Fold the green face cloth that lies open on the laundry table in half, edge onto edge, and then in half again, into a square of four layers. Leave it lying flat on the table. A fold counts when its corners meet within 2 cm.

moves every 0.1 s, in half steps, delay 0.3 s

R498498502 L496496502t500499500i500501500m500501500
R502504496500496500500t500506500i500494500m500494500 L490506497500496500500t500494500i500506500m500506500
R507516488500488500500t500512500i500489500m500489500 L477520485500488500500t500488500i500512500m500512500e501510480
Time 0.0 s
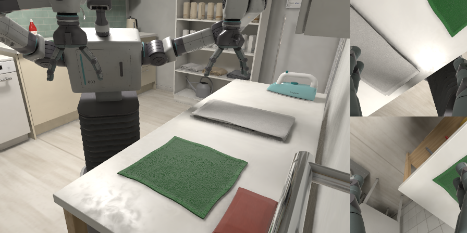C524 R429550436500600500598500522126t500425646i512574647m488574647e339506469 L554552469500600500402500478126t500575645i512426647m488426647e564525558

R517532477500480500500t500511500i500489500m500489500 L462540472500480500500t500488500i500512500m500512500e502520464
R524544467500476500500t500509499i500490499m500490499 L448556461500476500500t500490500i500511500m500511500
R530552460500474500500t500507500i500489500m500489500 L439564453500474500500t500493500i500511500m500511500
R532558456500472498500t500506500i500489500m500489500 L433568452500472500500t500495500i500511500m500511500
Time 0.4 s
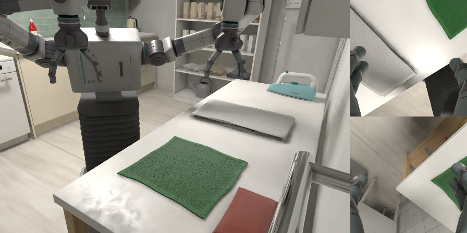C524 R430553434500600500596500527114t500434646i512565647m488565647e340507468 L552555467500600500404500473114t500566646i512435647m488435647e564525557

R533560454498472498500t500506500i500488500m500488500e545538473 L433570452498472500500t500495500i500509500m500509500
R535564454498472498500t500506500i500489500m500489500e553536475 L431574450498472500500t500494500i500504500m500504500
R535564454498472500500t500507500i500489500m500489500e555538477 L433572450500472500500t500493500i500503500m500503500
R535564452500472500500t500508500i500488500m500488500e555544479 L435574450500472500500t500499500i500504500m500504500
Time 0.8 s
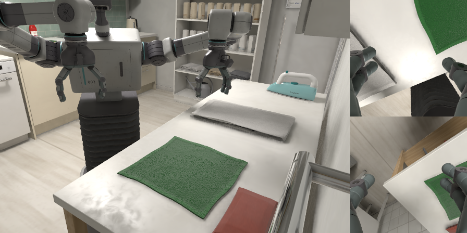C524 R438566424500600500588500547090t500443646i512551647m488551647e349515462 L538571456500600500412500452090t500557646i512449647m488449647e563527546

R535560452500472498500t500509500i500488500m500488500e557542483 L437574451498472500500t500491500i500512499m500512499
R533564454498472498500t500509500i500488500m500488500 L442582459498472500500t500498500i500500499m500500499
R534556458498472500500t500509500i500495500m500495500 L450582465498472500500t500494500i500502500m500502500
R528550462498474500500t500509500i500495500m500495500 L458582470498474500500t500501499i500494500m500494500e477514445
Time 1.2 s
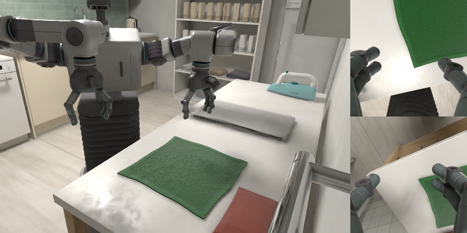C524 R445578415500600501578500562071t500451646i512539647m488539647e357521459 L526585446500600501422501438082t500552646i512453647m488453647e559526536

R522538471498476498500t500511500i500496500m500496500 L469570478498476500500
R515528479498478498500t500501500i500498500m500498500 L475552485500478500500
R507514490500486500500t500507498i500492498m500492498 L486528495500486500500t500501500
R502504496500494500500t500503500i500499500m500499500 L494510498
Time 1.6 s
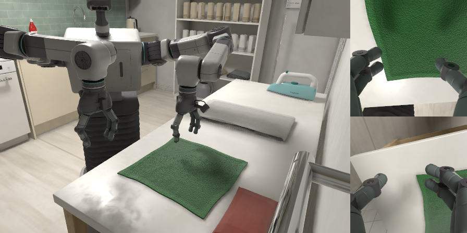C524 R452590406500600500565500576052t500462646i512531647m488531647e368529457 L517603439500600500435501424076t500548646i512454646m488454646e555529525

Rt500505500
Rt500502500i500500501m500500501 L498496502
Rt500509498i500494499m500494499
Rt500502500i500501500m500501500
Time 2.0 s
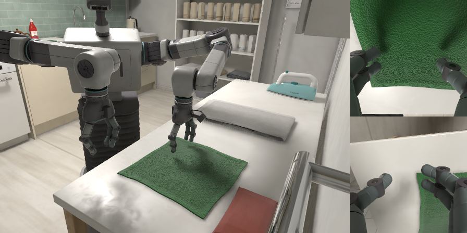C524 R454593404500600500558500582041t500468645i512526646m488526646e372533456 L515609437500600501442501419080t500549645i512452646m488452646e553531521

L498496502
R494496504 L496494504
hold
hold
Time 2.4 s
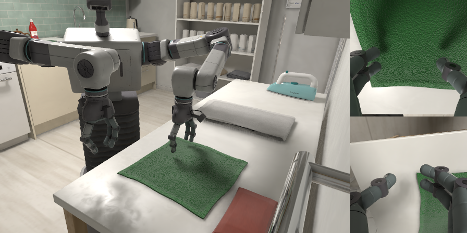C524 R454593404500600500558500582035t500473645i512525646m488525646e372533456 L515609437500600500442500419080t500549645i512452646m488452646e553531521

hold
R498496502
L498498500
L498504502
L498508502
L498510502
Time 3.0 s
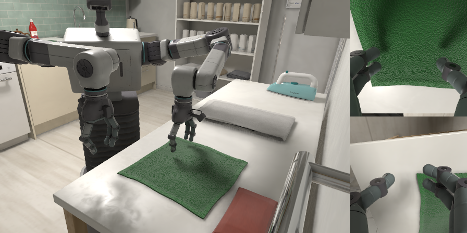C524 R454593404500600500558500582039t500471645i512528647m488528647e372533456 L514609437500600500442500419080t500549645i512452646m488452646e553531521

L498508502
L498508502
L498508502
L498508502
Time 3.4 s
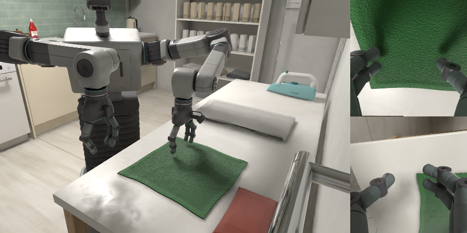C524 R454593404500600500558500582039t500471645i512528647m488528647e372533456 L514611437500600500442500419080t500549645i512452646m488452646e553532521

L498508502
L498508502
L498510502
L498496502
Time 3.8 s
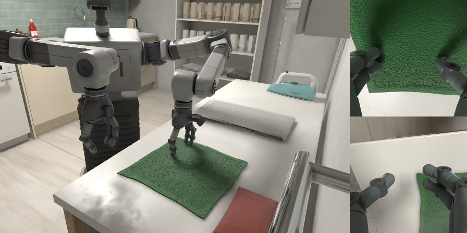C524 R454593404500600500558500582039t500471645i512528647m488528647e372533456 L515614437500600500442500419080t500549645i512452646m488452646e553533521

hold
Li500500501m500500501
hold
hold
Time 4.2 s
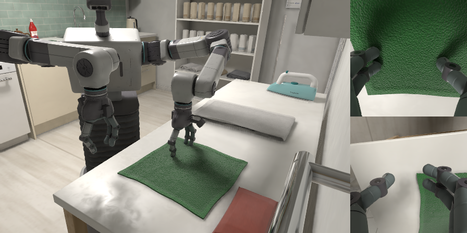C524 R454593404500600500558500582039t500471645i512528647m488528647e372533456 L514614437500600500442501419080t500549645i512452646m488452646e553533520

hold
L497500512
L493500526
L492500544
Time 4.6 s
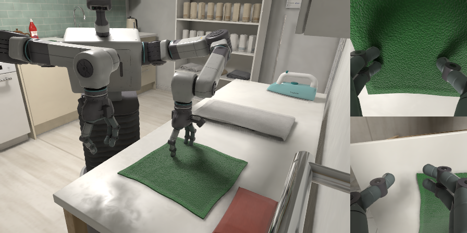C524 R454593404500600500558500582039t500471645i512528647m488528647e372533456 L514614437500600500442500419080t500549645i512452647m488452647e553533521

L491500559
L490500571i500500499
L488500577m500500499
L488500573
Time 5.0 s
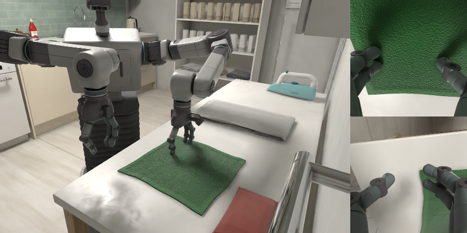C524 R454593404500600500558500582039t500471645i512528647m488528647e372533456 L514614443500600500442500419080t500549645i512452647m488452647e556533526

L488500567i500499500e522520541
L491500553m500499500
L494498538
L495486522
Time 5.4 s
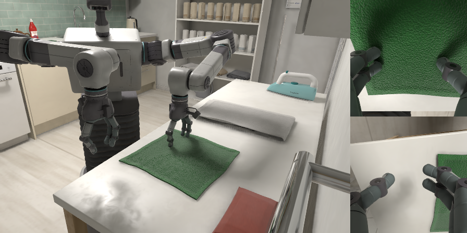C524 R454593404500600500558500582039t500471645i512528647m488528647e372533456 L512614456500600500442500419079t500549645i512453646m488453646e561534534

L498476506t500497500i500503500m500504500
R503496510 L499464484500498498500t500491500i500510500m500510500
R507498520 L502460464t500488500i500513500m500513500
R512498527502500498500 L505462438500500496500t500490500i500513500m500512500
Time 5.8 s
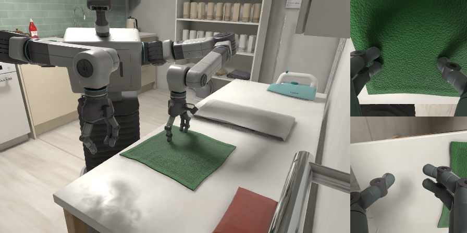C524 R454593404500600500558500582039t500471645i512528647m488528647e372533456 L511614464500600500442500419080t500550645i512452646m488452646e563537539

R516500531 L507468417500500494500t500490500i500512500m500512500
R522500537 L509480403500500492500t500490500i500505500m500505500e455482420
R527500545502500498500 L508492397498500492500t500495500i500505500m500504500e449490415
R527500549 L510500397498500494500i500500501m500500501e447500419
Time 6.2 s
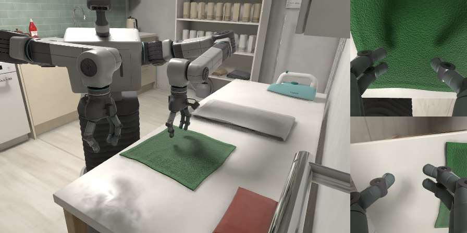C524 R456593407500600501558499582039t500471645i512528647m488528647e371533456 L512607456502600500442501418058t500539645i512464646m488464646e561534535

R527504551502500498500 L510500397498500494500t500492498i500508499m500508499e441502419
R529514548 L510502397498500492500t500498500i500502500m500502500
R525526545502500498500 L508504399498500492500t500494499i500505499m500504499
R520530537 L510502397498500494500t500502501i500498501m500499501
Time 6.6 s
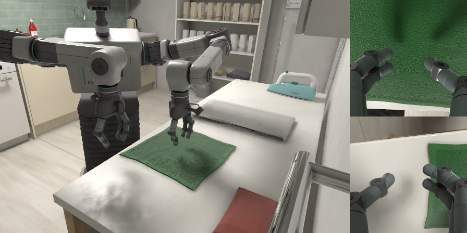C524 R462594416501600502558498581039t500471645i512528647m488528647e373532457 L515605432507600501443504418044t500531646i512470647m488470647e549531515

R516532529502500498500e516516499 L510502397498500494500
R511530521e516514499 L509502403498500492500
R505526516502500498500e512516497 L507500413498500492500i500499500m500499500
R503522512e510518497 L506500434498500492500
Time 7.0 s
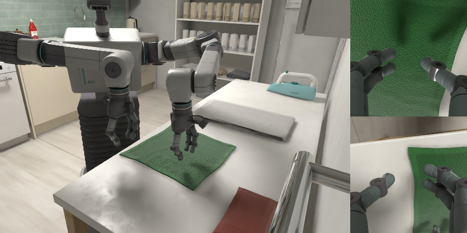C524 R467599424502600503558496581039t500471645i512528647m488528647e374534456 L517606413511599500443506418036t500526645i512474646m488474646e538534503

R500514508502500498500 L506498456
R500508506 L503498480498500496500
hold
L498496504
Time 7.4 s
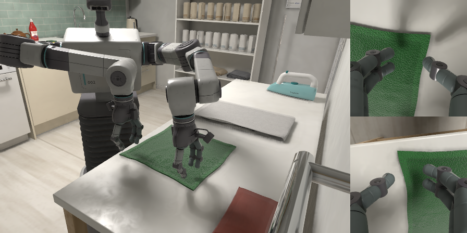C524 R469605427503600504558495581039t500471645i512528647m488528647e375536456 L519607395515599500443509418040t500529646i512472647m488472647e519541489

hold
hold
hold
hold
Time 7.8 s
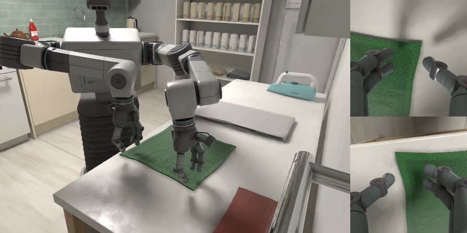C524 R469607428504600505558494581039t500471645i512528647m488528647e376537456 L520607391516599499443509418040t500529646i512472647m488472647e514544487

L498496508
L499496510
hold
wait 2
R496506502 L494508504
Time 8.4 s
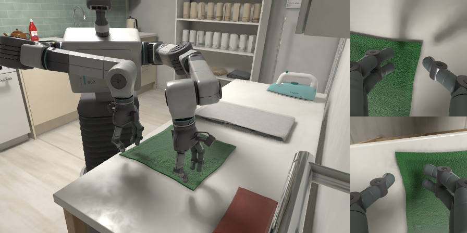C524 R469607428504600505558494581039t500471645i512528647m488528647e376537456 L520607392516599499443509418040t500529646i512472647m488472647e515543487

R494518502 L490518505
R492528502 L490528505
R494530500 L492528502
R496526500 L494524504
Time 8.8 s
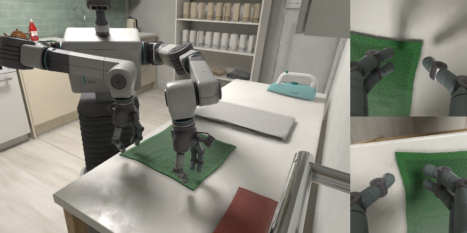C524 R469608428504600505558494581039t500471645i512528647m488528647e376537456 L519608392516599499443509418040t500529646i512472647m488472647e515544487

R496518502 L496516504
R498508502500500500500 L498506506
R498502502
L500506506
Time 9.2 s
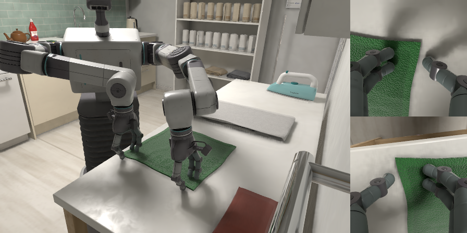C524 R468614427504600505558494581039t500471645i512528647m488528647e375540455 L518614392516599499443509418040t500528645i512472647m488472647e514547487

hold
Rt500505500i500495500m500495500 Lt500496501i500506500m500505500
hold
Ri500495500m500495500 Lt500496500m500505500
Rt500505500i500495500m500495500 Lt500495500i500506500m500505500
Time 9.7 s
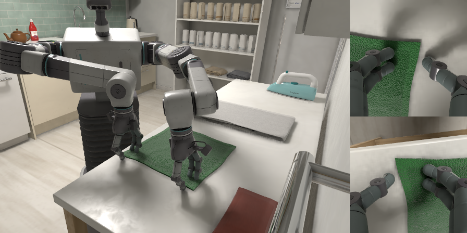C524 R468614428504600505558494581039t500471645i512528647m488528647e375541455 L518614391516599498443508418039t500528645i512472647m488472647e514547487

Rt500505500i500495500m500495500 L500506508t500494500i500506500m500505500
Ri500495500m500495500 Li500506500m500506500
Rt500505500i500495500m500495500 Lt500494500i500506500m500506500
Rt500505500i500495500m500495500 Lt500494500i500506500m500506500
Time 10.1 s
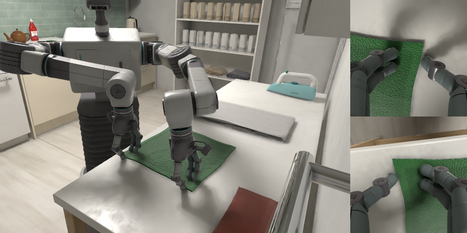C524 R468614428504600505558494581030t500476645i512523647m488523647e375541455 L518614391516599498443507418032t500526646i512478647m488476647e514547487

Ri500495500m500495500 Lt500494500i500506500m500506500
Rt500505500i500495500m500495500 Lt500494500i500506500m500506500
Rt500505500i500495500m500495500 Lt500494500i500506500m500506500
Rt500505500i500495500m500495500 L500506506t500494500i500506500m500506500
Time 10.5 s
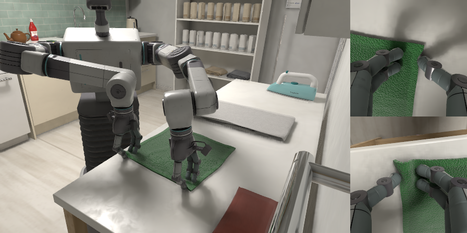C524 R469614428504600505558494581019t500482645i512518647m488518647e375541455 L518614391516599498443508418020t500521646i512485647m488482647e514547487

Rt500505500i500495500m500495500 Lt500494499i500506499m500507499
Rt500505500i500495500m500495500 Lt500494499i500507499m500507499
Rt500505500i500494500m500494500 Lt500494500i500506500m500501500
Rt500506500i500494500m500494500 Li500505500
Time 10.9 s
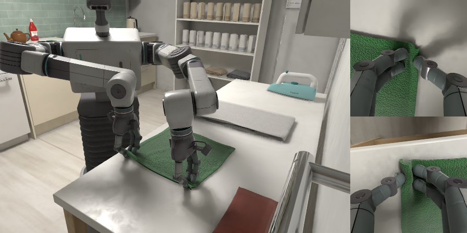C524 R469614428504600505558494581009t500487645i512514647m488513647e375541455 L518614392516599499444508418009t500515646i512491647m488487647e514547487

Rt500505499i500494499m500498499 Lt500498500i500501500m500501500
Rt500502499i500493499 Lt500489495i500509496m500510497
Rt500508496i500494497m500492497 Lt500480489i500516491m500517493
Rt500518491i500487494m500485494 Lt500475485i500521488m500521490
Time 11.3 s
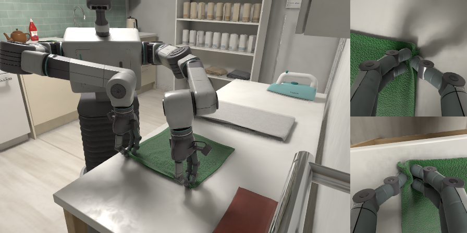C524 R469614428504600505558494581004t500489647i512510648m488512648e375541455 L518614392516599499443509418001t500511646i512496648m488489647e514547486

Rt500526486i500481491m500479491
Rt500528484i500480490m500478490 Lt500480488i500517490
hold
hold
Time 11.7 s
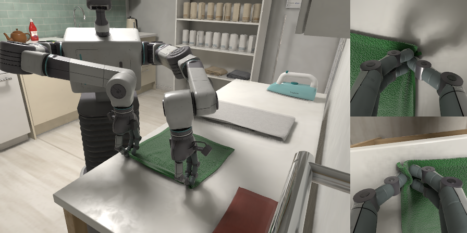C524 R469614428504600505558494581001t500490646i512508647m488510647e375541455 L518614392516599499443509418000t500505644i512500645m488493646e514547486

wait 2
L498494504t500485491i500513493m500515493
L498486504t500500498i500497498m500501498
L498484504t500518502i500479501m500483501
L498484504t500523504i500472502m500475503
L498484506t500522505
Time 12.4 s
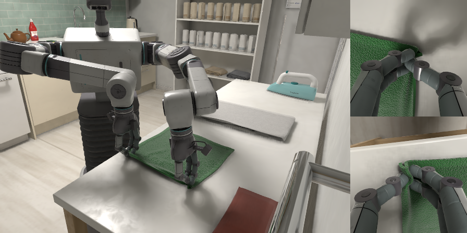C524 R469614428504600505558494581000t500492646i512508647m488508646e375541455 L518613392516599499443509418000t500501641i512501645m488498644e514547487

L498484506t500515502i500486501m500488501
L498484506
L496486504
L498486504
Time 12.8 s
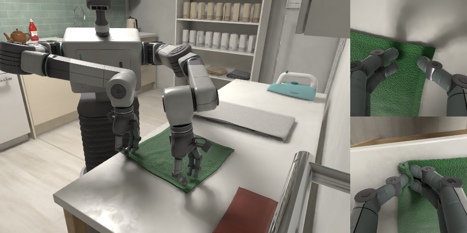C524 R469614428504600505558494581000t500492646i512508647m488507646e375541455 L518610392516599499443509418033t500525645i512474647m488475647e514545487

L498488504
L498490506
L496492506
L498492504
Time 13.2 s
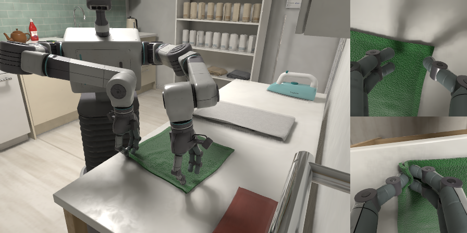C524 R469614428504600505558494581000t500492646i512508647m488507646e375541455 L518608392516599499443509418040t500529646i512472647m488472647e514545487

hold
hold
hold
hold
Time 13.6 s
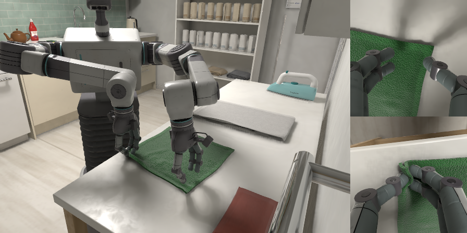C524 R469614428504600505558494581000t500492646i512508647m488507646e375541455 L518607392516599499443509418040t500530646i512472647m488472647e514544487

hold
R496500502 L496494506
R496498502e504506496 Le502510494
Re501512490 L498494506e510512493
Re499524486 Le516518491
R496496500i500480490e497528484 L500490502e518516493
Re497534480 Le520522491
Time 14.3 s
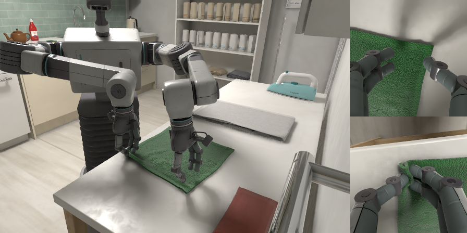C524 R468614428504600505558494581000t500492646i512508647m488507646e375541454 L518607392517599499443509418040t500530646i512472647m488472647e516544487

Re497536480 Le520526491
Re497536480 Le515528489
Re499536482 L498492502e513528489
R498498502e501534482 Le509530487
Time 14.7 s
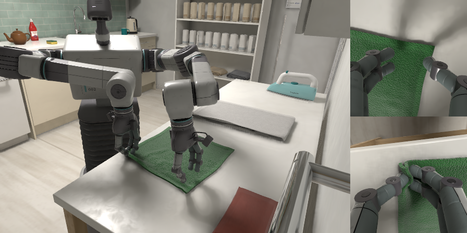C524 R468614428504600505558494581000t500492646i512508647m488507646e374545452 L518607392517599499443509418040t500530646i512472647m488472647e521546487

R498500502e503532484 L498496502e505530490
Re503528488 L496498502e501526488
R496502502e503522490 Le497520488
Re506516494 L498500504
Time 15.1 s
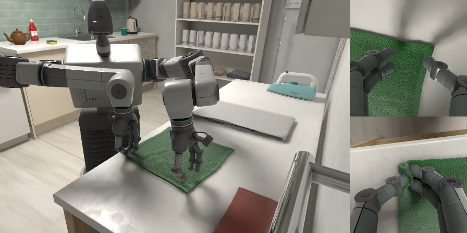C524 R468614428504600505558494581000t500492646i512507647m488507646e372552448 L518607392516599499443509418040t500530646i512472647m488472647e526550486

hold
hold
R498502502
R498502502
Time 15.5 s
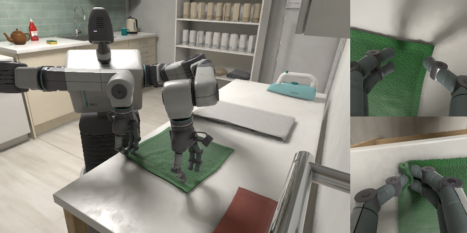C524 R468614428504600505558494581000t500492646i512507647m488507646e371555446 L518607392516599499444509418040t500530646i512472647m488472647e528553486

hold
hold
L494502498502502504500
L486508493505506512500
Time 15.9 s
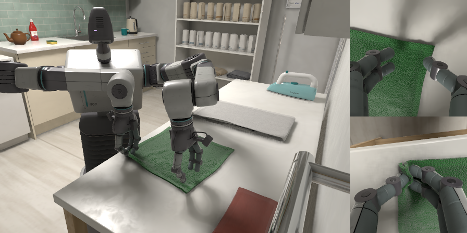C524 R468614428504600505558494581000t500492646i512507647m488507646e372555446 L518607392516599499443509418040t500530646i512472647m488472647e528552486

L479518487507506516500
L477526485509506518500
L481528491507506514500
L490526497
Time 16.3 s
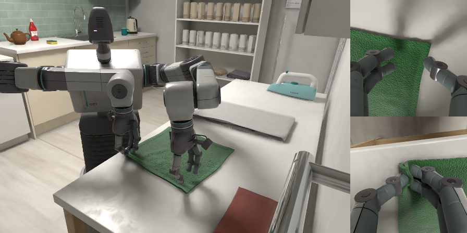C524 R468614428504600505558494581000t500492646i512507647m488507646e372555446 L516609391511599501441507420040t500530646i512472647m488472647e526554484

L498514502
L498506504
hold
hold
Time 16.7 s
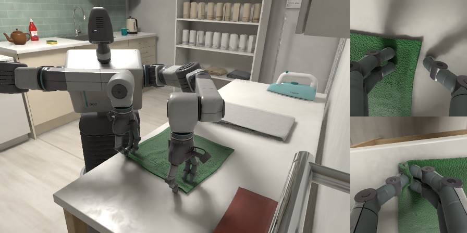C524 R468614428504600505558494581000t500492646i512507647m488507646e372555446 L513614388504600505438506422040t500529646i512472647m488472647e522560480

Lt500497500i500504500m500504500
Lt500495500i500505500m500506500
Li500505500
Lt500495500i500505500m500506500
Lt500495500i500505500m500506500
Lt500495500i500505500m500506500
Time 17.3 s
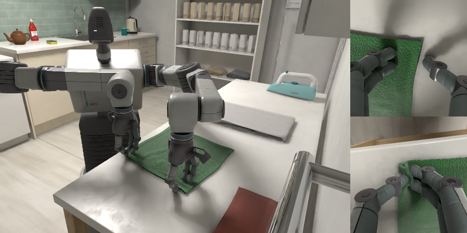C524 R468614428504600505558494581000t500492646i512507647m488507646e372555446 L513614388503600504438505422035t500527646i512475647m488475647e522560480

Lt500495500i500505500m500506500
Lt500495500i500505500m500506500
Lt500495500i500505500m500506500
Lt500495500i500505500m500506500
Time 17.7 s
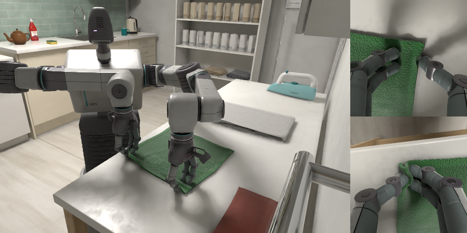C524 R468614428504600505558494581000t500492646i512507647m488507646e372555446 L513614388503600504438506422026t500523646i512480647m488480647e522560480

Lt500495500i500505500m500506500
Lt500495500i500505500m500506499
Lt500495500i500505500m500506499
Lt500495500i500505500m500506500
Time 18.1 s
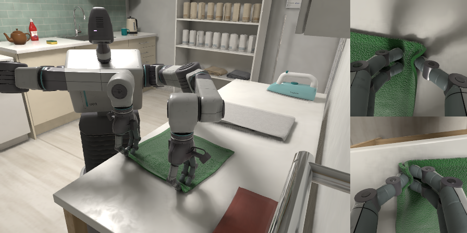C524 R468614428504600505558494581000t500492646i512507647m488507646e372555446 L513614389504600505438506422015t500517646i512485647m488485647e522560480

Lt500495500i500505500m500505500
Lt500494500i500505500m500506500
Lt500493499i500506499m500501499
Lt500498499i500507499
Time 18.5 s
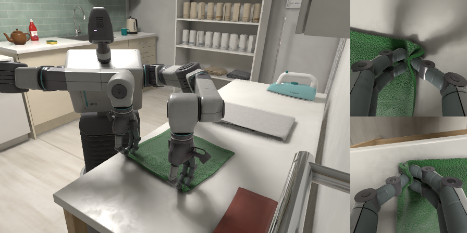C524 R468614428504600505558494581000t500492646i512507647m488507646e372555446 L513614389504600505438506422005t500512646i512489647m488490647e522560480

Li500507499
Lt500491496i500507497m500508497
Lt500481491i500513493m500515494
Lt500473485i500520489m500521490
Lt500474484m500521490
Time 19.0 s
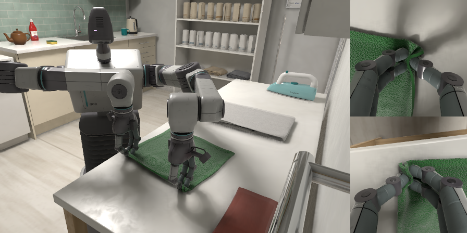C524 R468614428504600505558494581000t500492646i512507647m488507646e372555446 L513614389504600505438506422002t500510646i512492648m488491647e522560480

hold
Lt500475485
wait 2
R500488502500502500500 L500490504
R502472504498504502500 L500474508500502500500
R509452514496504500500 L507452516498502502500
R515436525496504498500 L516436527496502502500
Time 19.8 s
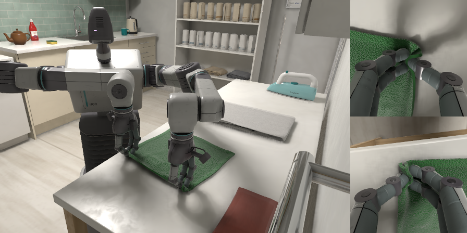C524 R468614428504600505558494581000t500492646i512507647m488507646e372555446 L513614389504600505438506422000t500507645i512492647m488492646e522560480

R528434538496506498500e527468517 L528432542496502502500
R541442552494506498500 L539442554
R554456563492506498500 L554456565498502502500
R562468575494504496500 L562470575498502502500
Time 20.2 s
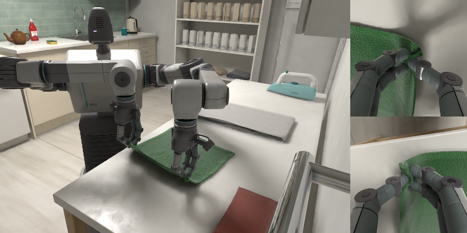C524 R472603432504600502561496579000t500492646i512507647m488507646e375549448 L517603393503600503437504423000t500507645i512493647m488493646e528554485

R569484582494504496500 L569484582498502502500
R567496582494504496500e562488529 L565496582498502502500
R560510577494504496500e558492527 L560510577e562512567
R554520569494502494500e553502521 L556520569500500502500e552516561
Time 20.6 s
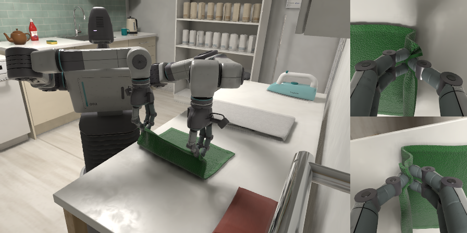C524 R485596446506600497564499577000t500492646i512507647m488507646e385545453 L529596408501600501436501424000t500507645i512493647m488493646e545550500

R546528562496500494500e545510515 L547524559e539514552
R539536554496500494500e541514512 L541534552e532524542
R528534538e531516508 L530534536
R518530527498500496500e520512505 L521532525
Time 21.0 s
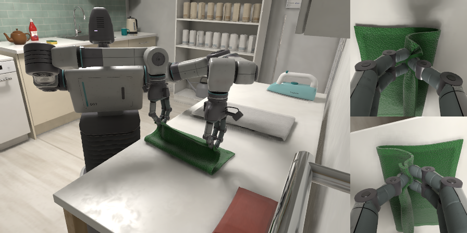C524 R497600461508599492565500576000t500492646i512507646m488507646e395543458 L541600422500600500435500424000t500507645i512493647m488493646e557552515

R509526518e514516499 L511526515
R501520510e510516495 L507520510
R498510506e506514496
R498504502e504508500
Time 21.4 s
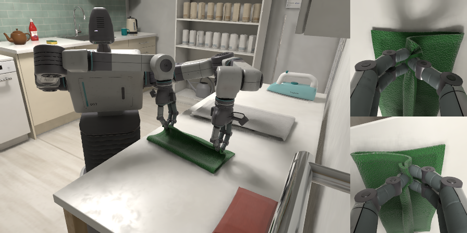C524 R502606466510599491565500576000t500492646i512507646m488507646e399544460 L547607427500600500435500424000t500507645i512493647m488493646e561555520

L498496500
hold
hold
hold
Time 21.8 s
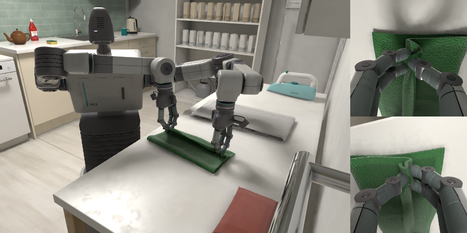C524 R502609467511599491565500576000t500492646i512507646m488507646e400546459 L547609428500600500435500424000t500507645i512493647m488493646e562557522

L498496500
L498496498
hold
L496498500
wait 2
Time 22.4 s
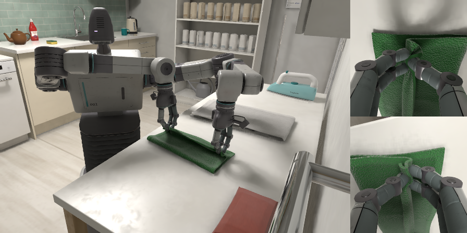C524 R502609467511599491565500576000t500492646i512507646m488507646e400545459 L547609428500600500435500424000t500507645i512493647m488493646e561557521

hold
R500502506 L502500506
R502506508 L506506508
R504510508 L506510508
R502510506t500525485m500481490 L502510506t500476486
R500504506t500515490i500490494m500490494 L500504504t500486491i500510494m500510494
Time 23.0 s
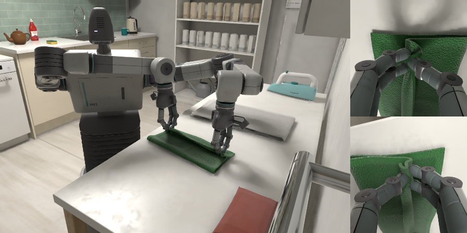C524 R502609468511599491565500576000t500492646i512507646m488507646e401546459 L548610428500600500435500424000t500507645i512493647m488493646e562557522

R500500506502500498500t500495498i500507499m500507499 L500498506t500506498i500493498m500493499
R500496506504500498500t500481500i500519500m500519500 L502496508t500520500i500481500m500481500
R500496506504498498500t500478501i500522501m500522501 L502498508t500523501i500479501m500479501
R502496506502498496500t500481501m500518501 L502498506t500519501i500483501m500483501
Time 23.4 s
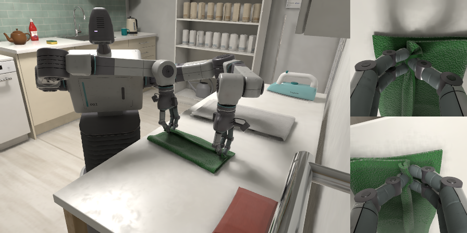C524 R503611468510599491565500576000t500492646i512507646m488507646e402547460 L549612429500600500435500424000t500507645i512493647m488493646e562558522

R502496508502500496500t500492500i500507500m500508500 L502496506t500508500i500493500m500492500
R502496506502500498500t500499500m500501500 L502494508t500501500m500498500
R502496506502500498500 L502496508
R502496508504500498500 L502496508
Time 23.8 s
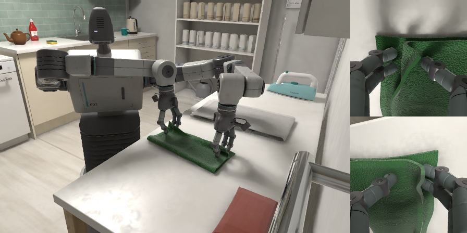C524 R504611470512599493564497576038t500472646i512527646m488527647e401547459 L549612430500600500435500424037t500528645i512474647m488474647e563558523

R502496508 L502496508
R502496506502500498500 L502496508
R502496508502498496500 L502496508
R507494512506498494500 L507496514
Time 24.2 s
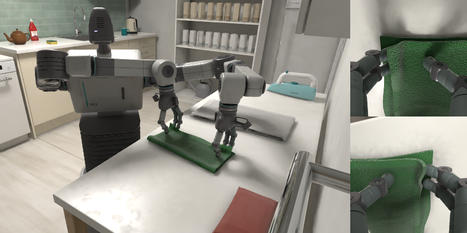C524 R505611471514599496565494576040t500471646i512528646m488528646e402548459 L551612431500600500435500424041t500529645i512472646m488472646e564558525

R511492517510498491500 L513494519
R515488521512498491500 L517492523
R517482525512498491500e504508500 L517486525
R517474525511498489500 L518476527
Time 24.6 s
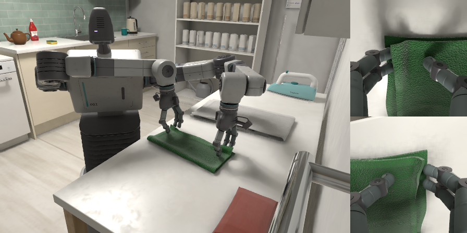C524 R507611472516599498564491577040t500471646i512528646m488528646e401549458 L552612433500600500435500424041t500529645i512472646m488472646e564559526

R515464523509498489500 L517466525
R507454514506500496500 L509470516500490498500
R498448500502500502500 L502476506502480498500
R483450477498500504500 L500478502504470498500
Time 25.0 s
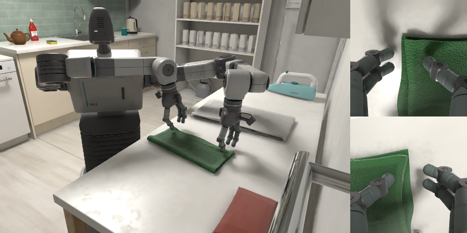C524 R511608477523597506562481576040t500471646i512528646m488528646e402550458 L556610437500600500435500424041t500529645i512472646m488472646e566560531

R466460458498500506500e480488493 L498476500504464498500
R453474443498502506500e469492486 L496476496502462498500e489482479
R448486437498502506500e465500482 L494476492502462498500
R448494437496500506500e467504482 L489480485502462500500
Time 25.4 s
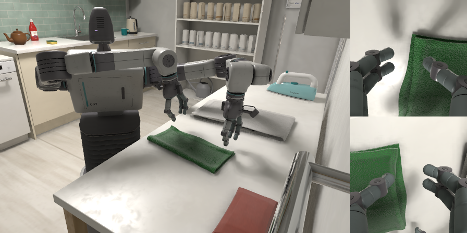C524 R511599477523597508561479576040t500471646i512528646m488528646e401548459 L558605439501600501445501416041t500529645i512472646m488472646e566558532

R448494437496500506500e465506482 L485488481504462500500
R448496435498500506500e471508484 L485498477504462500500
R448492435498500506500 L485498475502462498500
R446494437496500508500 L485502477502462498500
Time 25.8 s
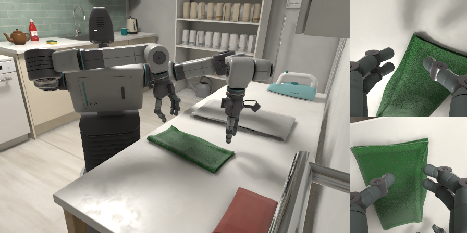C524 R500595462519598506563483576040t500471646i512528646m488528646e391547454 L556600437501600503474503404041t500529645i512472646m488472646e563554527

R448494437 L483504477502462500500
R448492437498502506500 L485504479504462502500
R448494437498502508500e480502493 L485504479504462500500
R448494435496500508500e482500495 L487502481502460500500
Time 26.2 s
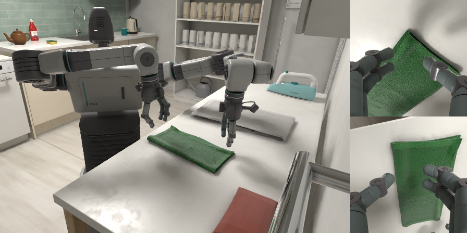C524 R489595448514599505564487576040t500471646i512528646m488528646e384548451 L554601431500600506501506400041t500529645i512472646m488472646e560553521

R448492437496500506500e480504493 L487502483502462500500
R448492437496500506500e482506493 L489500485502462502500
R448494437498500506500e486510493 L489502487502462502500
R448492435498500506500e486508495 L491502488502462502500
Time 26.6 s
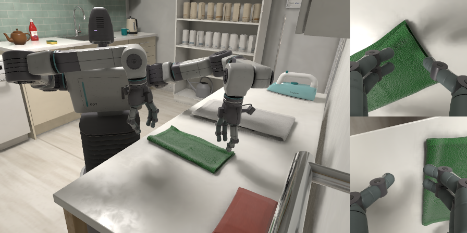C524 R480594436510599504564491576040t500471646i512528646m488528646e379547450 L551603427498600508525508404041t500529645i512472646m488472646e558553517

R450492439496500506500e490504497 L491500488502462500500
R455494448496500506500 L492500492502462500500
R461498454498500506500 L494502494502462502500
R472494466498500506500 L496498492502468502500
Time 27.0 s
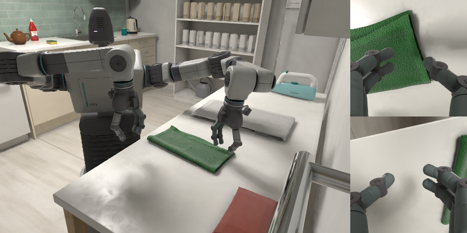C524 R470593422505600502565495576040t500471646i512528646m488528646e374548449 L550604424494599509551510414041t500529645i512472646m488472646e556553513

R479494477 L494498494502474502500
R487496491498500502500
L496496502500494500500
hold
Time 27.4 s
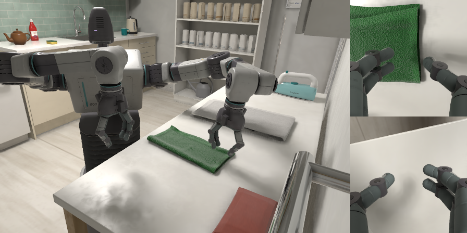C524 R462593412501600501565498576040t500471646i512528646m488528646e372548448 L549604422491599509571512431041t500529645i512472646m488472646e555554511

R498496502
L498498502
L498510502
L498522502
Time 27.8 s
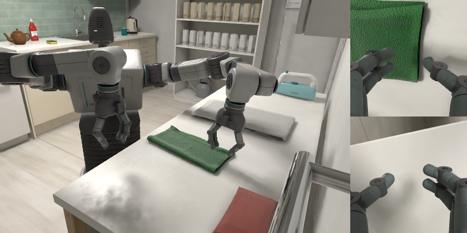C524 R461593411500600500565500576040t500471646i512528646m488528646e372548448 L548604421490599509576513436041t500529645i512472646m488472646e555554511

L498534502
L498536502
L498530502
L498522502
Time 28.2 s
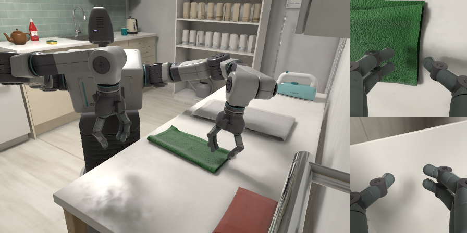C524 R461593411500600500565500576040t500471646i512528646m488528646e372548448 L548608421490599509576513436041t500529645i512472646m488472646e555555511

L498510502
hold
hold
L498504502t500498501i500502500m500503500
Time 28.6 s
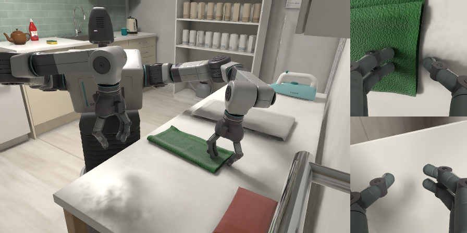C524 R461592411500600500565500576040t500471646i512528646m488528646e372548448 L548614421490599508576513436040t500529645i512472646m488472646e556558511

Lt500496501i500505500m500505500
hold
Lt500495500i500505500m500505500
Lt500495500i500505500m500505500
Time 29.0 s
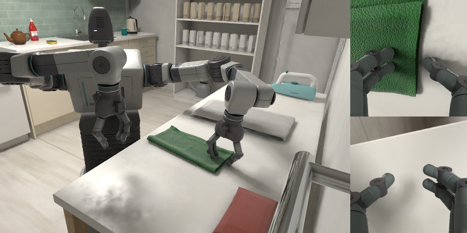C524 R461593411500600500565500576040t500471646i512528646m488528646e372548448 L548614421491599508576512436039t500528645i512472646m488472647e556558511

Lt500495500i500505500m500505500
Lt500495500i500505500m500505500
Lt500495500i500505500m500505500
Lt500495500i500505500m500505500
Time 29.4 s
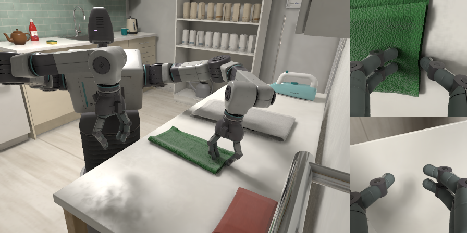C524 R461593411500600500565500576040t500471646i512528646m488528646e372549448 L548614421491599508576512436029t500524645i512478647m488478647e556558511

Lt500495500i500505500m500506500
Lt500495500i500505500m500506500
Lt500495500i500506500m500506500
Lt500495500i500506500m500506500
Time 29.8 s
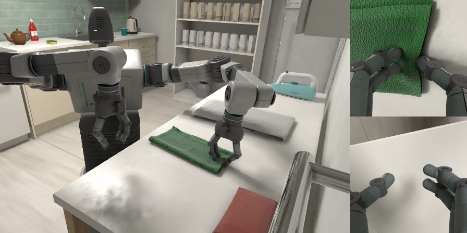C524 R461593411500600500565500576040t500471646i512528646m488528646e372548448 L548614421490599508575513436021t500520645i512482647m488482647e556558511

Lt500495500i500506499m500507499
Lt500495500i500507499m500507499
Lt500495500m500507499
Lt500495500i500506500
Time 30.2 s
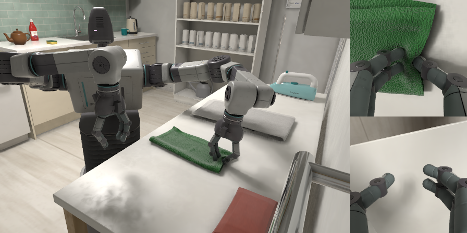C524 R461592411500600500565500576040t500471646i512528646m488528646e372548448 L548614421490599509575513436010t500514646i512487647m488486647e556558511

Lt500494500i500506500m500501500
Lt500493499i500503499
Lt500493497i500506498m500505498
Lt500484492i500514494m500514495
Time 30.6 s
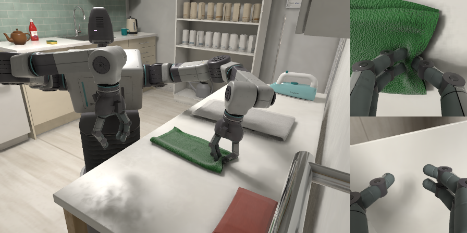C524 R461592411500600500565500576040t500471646i512528646m488528646e372548448 L548614421490599509575513436004t500511646i512490647m488490647e556558511

Lt500476486i500521490m500521491
Lt500475485i500522489m500522490
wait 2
L500488504498500498500
L496472506
L487452513498500496500
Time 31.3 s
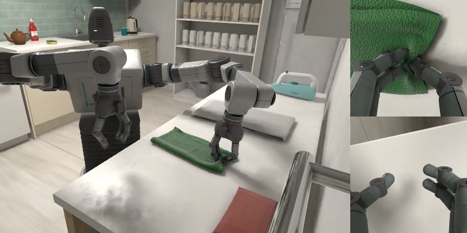C524 R461592411500600500565500576040t500471646i512528646m488528646e372548448 L548614421490599509575513436000t500507645i512491647m488492646e556558511

L475434519496500494500
L462430532496500494500e501470522
L448438545496500494500e506472530
L435450558496500494500e510478535
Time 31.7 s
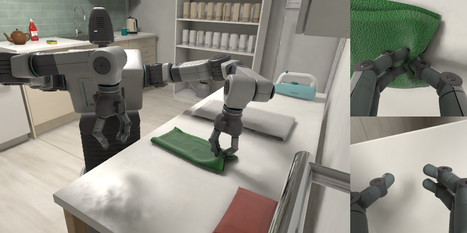C524 R461593411500600500565500576040t500471646i512528646m488528646e372548448 L546606423492599507576510435000t500507645i512492647m488492646e557555514

L424462566496500494500
L416478571496500494500
L414492571496500494500
L420506567
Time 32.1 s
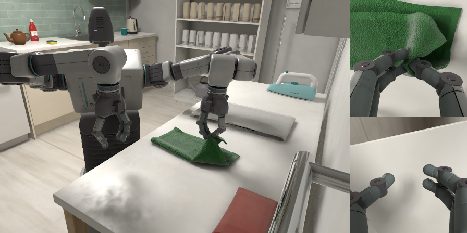C524 R461592411500600500565500576040t500471646i512528646m488528646e372548448 L536596432496600503576505435000t500507645i512492646m488493646e559550520

L427518562500500498500
L439524554
L448528545
L462530534e506518498
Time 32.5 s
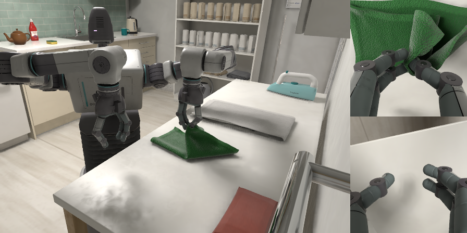C524 R461592411500600500565500576040t500471646i512528646m488528646e372548448 L519596446500600500576500435000t500507645i512492646m488493646e562550528

L471530524e506518496
L483524513e502512492
L490518507
L496508504
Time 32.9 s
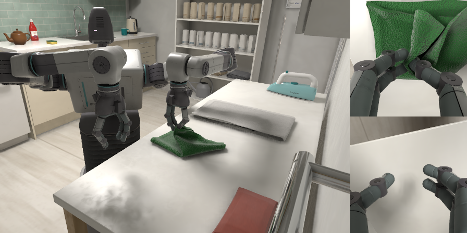C524 R461592411500600500565500576040t500471646i512528646m488528646e372548448 L510603454500600500576500435000t500507645i512492646m488493646e564552531

hold
hold
hold
L500476498
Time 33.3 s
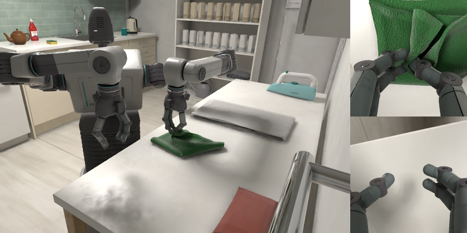C524 R461592411500600500565500576040t500471646i512528646m488528646e372548448 L508606455500600501576500435000t500507645i512492646m488493646e564554531

L506454494
L517434485
L529430474
L540430464
L548442459
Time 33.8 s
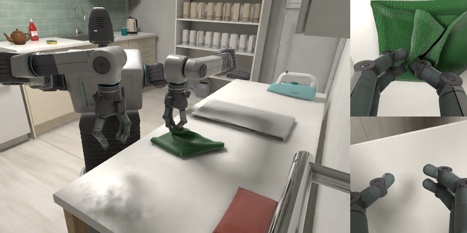C524 R461593411500600500565500576040t500471646i512528646m488528646e372548448 L509602455500600501576501435000t500507645i512492646m488493646e564553530

L555456453
L561470446e484488473
L563490444e484492471
L563502446e486500469
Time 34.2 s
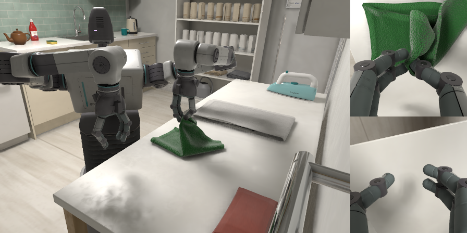C524 R461593411500600500565500576040t500471646i512528646m488528646e372548448 L519588446500600501576501435000t500507645i512492646m488493646e561549527

L561520448e488508467
L557532451
L555546453
L550556459
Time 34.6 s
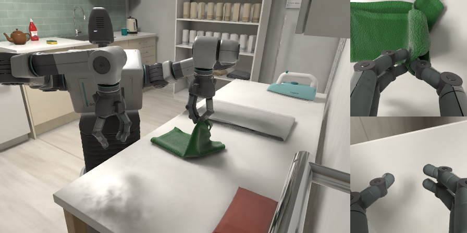C524 R461593411500600500565500576040t500471646i512528646m488528646e372549448 L531587436499600501576501435000t500507645i512492646m488493646e559548523

L542560464
L536560468
L529548474
L521536483
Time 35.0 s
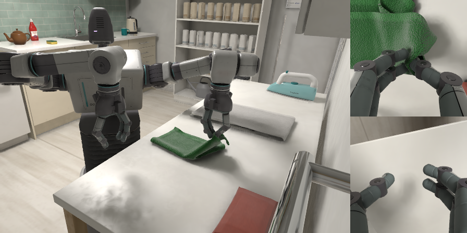C524 R461593411500600500565500576040t500471646i512528646m488528646e372549448 L542596426499600501576501435000t500507645i512492646m488493646e558552518

L510516491
hold
hold
hold
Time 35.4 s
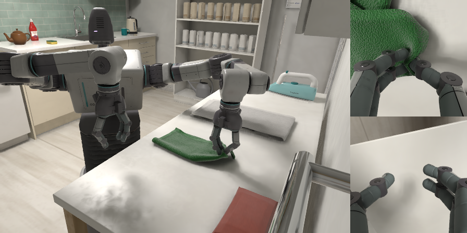C524 R461593411500600500565500576040t500471646i512528646m488528646e372549448 L549607420500600501576501435000t500507645i512492646m488493646e558556514

R513502517 L498496502498500500500
R532506534
R551512557e540500508
R564514569e549500511
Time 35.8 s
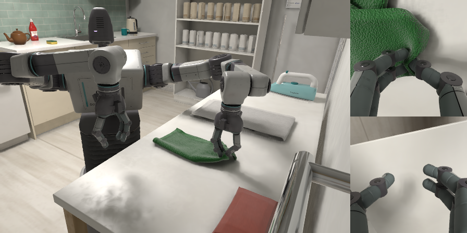C524 R461592411500600500565500576040t500471646i512528646m488528646e372549448 L550608420500600501576501435000t500507645i512492646m488493646e557556514

R573516578e559500515
R573518578
R574518578
R577516580
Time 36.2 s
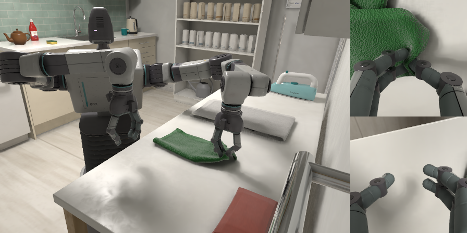C524 R473595423500600500565500576040t500471646i512528646m488528646e381548450 L550607420500600500576500435000t500507645i512492646m488493646e558556514

R575516580502500498500e570510526
R573522580e570510530
R564532571
R553542559
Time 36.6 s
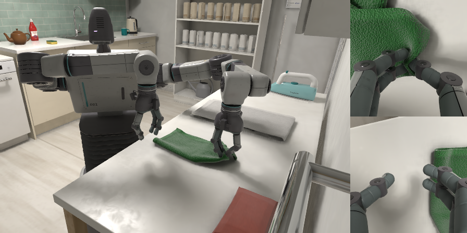C524 R487599437500600500565500576040t500471646i512528646m488528646e391549453 L550608420500600500576500435000t500507645i512492646m488493646e558556514

R538542542
R524536529
R511526515
R498518504 L496496502
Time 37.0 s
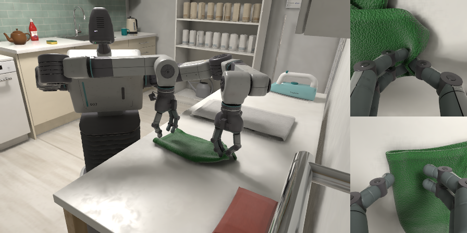C524 R501606451500600501565499576040t500471646i512528646m488528646e404551459 L550608420500600500576500435000t500507645i512492646m488493646e558556514

R488510497 L488498499
R477502491e483498491 L477500491
R463498484 L463502484
R453498479 L453504479
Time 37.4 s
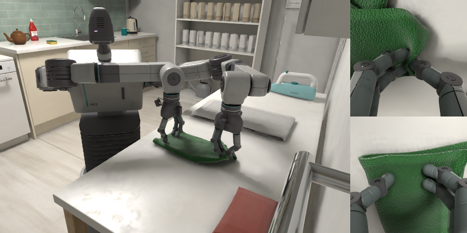C524 R504613455500600501565499576040t500471646i512528646m488528646e407555460 L550608420500600500576500435000t500507645i512492646m488493646e558556514

R449500475 L449506477
R451498477t500499500i500499501 L453506479e476500465
R459498482 L461502484e478498469
R469498488 L471500488e480498473
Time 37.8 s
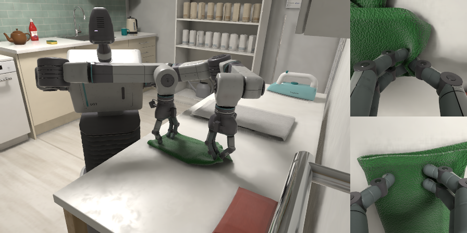C524 R497613451501600501565499576039t500472645i512528646m488528646e398553455 L542609416500600500576500435000t500507645i512492646m488493646e554556509

R482498493 L484498495
Rt500498500
L498496502
hold
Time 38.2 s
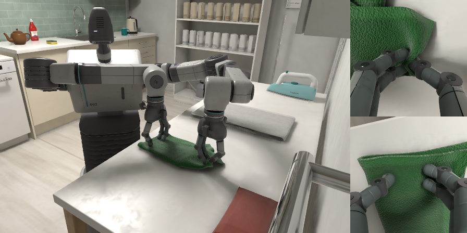C524 R490613448501600501565498576039t500471645i512528647m488528646e392553452 L535611412500600500576500435000t500507645i512492646m488493646e551555505

Ri500499499 Lt500477486i500520490
R496488500 L500496500t500487491i500511494m500510494
R496476502 L502496498t500506498i500494499m500493499
R498470504 L504496498t500520500i500482500m500481500
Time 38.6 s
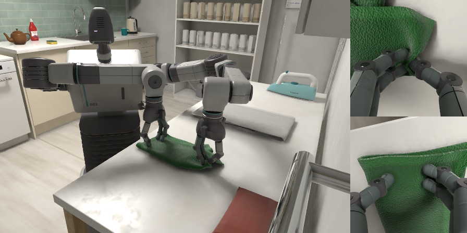C524 R490613447501600501565499576040t500471645i512528647m488528646e392553452 L535611412500600500576500435000t500507645i512492646m488493646e552555506

R502472508t500501500i500501500 L504496498t500523501i500479501m500478501
R505476516 L504496498i500483501
R509478524e517490511 L504496498t500508501i500492501m500493501
R516480533498500500500 L504496498t500501500i500498500
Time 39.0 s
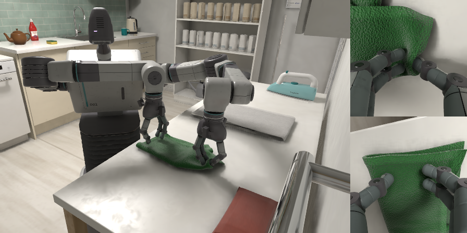C524 R490609447501600501565499576040t500470645i512527646m488528646e392552453 L536611411500600500576500435018t500518644i512483646m488483646e551555505

R520484541 L502496498
R519488545 L502498498t500499500
R518492543 L502498498
R516496537498500502500 L504496498
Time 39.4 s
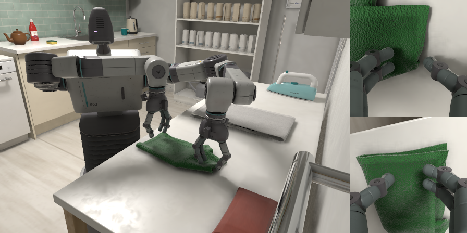C524 R493605454500600500565500576040t500471645i512528646m488528646e396549455 L537610410500600500576500435041t500529645i512472647m488472647e551556504

R514496531 L504496496
R509496526 L508496494
R505496520 L511494489
L515488487
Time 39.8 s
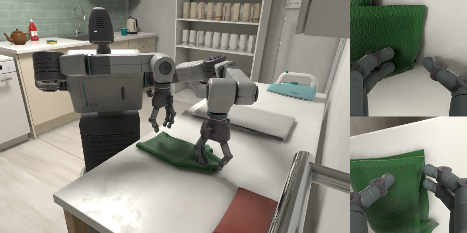C524 R497605461499600499565501576040t500471645i512528646m488528646e401548458 L538610409500600500576500435040t500529645i512472647m488472647e550556503

L515482487
R498498502 L511470489
L508464494500502498500
L504472502500510498500
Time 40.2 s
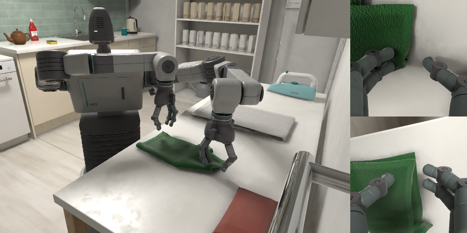C524 R498605464499600499565501576040t500471645i512528646m488528646e402548459 L541609406499600500576501435040t500529645i512472647m488472647e548556501

L500486508500520500500
L499492512500530500500
L499492512498536500500
L499490514498538498500
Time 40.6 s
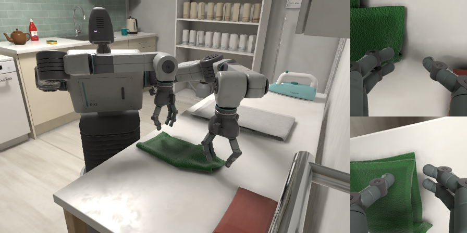C524 R498605464499600499565501576040t500471645i512528646m488528646e402548459 L543604406500600500573500432040t500529645i512472647m488472647e547555500

L499490516500538498500
L497490516500538500500
L499492518500540500500
L501492522500538500500
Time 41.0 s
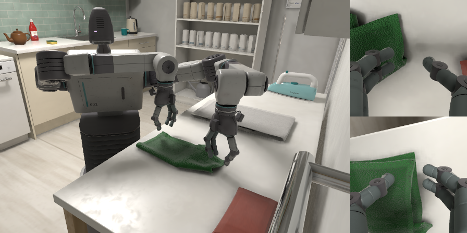C524 R498605464499600500565501576040t500471645i512528646m488528646e402548459 L543603408501600500554499416040t500529645i512472647m488472647e549554502

L499492522498538500500
L499494524498538500500
L499496526500538500500
L501496526500538500500
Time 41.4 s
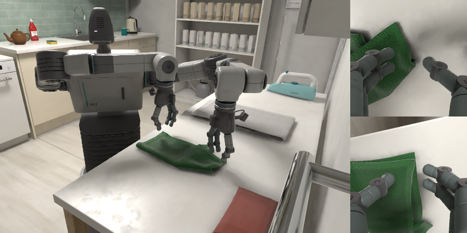C524 R498605464499600500565501576040t500471645i512528646m488528646e402548459 L543602411500600499528499404040t500529645i512472647m488472647e551554505

L501496524500538500500e509502512
L501498522500538500500e507500512
L499498520500538500500
L499500518498538500500
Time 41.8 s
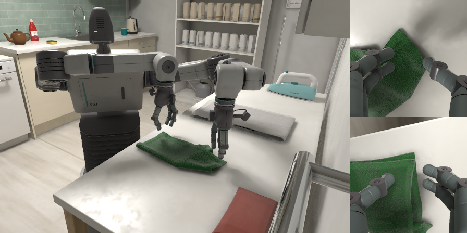C524 R498605464499600500565501576040t500471645i512528646m488528646e402548459 L544602417500600499497499400040t500529645i512472647m488472647e555555511

L499500516498538500500
L499502516500540500500
L499502514500538500500
L499500512500538500500
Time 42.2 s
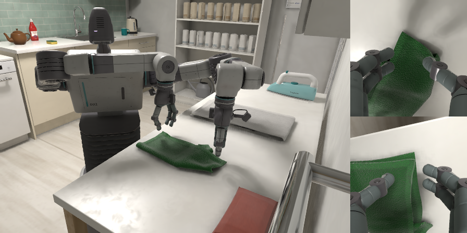C524 R498605464499600500565501576040t500471645i512528646m488528646e402548459 L544603420499600498470498405040t500529645i512472647m488472647e558556515

L499498512500538500500
L499498510500532500500
L498500508498526500500
L498498504498516500500
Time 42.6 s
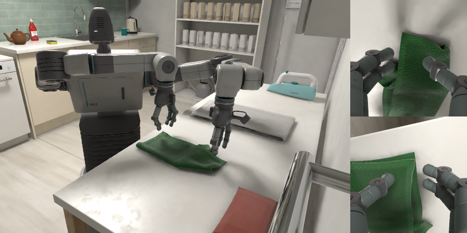C524 R498605464499600500565501576040t500471645i512528646m488528646e402548459 L545604422499600498445498417040t500529645i512472647m488472647e559557517

L498496502500506500500
L498496502
hold
hold
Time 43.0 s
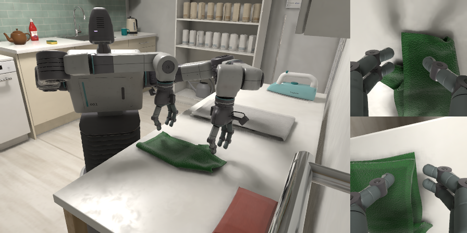C524 R498605464499600499565501576040t500471645i512528646m488528646e402548459 L545604423498600498435497424040t500529645i512472647m488472647e560558517

hold
R498506494e504502502 L500508500
R499516488 L502524498
R499526486 L504536496
R499532490 L502542496
R500526494498500500500 L500534498
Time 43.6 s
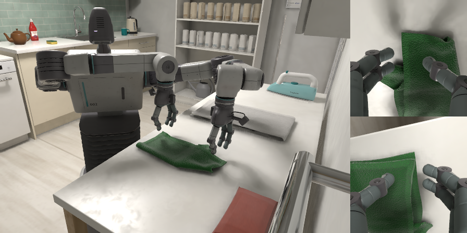C524 R498606463499600499565501576040t500471645i512528646m488528646e402548459 L545606423498600498435497424040t500529645i512472647m488472647e560558517

R498518500 L498524500
R496508502 L498508502
R496502502
hold
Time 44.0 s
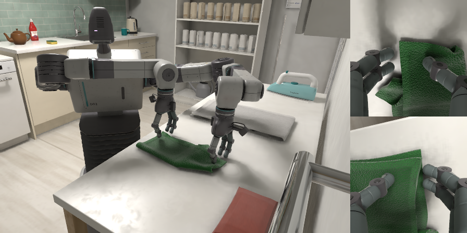C524 R499611461499600499565501576040t500471645i512528646m488528646e402551458 L546613422498600498435498424040t500529645i512472647m488472647e560561517

hold
Rt500504500i500496500m500495500 Lt500495500i500505500m500505500
hold
Rt500504500i500496500m500495500 Li500505500
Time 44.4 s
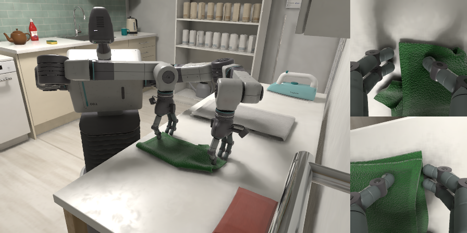C524 R498613461499600499565502576040t500471645i512528646m488528646e402551458 L546614422498600498435497424040t500529645i512472647m488472647e561561517

Rt500504500i500496500m500495500 Lt500495500i500505500m500505500
Rt500504500i500496500m500495500 Li500505500m500505500
Rt500504500i500496500m500495500 Lt500495500i500505500m500505500
Rt500505500i500496500m500495500 Lt500495500i500505500m500505500
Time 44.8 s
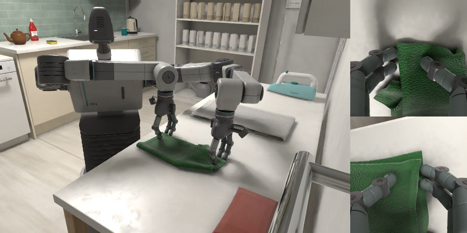C524 R498613461499600499565502576032t500475645i512524646m488523646e402551458 L546614422498600498435497424032t500525645i512477647m488476647e561561517

Ri500496500m500495500 Li500505500m500505500
Rt500505500i500496500m500495500 Lt500495500i500505500m500505500
Rt500505500i500496500m500495500 Lt500495500i500505500m500505500
Rt500505500i500496500m500495500 Li500505500m500505500
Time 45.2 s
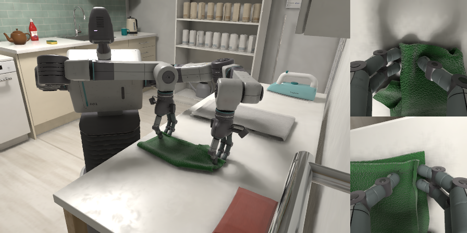C524 R498613461499600499565502576022t500479645i512520646m488517647e402551458 L546614422498600497435497424022t500521645i512482647m488481647e561561517

Rt500505500i500496500m500495500 Lt500495500i500505500m500505500
Rt500505500i500496500m500495500 Lt500495500i500505500m500505500
Rt500505500i500496500m500495500 Lt500495500i500505500m500505500
Rt500505500i500496500m500495500 Lt500495500i500505500m500505500
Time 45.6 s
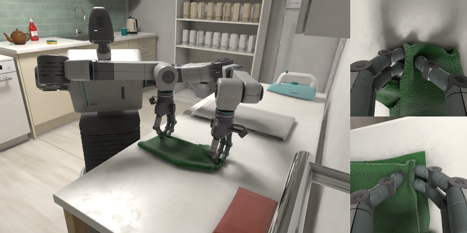C524 R498613461499600499565502576012t500484646i512515646m488512647e402551458 L546614422498600497435497424013t500517645i512488647m488487647e561561517

Rt500506500i500495500m500494500 Lt500495500i500506500m500506500
Rt500506499i500495500m500494499 Lt500501500i500506500m500506500
Rt500507499i500495500m500493499 Li500507499m500507499
Rt500502499i500494500m500493499 Lt500494498i500505498m500505498
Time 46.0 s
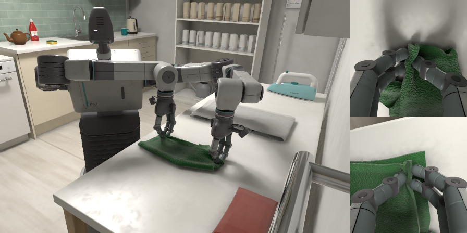C524 R498613461499600499565502576004t500489646i512511647m488508648e402551458 L546614422498600497435497424003t500513646i512493647m488492647e561561517

Ri500493499m500497498 Lt500484494i500511494m500511494
Ri500492499m500497498 Lt500475488i500517490m500517490
Rt500505498i500497499m500495498 Lt500473486i500520489m500519489
Rt500514494i500491495m500488495 Li500520489
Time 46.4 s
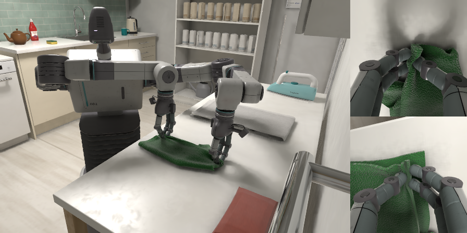C524 R498613461499600499565502576002t500488647i512508648m488506648e402551458 L546614422498600497435497424000t500513646i512496647m488496647e561561517

Rt500523488i500484491m500481491
Rt500529483i500479488m500477488
hold
hold
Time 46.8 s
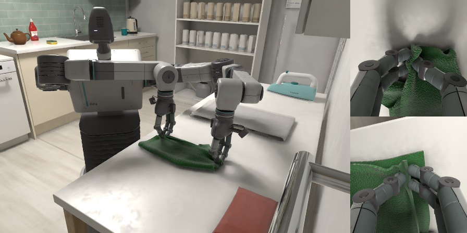C524 R498613461499600499565502576000t500489647i512505647m488504647e402551458 L546614422498600497435497424000t500511645i512496647m488496646e561561517

Ri500481490
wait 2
R496482498 L498486500500500498500
R494466496498500498500 L496468498500498496500
R488446493498498496500e486478501 L490444495498498496500e485474485
R481430489496498494500 L484426493498498494500
R475416483496498494500 L477412487496498494500
R473412481498498496500 L475408485498498494500
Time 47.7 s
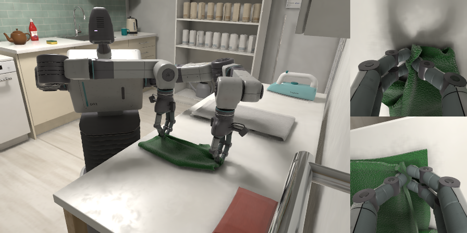C524 R498610460499600498565502576000t500490646i512505646m488503647e401550458 L546612422499600497435497424000t500511645i512496647m488496646e560560517

R473410481498498496500t500527484e478468505 L477406485498498494500
R477408485498498496500 L479406489498498494500
R482404493496498494500 L486400497496498494500
R488406501 L490404503498498494500
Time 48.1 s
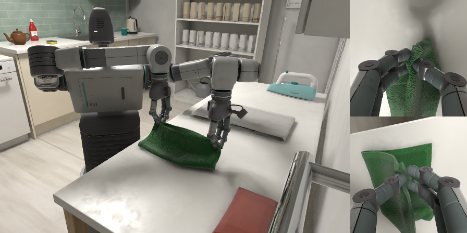C524 R493592456503600496563501577000t500490646i512505646m488503647e394542458 L541593418503600495436498423000t500511645i512496647m488496646e555551513

R494406506496498496500e505470524 L496402506498498494500
R499404512496498494500e510464530 L499402510498498494500
R501404514496498494500e514470529 L501402516496498494500
R501400514498498494500e520472531 L499400516496498494500
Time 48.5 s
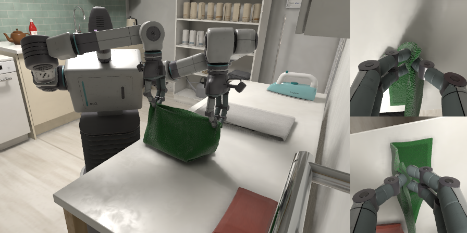C524 R491575454507600494563501578000t500490646i512505646m488503647e392537460 L539576417507600493437499422000t500511645i512496647m488496646e551545511

R499414514498498496500e520476531 L499412514498498494500
R499426510496498496500 L499422510498498494500
R500442506496498496500 L498440506
R498460506498500496500 L498458506498498496500
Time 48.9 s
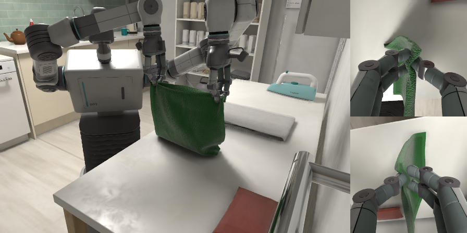C524 R491556457510599492561500579000t500490646i512505646m488503647e394529466 L540556420510599491438499421000t500511645i512496647m488496646e545537510

R498478504 L498478506
R496490502500500498500 L498490504
hold
hold
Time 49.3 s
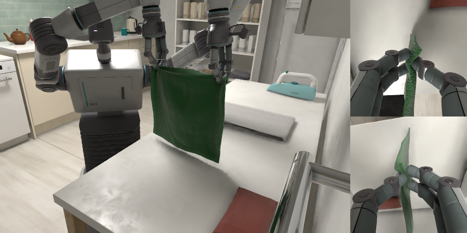C524 R492543458513599490561500580000t500490646i512504646m488503647e396525471 L540544421513599490439500420000t500511645i512496647m488496646e540531509

hold
hold
hold
hold
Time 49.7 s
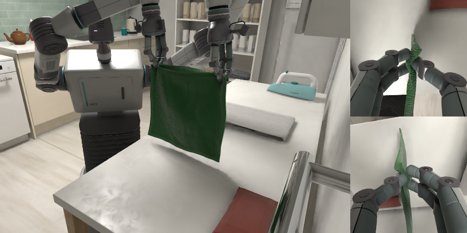C524 R492543458514599490561500580000t500490646i512504646m488503647e396525472 L540543421514598490440500420000t500511645i512496647m488496646e540531509

hold
hold
hold
hold
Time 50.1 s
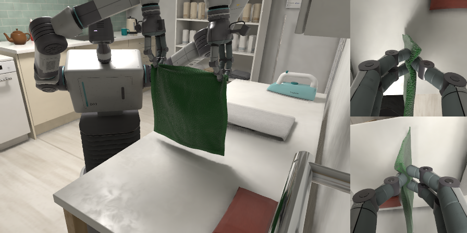C524 R492543458514599490561500580000t500490646i512504646m488503647e396525472 L540543421514598490440500420000t500511645i512496647m488496646e540531509

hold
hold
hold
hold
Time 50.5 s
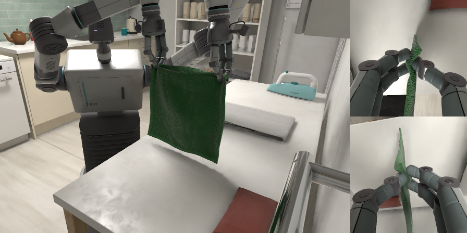C524 R492543458514599490561500580000t500490646i512504646m488503647e396525472 L540543421514598490440500420000t500511645i512496647m488496646e540531509

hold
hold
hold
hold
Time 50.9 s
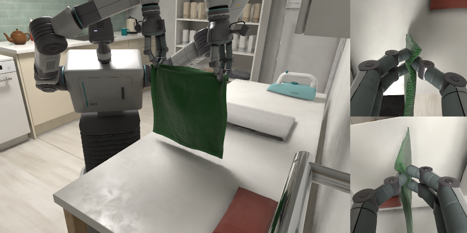C524 R492543458514599490561500580000t500490646i512504646m488503647e396525471 L540543421514598490440500420000t500511645i512496647m488496646e540531509

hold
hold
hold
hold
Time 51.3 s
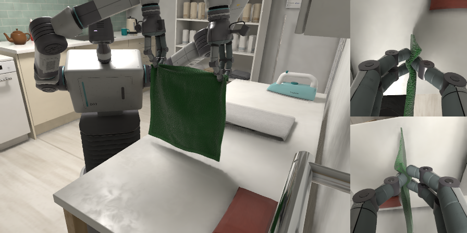C524 R492543458514599490561500580000t500490646i512504646m488503647e396525472 L540543421514598490440500420000t500511645i512496647m488496646e540531509

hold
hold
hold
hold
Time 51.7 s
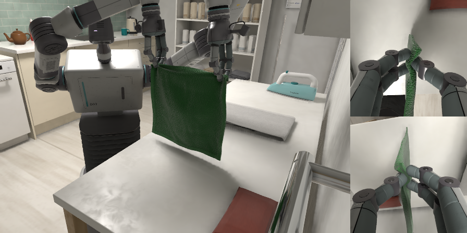C524 R492543458514599490561500580000t500490646i512504646m488503647e396525471 L540543421514598490440500420000t500511645i512496647m488496646e540531509

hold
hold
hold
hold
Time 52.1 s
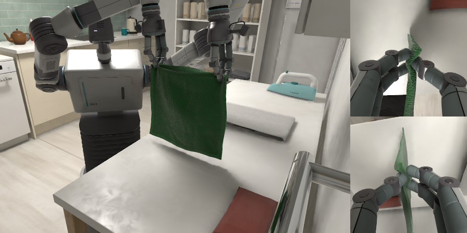C524 R492543458514599490561500580000t500490646i512504646m488503647e396525471 L540543421514598490440500420000t500511645i512496647m488496646e540531509

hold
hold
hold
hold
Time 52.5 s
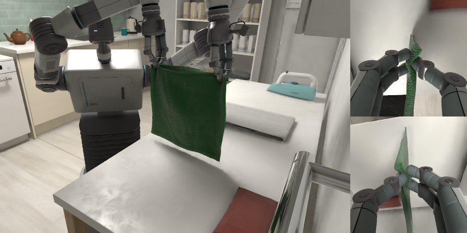C524 R492543458514599490561500580000t500490646i512504646m488503647e396525471 L540543421514598490440500420000t500511645i512496647m488496646e540531509

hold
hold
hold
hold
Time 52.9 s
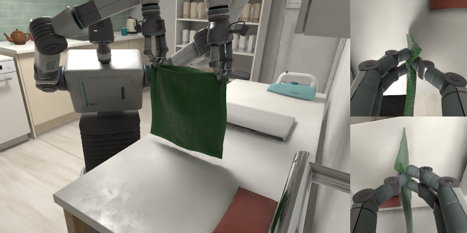C524 R492543458514599490561500580000t500490646i512504646m488503647e396525471 L540543421514598490440500420000t500511645i512496647m488496646e540531509

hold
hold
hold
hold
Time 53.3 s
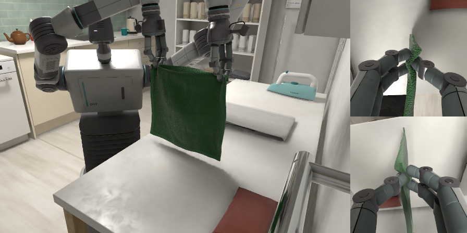C524 R492543458514599490561500580000t500490646i512504646m488503647e396525471 L540543421514598490440500420000t500511645i512496647m488496646e540531509

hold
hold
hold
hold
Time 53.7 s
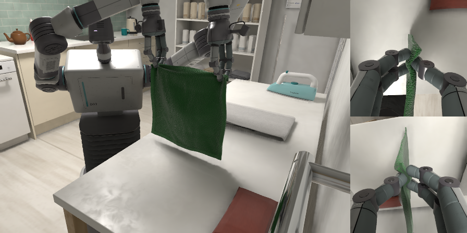C524 R492543458514599490561500580000t500490646i512504646m488503647e396525471 L540543421514598490440500420000t500511645i512496647m488496646e540531509

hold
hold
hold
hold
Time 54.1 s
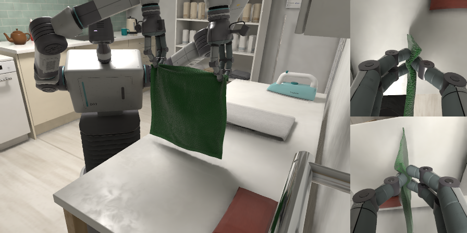C524 R492543458514599490561500580000t500490646i512504646m488503647e396525471 L540543421514598490440500420000t500511645i512496647m488496646e540531509

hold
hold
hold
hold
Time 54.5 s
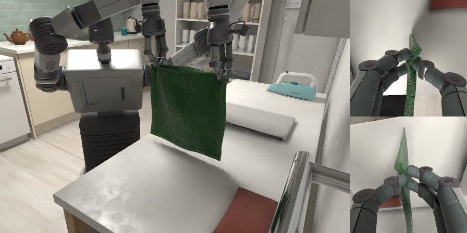C524 R492543458514599490561500580000t500490646i512504646m488503647e396525471 L540543421514598490440500420000t500511645i512496647m488496646e540531509

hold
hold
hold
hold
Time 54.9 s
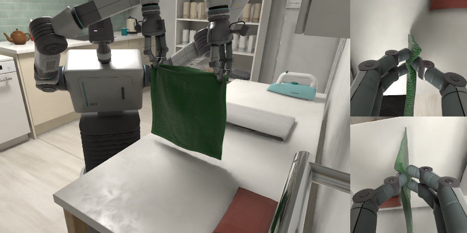C524 R492543458514599490561500580000t500490646i512504646m488503647e396525471 L540543421514598490440500420000t500511645i512496647m488496646e540531509

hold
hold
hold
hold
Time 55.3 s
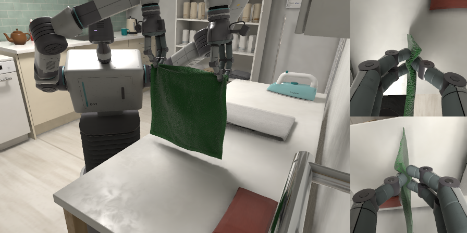C524 R492543458514599490561500580000t500490646i512504646m488503647e396525471 L540543421514598490440500420000t500511645i512496647m488496646e540531509

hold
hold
R492504492498500500500 L492506494
R485514479 L487518485498502500500
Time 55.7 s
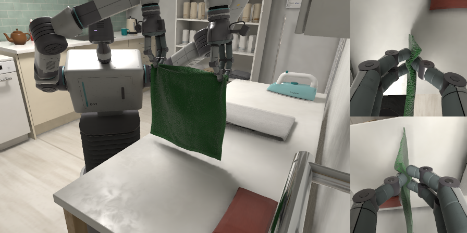C524 R492543458514599490561500580000t500490646i512504646m488503647e396525471 L540543421514598490440500420000t500511645i512496647m488496646e540531509

R476524465498500500500 L480532473
R472532458498500502500 L478538465498500502500
R467538456e472518470 L472544462498500502500
R465544454498500502500e466522468 L470546460496500502500
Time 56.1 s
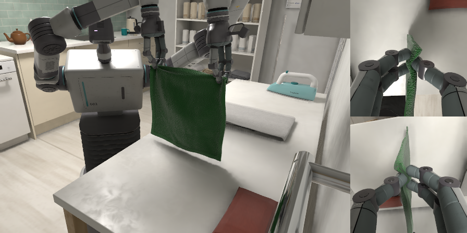C524 R491544456513598489561501580000t500490646i512504646m488503647e395526470 L540545420514598489439500420000t500511645i512496647m488496646e540532509

R465546456e466524468 L468548460
R466548458496502502500 L468546460496500502500e480516465
R464548458 L468546460e480520467
R464546458 L466542462e476522463
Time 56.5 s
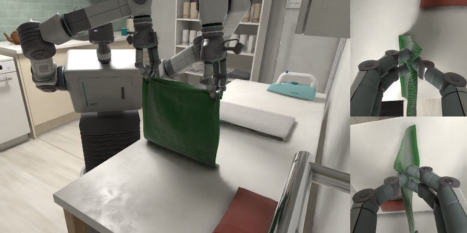C524 R485552446512599488561502579000t500490646i512504646m488503647e388529464 L535554411512598488439498421000t500511645i512496647m488496646e538535504

R463548456498500502500 L464548460498502502500e474526459
R463548456 L463548456496502502500
R463548456496500502500 L466546458
R462548458 L466544460496500500500
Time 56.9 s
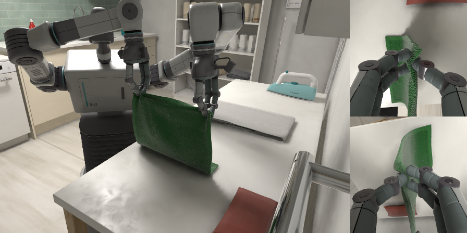C524 R478563437511598486561504579000t500490646i512504646m488503647e380533458 L528564402511598486439496421000t500511645i512496647m488496646e535539498

R461546456 L464544458496500502500
R461546456498500502500 L462542458
R463546456496502502500 L464544458498500502500
R464546458 L464544458496500500500
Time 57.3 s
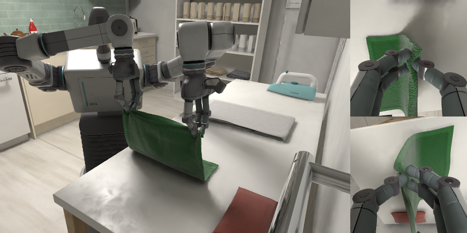C524 R471574427510598484561507579000t500490646i512504646m488503647e372539453 L522575393510598485439494421000t500511645i512496647m488496646e531543492

R466540460498500500500e475524487 L466540462496500500500
R468538464498500502500e479520491 L468534468496500502500
R474528473496500502500 L477526475
R481520481 L483516485
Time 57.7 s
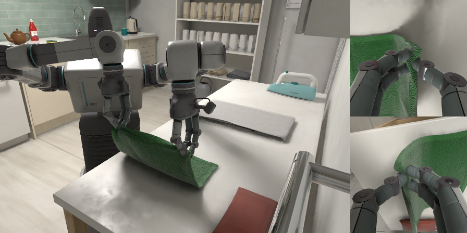C524 R464584418509598483562508578000t500490646i512504646m488503647e366544449 L514585383509598483439492421000t500511645i512496647m488496646e523548485

R490508493 L490510495498502500500
L496502500
hold
L500496506
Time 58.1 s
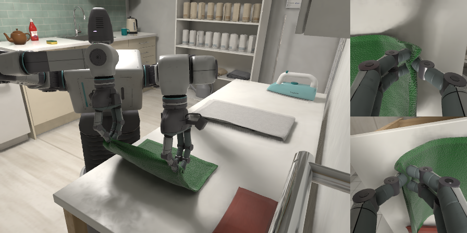C524 R458591411508598481561510578000t500490646i512504646m488503647e361547448 L509591377508598482439490422000t500511645i512496647m488496646e517552480

hold
hold
hold
hold
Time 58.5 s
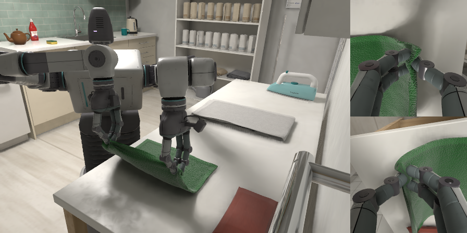C524 R458591411508598481561510578000t500490646i512504646m488503647e361547448 L509591376507598481438490422000t500511645i512496647m488497646e517553480

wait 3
R509500516502500502500 L507500516502498500500
R518504529504500502500 L516506529504498502500
R531510544506498502500 L526510543506498504500
R537514554508498504500 L533514550508498504500
R542518562508496504500 L537518556508498504500
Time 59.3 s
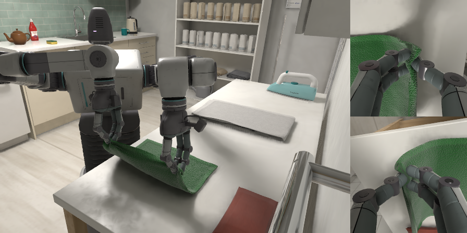C524 R460592413507598483561510578000t500490646i512504646m488503647e363547448 L510592379507598483439491422000t500511645i512496647m488496646e520552482

R542520564508496504500e544502504 L539522560508498504500
R542524564508498504500 L539524560510496503500
R542526564508498504500 L537528560510496503500
R542530564508498502500 L537530558508498504500
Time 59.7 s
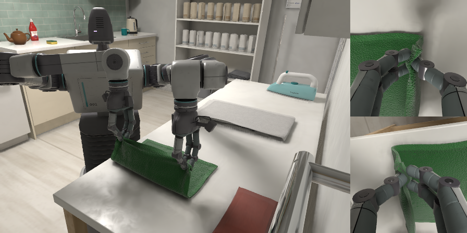C524 R468596425505599489559507580000t500490646i512504646m488503647e370548448 L518596389505599488440493420000t500511645i512496647m488496646e533553489

R539532560508498502500 L535532556508498504500e540514530
R535532556508498504500 L531530550510498503500e527512521
R531528548508498504500 L526526543508498504500
R524522539508498502500 L520522533508498504500
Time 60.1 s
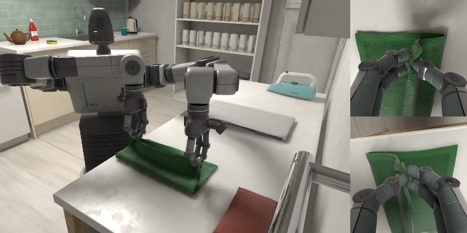C524 R476602437503600493558504581000t500490646i512504646m488503647e377549449 L525602400503600493442496419000t500511645i512496647m488496646e542555495

R515516525506498502500 L513516523
R507508514 L505506512504500502500
hold
hold
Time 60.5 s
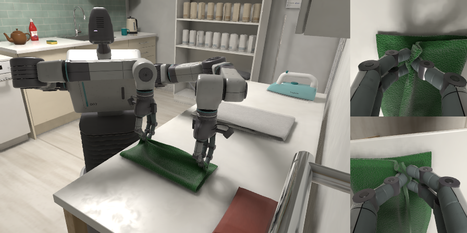C524 R483608446500600499557500582000t500490646i512504646m488503647e385552450 L531608408500600499443499418000t500511645i512496647m488496646e548557501

hold
hold
hold
R496502498 L502500508
R496508498 L509504514
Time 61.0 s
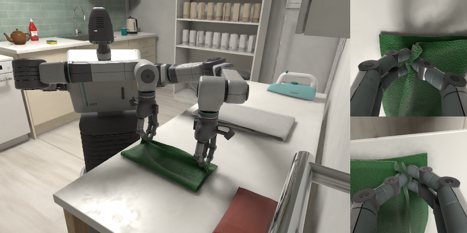C524 R483609447500600500557500582000t500490646i512504646m488503647e386553450 L531609409500600500443500418000t500511645i512496647m488496646e549558502

R496512498 L509508514
R498510500t500526485i500482490m500480489 L504510508t500476487i500519489m500518490
R498506502t500517490i500491494m500490493 L502506506t500485492i500510493m500508494
R500500506t500497497i500509499m500509498 L502500508t500503498i500491498m500490499
R502498508t500483499i500519500m500518499 L502496508t500517501i500482500m500481500
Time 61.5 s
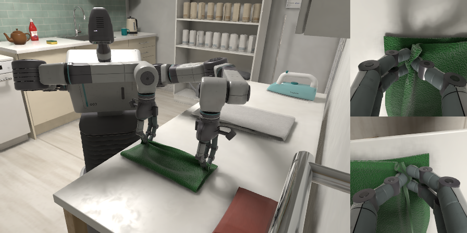C524 R483611446500600500557500582000t500490646i512504646m488503647e386554450 L533610410500600500443500418000t500511645i512496647m488496646e551558503

R502496508t500479500i500523501m500522500 L502496508t500520502i500478501m500477501
R502496508i500519501m500521501 L502496508t500517501i500481501m500481501
R500496508t500493501i500510501m500512501 L500496508t500507500i500490500m500490500
R500496508i500503501m500505501 L500496508i500497500m500497500
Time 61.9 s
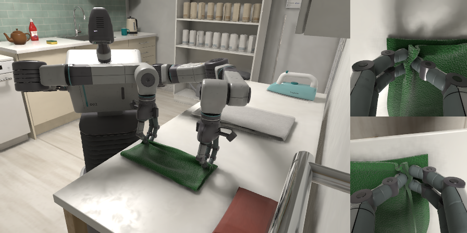C524 R484612447500600500557500582015t500482644i512515646m488513645e387555450 L534612411500600500443500418017t500519645i512485646m488485646e552559505

R500496508 L502496508t500499500
R502498508i500499500 L502496508
R502498508m500499500 L502496508
R502498506 L500496508
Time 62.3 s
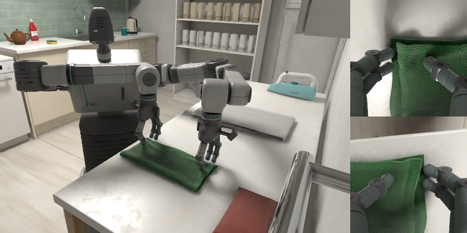C524 R484612448500600500557500582041t500470645i512529647m488529647e387554450 L534612413500600500443500418041t500530645i512472647m488472646e553559506

R502496508 L502496508
R507496514e512498505 L507496514
R511494521 L511494521
R513492525 L516490527
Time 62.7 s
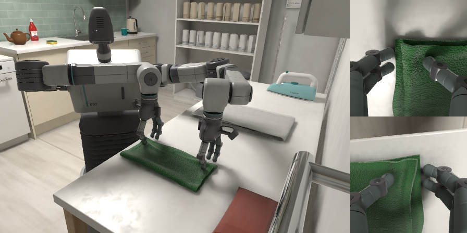C524 R485612449500600500557500582040t500471646i512528647m488528647e388555450 L535612414500600500443500418040t500529645i512472647m488472646e554559507

R516486527 L516486529
R516476527 L516478527
R513466525 L513468525500498500500
R507454516 L507468518500490498500
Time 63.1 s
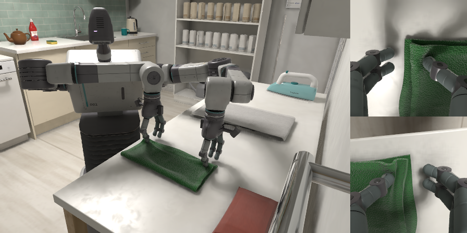C524 R488611453500600500557500582040t500471646i512528647m488528647e391553451 L538611417500600500443500418040t500529645i512472647m488472646e556559510

R498446502e505482510 L501474510502480498500
R479450475e490486501 L498476502504470498500
R463460452e471492492 L498472498504464500500
R452478437e465504484 L494474492504462500500
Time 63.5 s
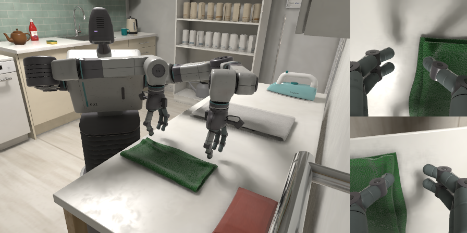C524 R491604457500600500557500582040t500471646i512528647m488528647e394550454 L541606422501600500447500415040t500529645i512472647m488472646e558558515

R450486431e461504484 L491476486502460498500
R448492431 L487484481504460498500
R448490433 L487488475504462500500
R448492433 L484496473502462500500
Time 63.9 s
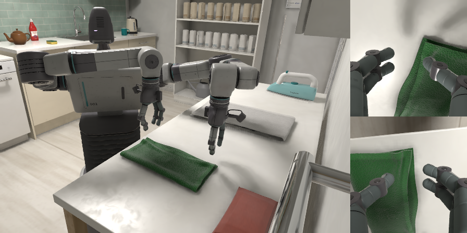C524 R484597447500600500557500582040t500471646i512528647m488528647e386549452 L541601421500600503470503405040t500529645i512472647m488472646e556555511

R448492431 L482502473502462498500
R450492431e471508492 L482504473502462498500
R448490431e476504493 L482504473502462500500
R448490431 L484504473502460502500
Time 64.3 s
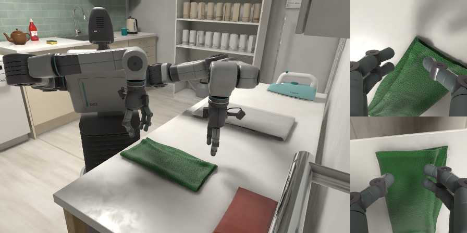C524 R475596434500600500557500582040t500471646i512528647m488528647e379550449 L538600416500600505494505400040t500529645i512472647m488472646e552555506

R448492433 L485506475504462502500
R450492433 L487504475504462500500
R450492433 L487502479502462500500
R450492433e494508496 L487502483502462500500
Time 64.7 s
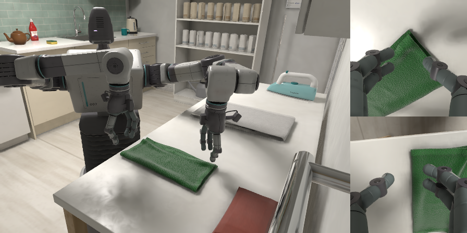C524 R463595417500600500557500582040t500471646i512528647m488528647e371551447 L535602409498600507525507404040t500529645i512472647m488472646e545555498

R448492433e496508496 L487500485502462502500
R448490433e498506498 L489500485502462502500
R450494433 L489502487502462502500
R455492440 L491502488502462502500
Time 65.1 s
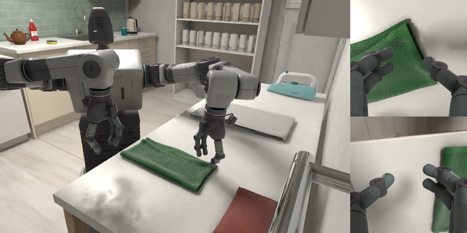C524 R455594404500600500557500582040t500471646i512528647m488528647e368552446 L533603405496600508548509413040t500529645i512472647m488472646e542556494

R461492450 L494500492502462502500
R470492464 L494498494502466502500
R479494475 L494498496500474500500
R487496489 L494498498500486500500
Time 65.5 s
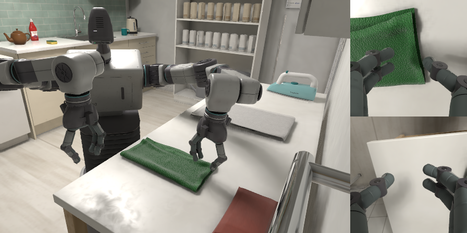C524 R445593391500600500557500582040t500471646i512528647m488528647e367553446 L531604401492599509569512429040t500529645i512472647m488472646e538558491

R494498498 L496496502500494500500
L498496504
hold
hold
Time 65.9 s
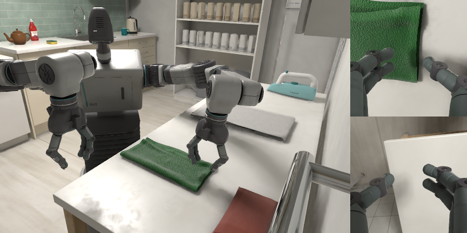C524 R441592384500600500557500582040t500471646i512528647m488528647e367554446 L530604400490599508581513443040t500529645i512472647m488472646e537558490

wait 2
L496498506
hold
L498496504
hold
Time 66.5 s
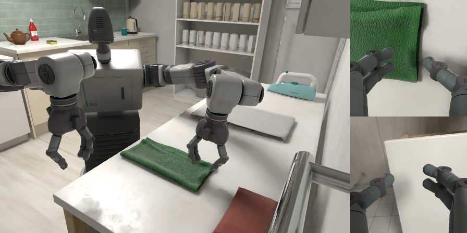C524 R441593384500600500557500582040t500471646i512528647m488528647e367554446 L531604400489599508582513444040t500529645i512472647m488472646e538558490

hold
L496510504
L496524504
L496536506e498512492
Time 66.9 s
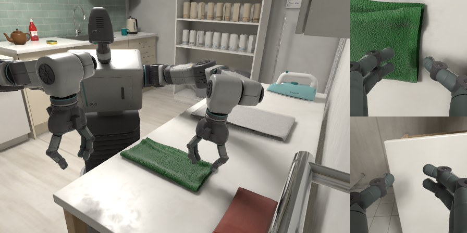C524 R441593384500600500557500582040t500471646i512528647m488528647e367554446 L531604400489599508582513444040t500529645i512472647m488472646e538558490

L496536504e498514494
L496530504
R496496502 L496524504
L498510502
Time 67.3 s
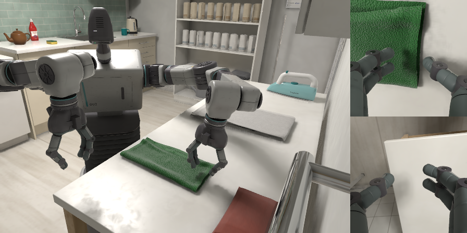C524 R441593384500600500557500582040t500471646i512528647m488528647e367554446 L530609400489599508582513444040t500529645i512472647m488472646e539560491

hold
hold
Lt500501501
Lt500496501i500505500m500505500
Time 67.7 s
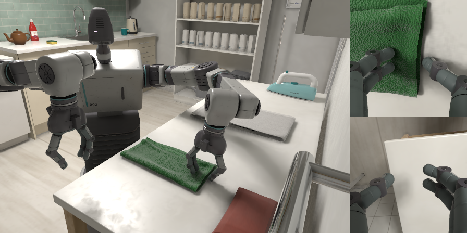C524 R441592384500600500557500582040t500471646i512528647m488528647e367554446 L530614400490599507582513444040t500528645i512472647m488472646e540561491

hold
L496506504i500505500m500505500
Lt500495500i500505500m500505500
Lt500495500i500505500m500505500
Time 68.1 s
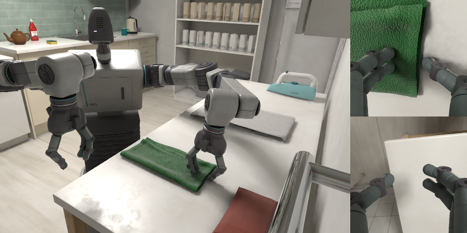C524 R440593384500600500557500582040t500471646i512528647m488528647e367554446 L530614400490599507582512444038t500528645i512472647m488472647e540561491

Lt500495500i500506500m500505500
Lt500495500i500506500m500505500
Lt500495500i500506500m500505500
Lt500495500i500506500m500505500
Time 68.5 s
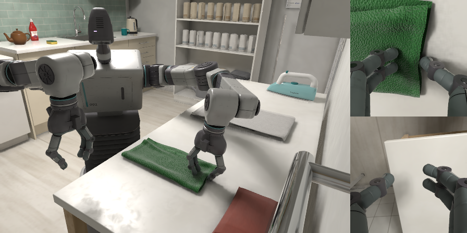C524 R440593384500600500557500582040t500471646i512528647m488528647e367554446 L530614400490599507582512444030t500524646i512478647m488477647e540561491

Lt500495500i500506500m500506500
Lt500495500i500507499m500506500
Lt500495500i500507499m500506500
Lt500495500i500507499m500506499
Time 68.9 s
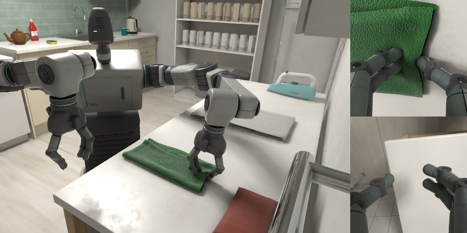C524 R440593384500600500557500582040t500471646i512528647m488528647e367554446 L530614400490599507582513444021t500520645i512483647m488482647e540561491

Lt500495500m500506500
Lt500495500i500506500m500506500
Lt500495500i500506500m500506500
Lt500494499i500501499m500501499
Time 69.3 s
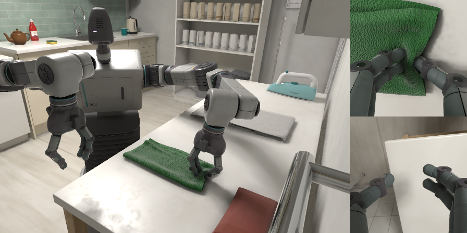C524 R440592384500600500557500582040t500471646i512528647m488528647e367554446 L530614400489599507582513444009t500514646i512488647m488487647e540561491

Lt500494499i500501499
Lt500495499
Lt500490496i500510497m500510497
Lt500482490i500518493m500518493
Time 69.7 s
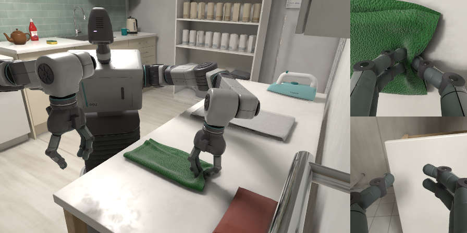C524 R440592384500600500557500582040t500471646i512528647m488528647e367554446 L530614401489599507582513444004t500510646i512489647m488488647e540561491

Lt500476485i500524489m500523490
L500504504500500500500
L502504502502500502500i500521490
hold
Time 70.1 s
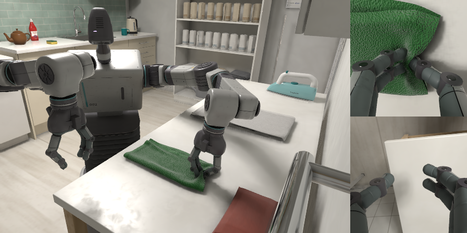C524 R440592384500600500557500582040t500471646i512528647m488528647e367554446 L530614400489599508582513444000t500507645i512490647m488490646e540561491

L500504502502500502500
L500504504502500504500
L500504504504500504500
L500504504504500504500
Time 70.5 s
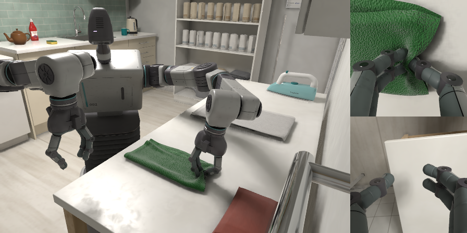C524 R440592384500600500557500582040t500471646i512528647m488528647e367554446 L530614400487599509581515444000t500507645i512491647m488491646e539562490

L498504504502500504500
L498504504502500504500
L500504504504500504500
hold
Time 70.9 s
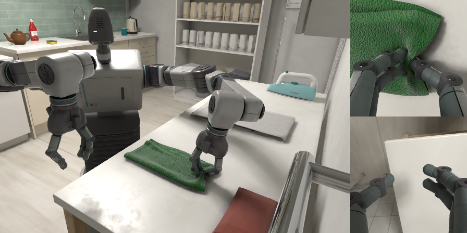C524 R440592384500600500557500582040t500471646i512528647m488528647e367554446 L530614400484598511581519444000t500507645i512491647m488491646e538563489

hold
hold
hold
L496488504500500498500
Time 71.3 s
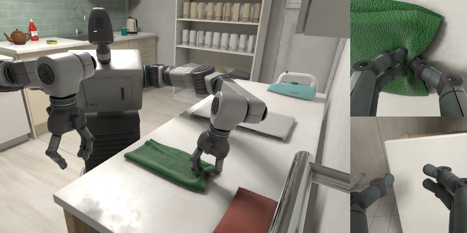C524 R440592384500600500557500582040t500471646i512528647m488528647e367554446 L530614400482598512580522445000t500506645i512491647m488491646e537564488

L494472506498500496500
L485452513496500494500
L479440519494500492500
L483456515
hold
L496498502
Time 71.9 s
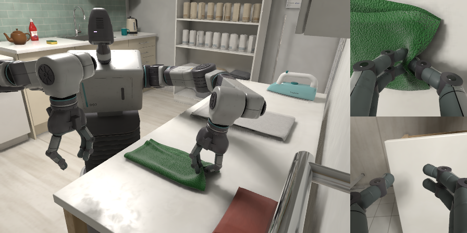C524 R441593384500600500557500582040t500471646i512528647m488528647e367554446 L529609401484598511581519445000t500506645i512491647m488491646e538561490

hold
hold
hold
hold
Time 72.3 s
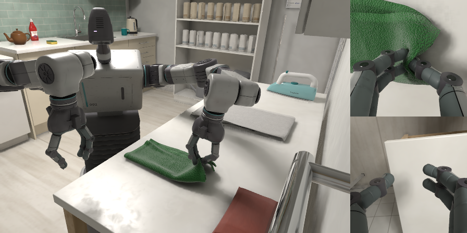C524 R440592384500600500557500582040t500471646i512528647m488528647e367554446 L527604402486599509581517444000t500506645i512491647m488491646e539558492

L498498502
hold
L485484511498500496500
L464462528496500492500
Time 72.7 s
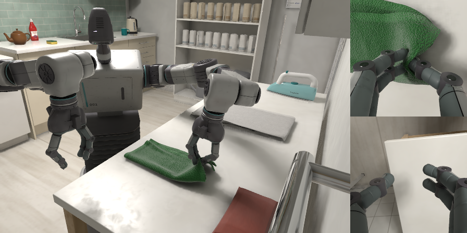C524 R441592384500600500557500582040t500471646i512528647m488528647e367554446 L527604403486599509581517444000t500506645i512491647m488491646e539558492

L440448543493500490500
L425454554493500488500
L415470559493500488500
L411486561493500490500
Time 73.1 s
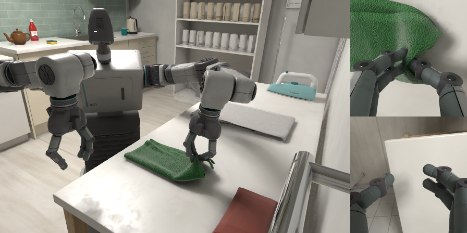C524 R441593384500600500557500582040t500471646i512528647m488528647e367554446 L524601405489599508582514444000t500507645i512491647m488491646e541555494

L413500561494500492500e505482516
L419512557496500494500
L429520550498500496500
L438526544
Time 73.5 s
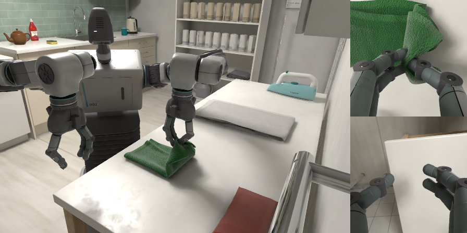C524 R440592384500600500557500582040t500471646i512528647m488528647e367554446 L508595416497600502582504443000t500506645i512491647m488492646e545549501

L452528535
L465530526
L479526515
L486522509
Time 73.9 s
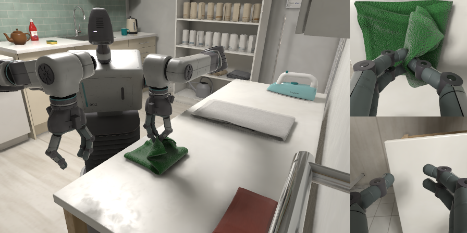C524 R440592384500600500557500582040t500471646i512528647m488528647e367554446 L493599426500600500583500444000t500506645i512491646m488492646e547547504

L492514504
hold
L500498502
hold
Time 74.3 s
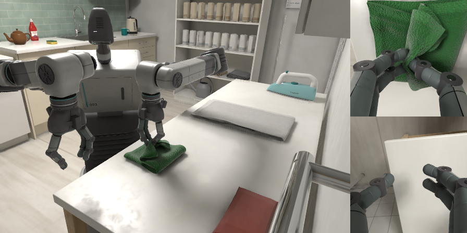C524 R441592384500600500557500582040t500471646i512528647m488528647e367554446 L488605429500600500583500443000t500506645i512491646m488492646e547549503

hold
L498498502
hold
L498498500
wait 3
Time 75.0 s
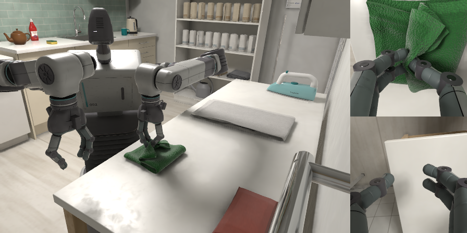C524 R440592384500600500557500582040t500471646i512528647m488528647e367554446 L488606430500600500582500443000t500506645i512491646m488492646e547549503

L490502509
L485508513
L485512511
L490512507t500479487
L492508506t500488492i500511494m500510495
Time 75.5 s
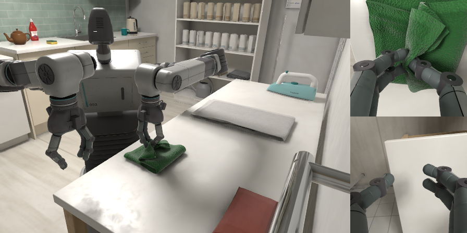C524 R440592384500600500557500582040t500471646i512528647m488528647e367554446 L487607430500600500583500443000t500506645i512491646m488492646e547549503

L492502506t500507499i500494499m500493499
L492498506t500520501i500482500m500482500
L492498506t500523502i500479501m500479501
L492498506t500522501m500483501
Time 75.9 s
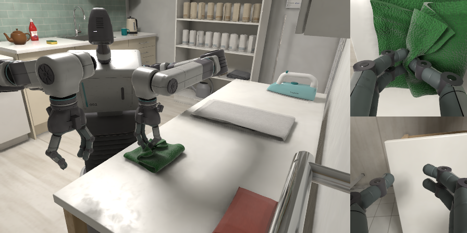C524 R440593384500600500557500582040t500471646i512528647m488528647e367554446 L485609431500600500582500443000t500507645i512491646m488492646e547550503

L492498506t500512500i500493500m500493500
L492496506t500502500m500498500
L492496506t500499500i500501500
L492496506t500493499i500504499m500504499
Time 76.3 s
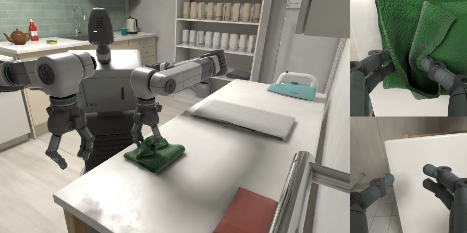C524 R440592384500600500557500582040t500471646i512528647m488528647e367554446 L484610432500600500582500443038t500528646i512473647m488473646e547550503

L492496504t500489498i500508499m500508499
L492496504t500487497i500510498m500510498
L492498506t500492498i500507499m500507499
L487498511t500497500m500504500
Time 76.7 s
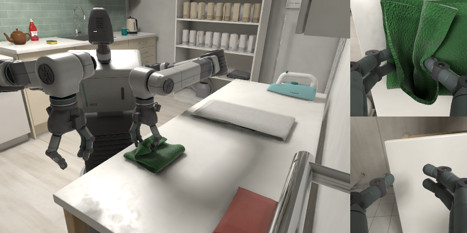C524 R440592384500600500557500582040t500471646i512528647m488528647e367554446 L483610433500600500582500443039t500529645i512473646m488473646e547550502

L481496515t500508503i500493502m500494502
L475490519t500510503i500491502m500491502
L471486520
L473476520
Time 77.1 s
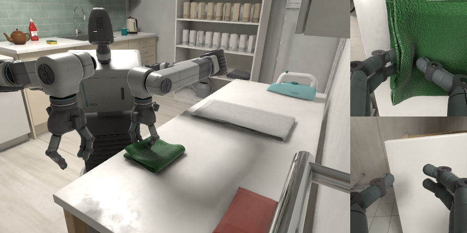C524 R440593384500600500557500582040t500471646i512528647m488528647e367554446 L481610434500600500582500443021t500519643i512481645m488481645e547550502

L473468520i500498500
L475458521t500506500i500493500m500493500e488480499
L477452523t500512500i500488500m500488500
L502444528t500516500i500483500m500483500
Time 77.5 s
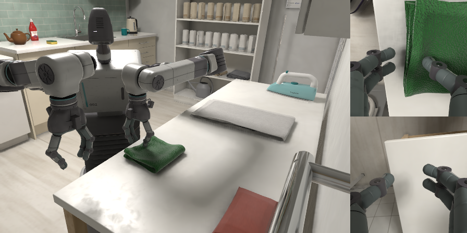C524 R440592384500600500557500582040t500471646i512528647m488528647e367554446 L476607438500600500582500443039t500529646i512473647m488473647e545548502

L528446530t500518500i500482500m500482500
L546454525t500518500i500481500m500481500
L549468521t500515500i500485500m500485500
L541478516
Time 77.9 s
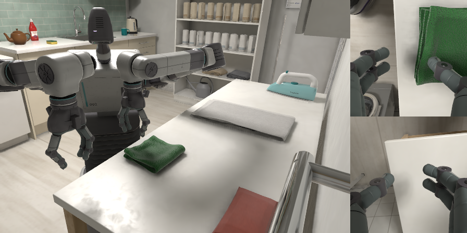C524 R440592384500600500557500582040t500471646i512528647m488528647e367554446 L473598442500600500582500443060t500539646i512462647m488462647e544544504

L529484510t500504499
L514490507
hold
hold
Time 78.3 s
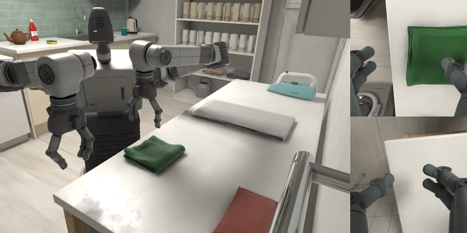C524 R441593384500600500557500582040t500471646i512528647m488528647e367554446 L482591447500600500583500444098t500558646i512443647m488443647e550544511

L498496500
hold
hold
hold
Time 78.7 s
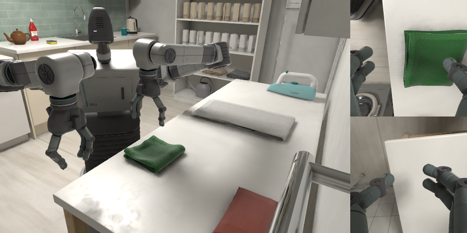C524 R440593384500600500557500582040t500471646i512528647m488528647e367554446 L484590447500600500582500443100t500559645i512442647m488442647e551544512

hold
hold
hold
hold
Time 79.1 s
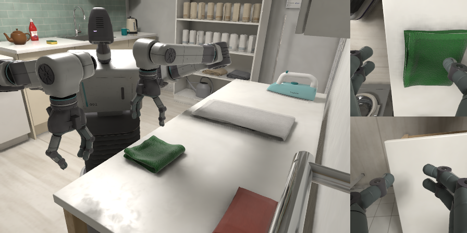C524 R441592384500600500557500582040t500471646i512528647m488528647e367554446 L484590447500600500582500443100t500559645i512442647m488442647e551544512

hold
hold
hold
hold
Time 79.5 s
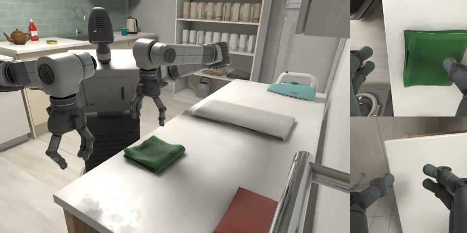C524 R441592384500600500557500582040t500471646i512528647m488528647e367554446 L484590447500600500582500443100t500559645i512442647m488442647e551544512

done
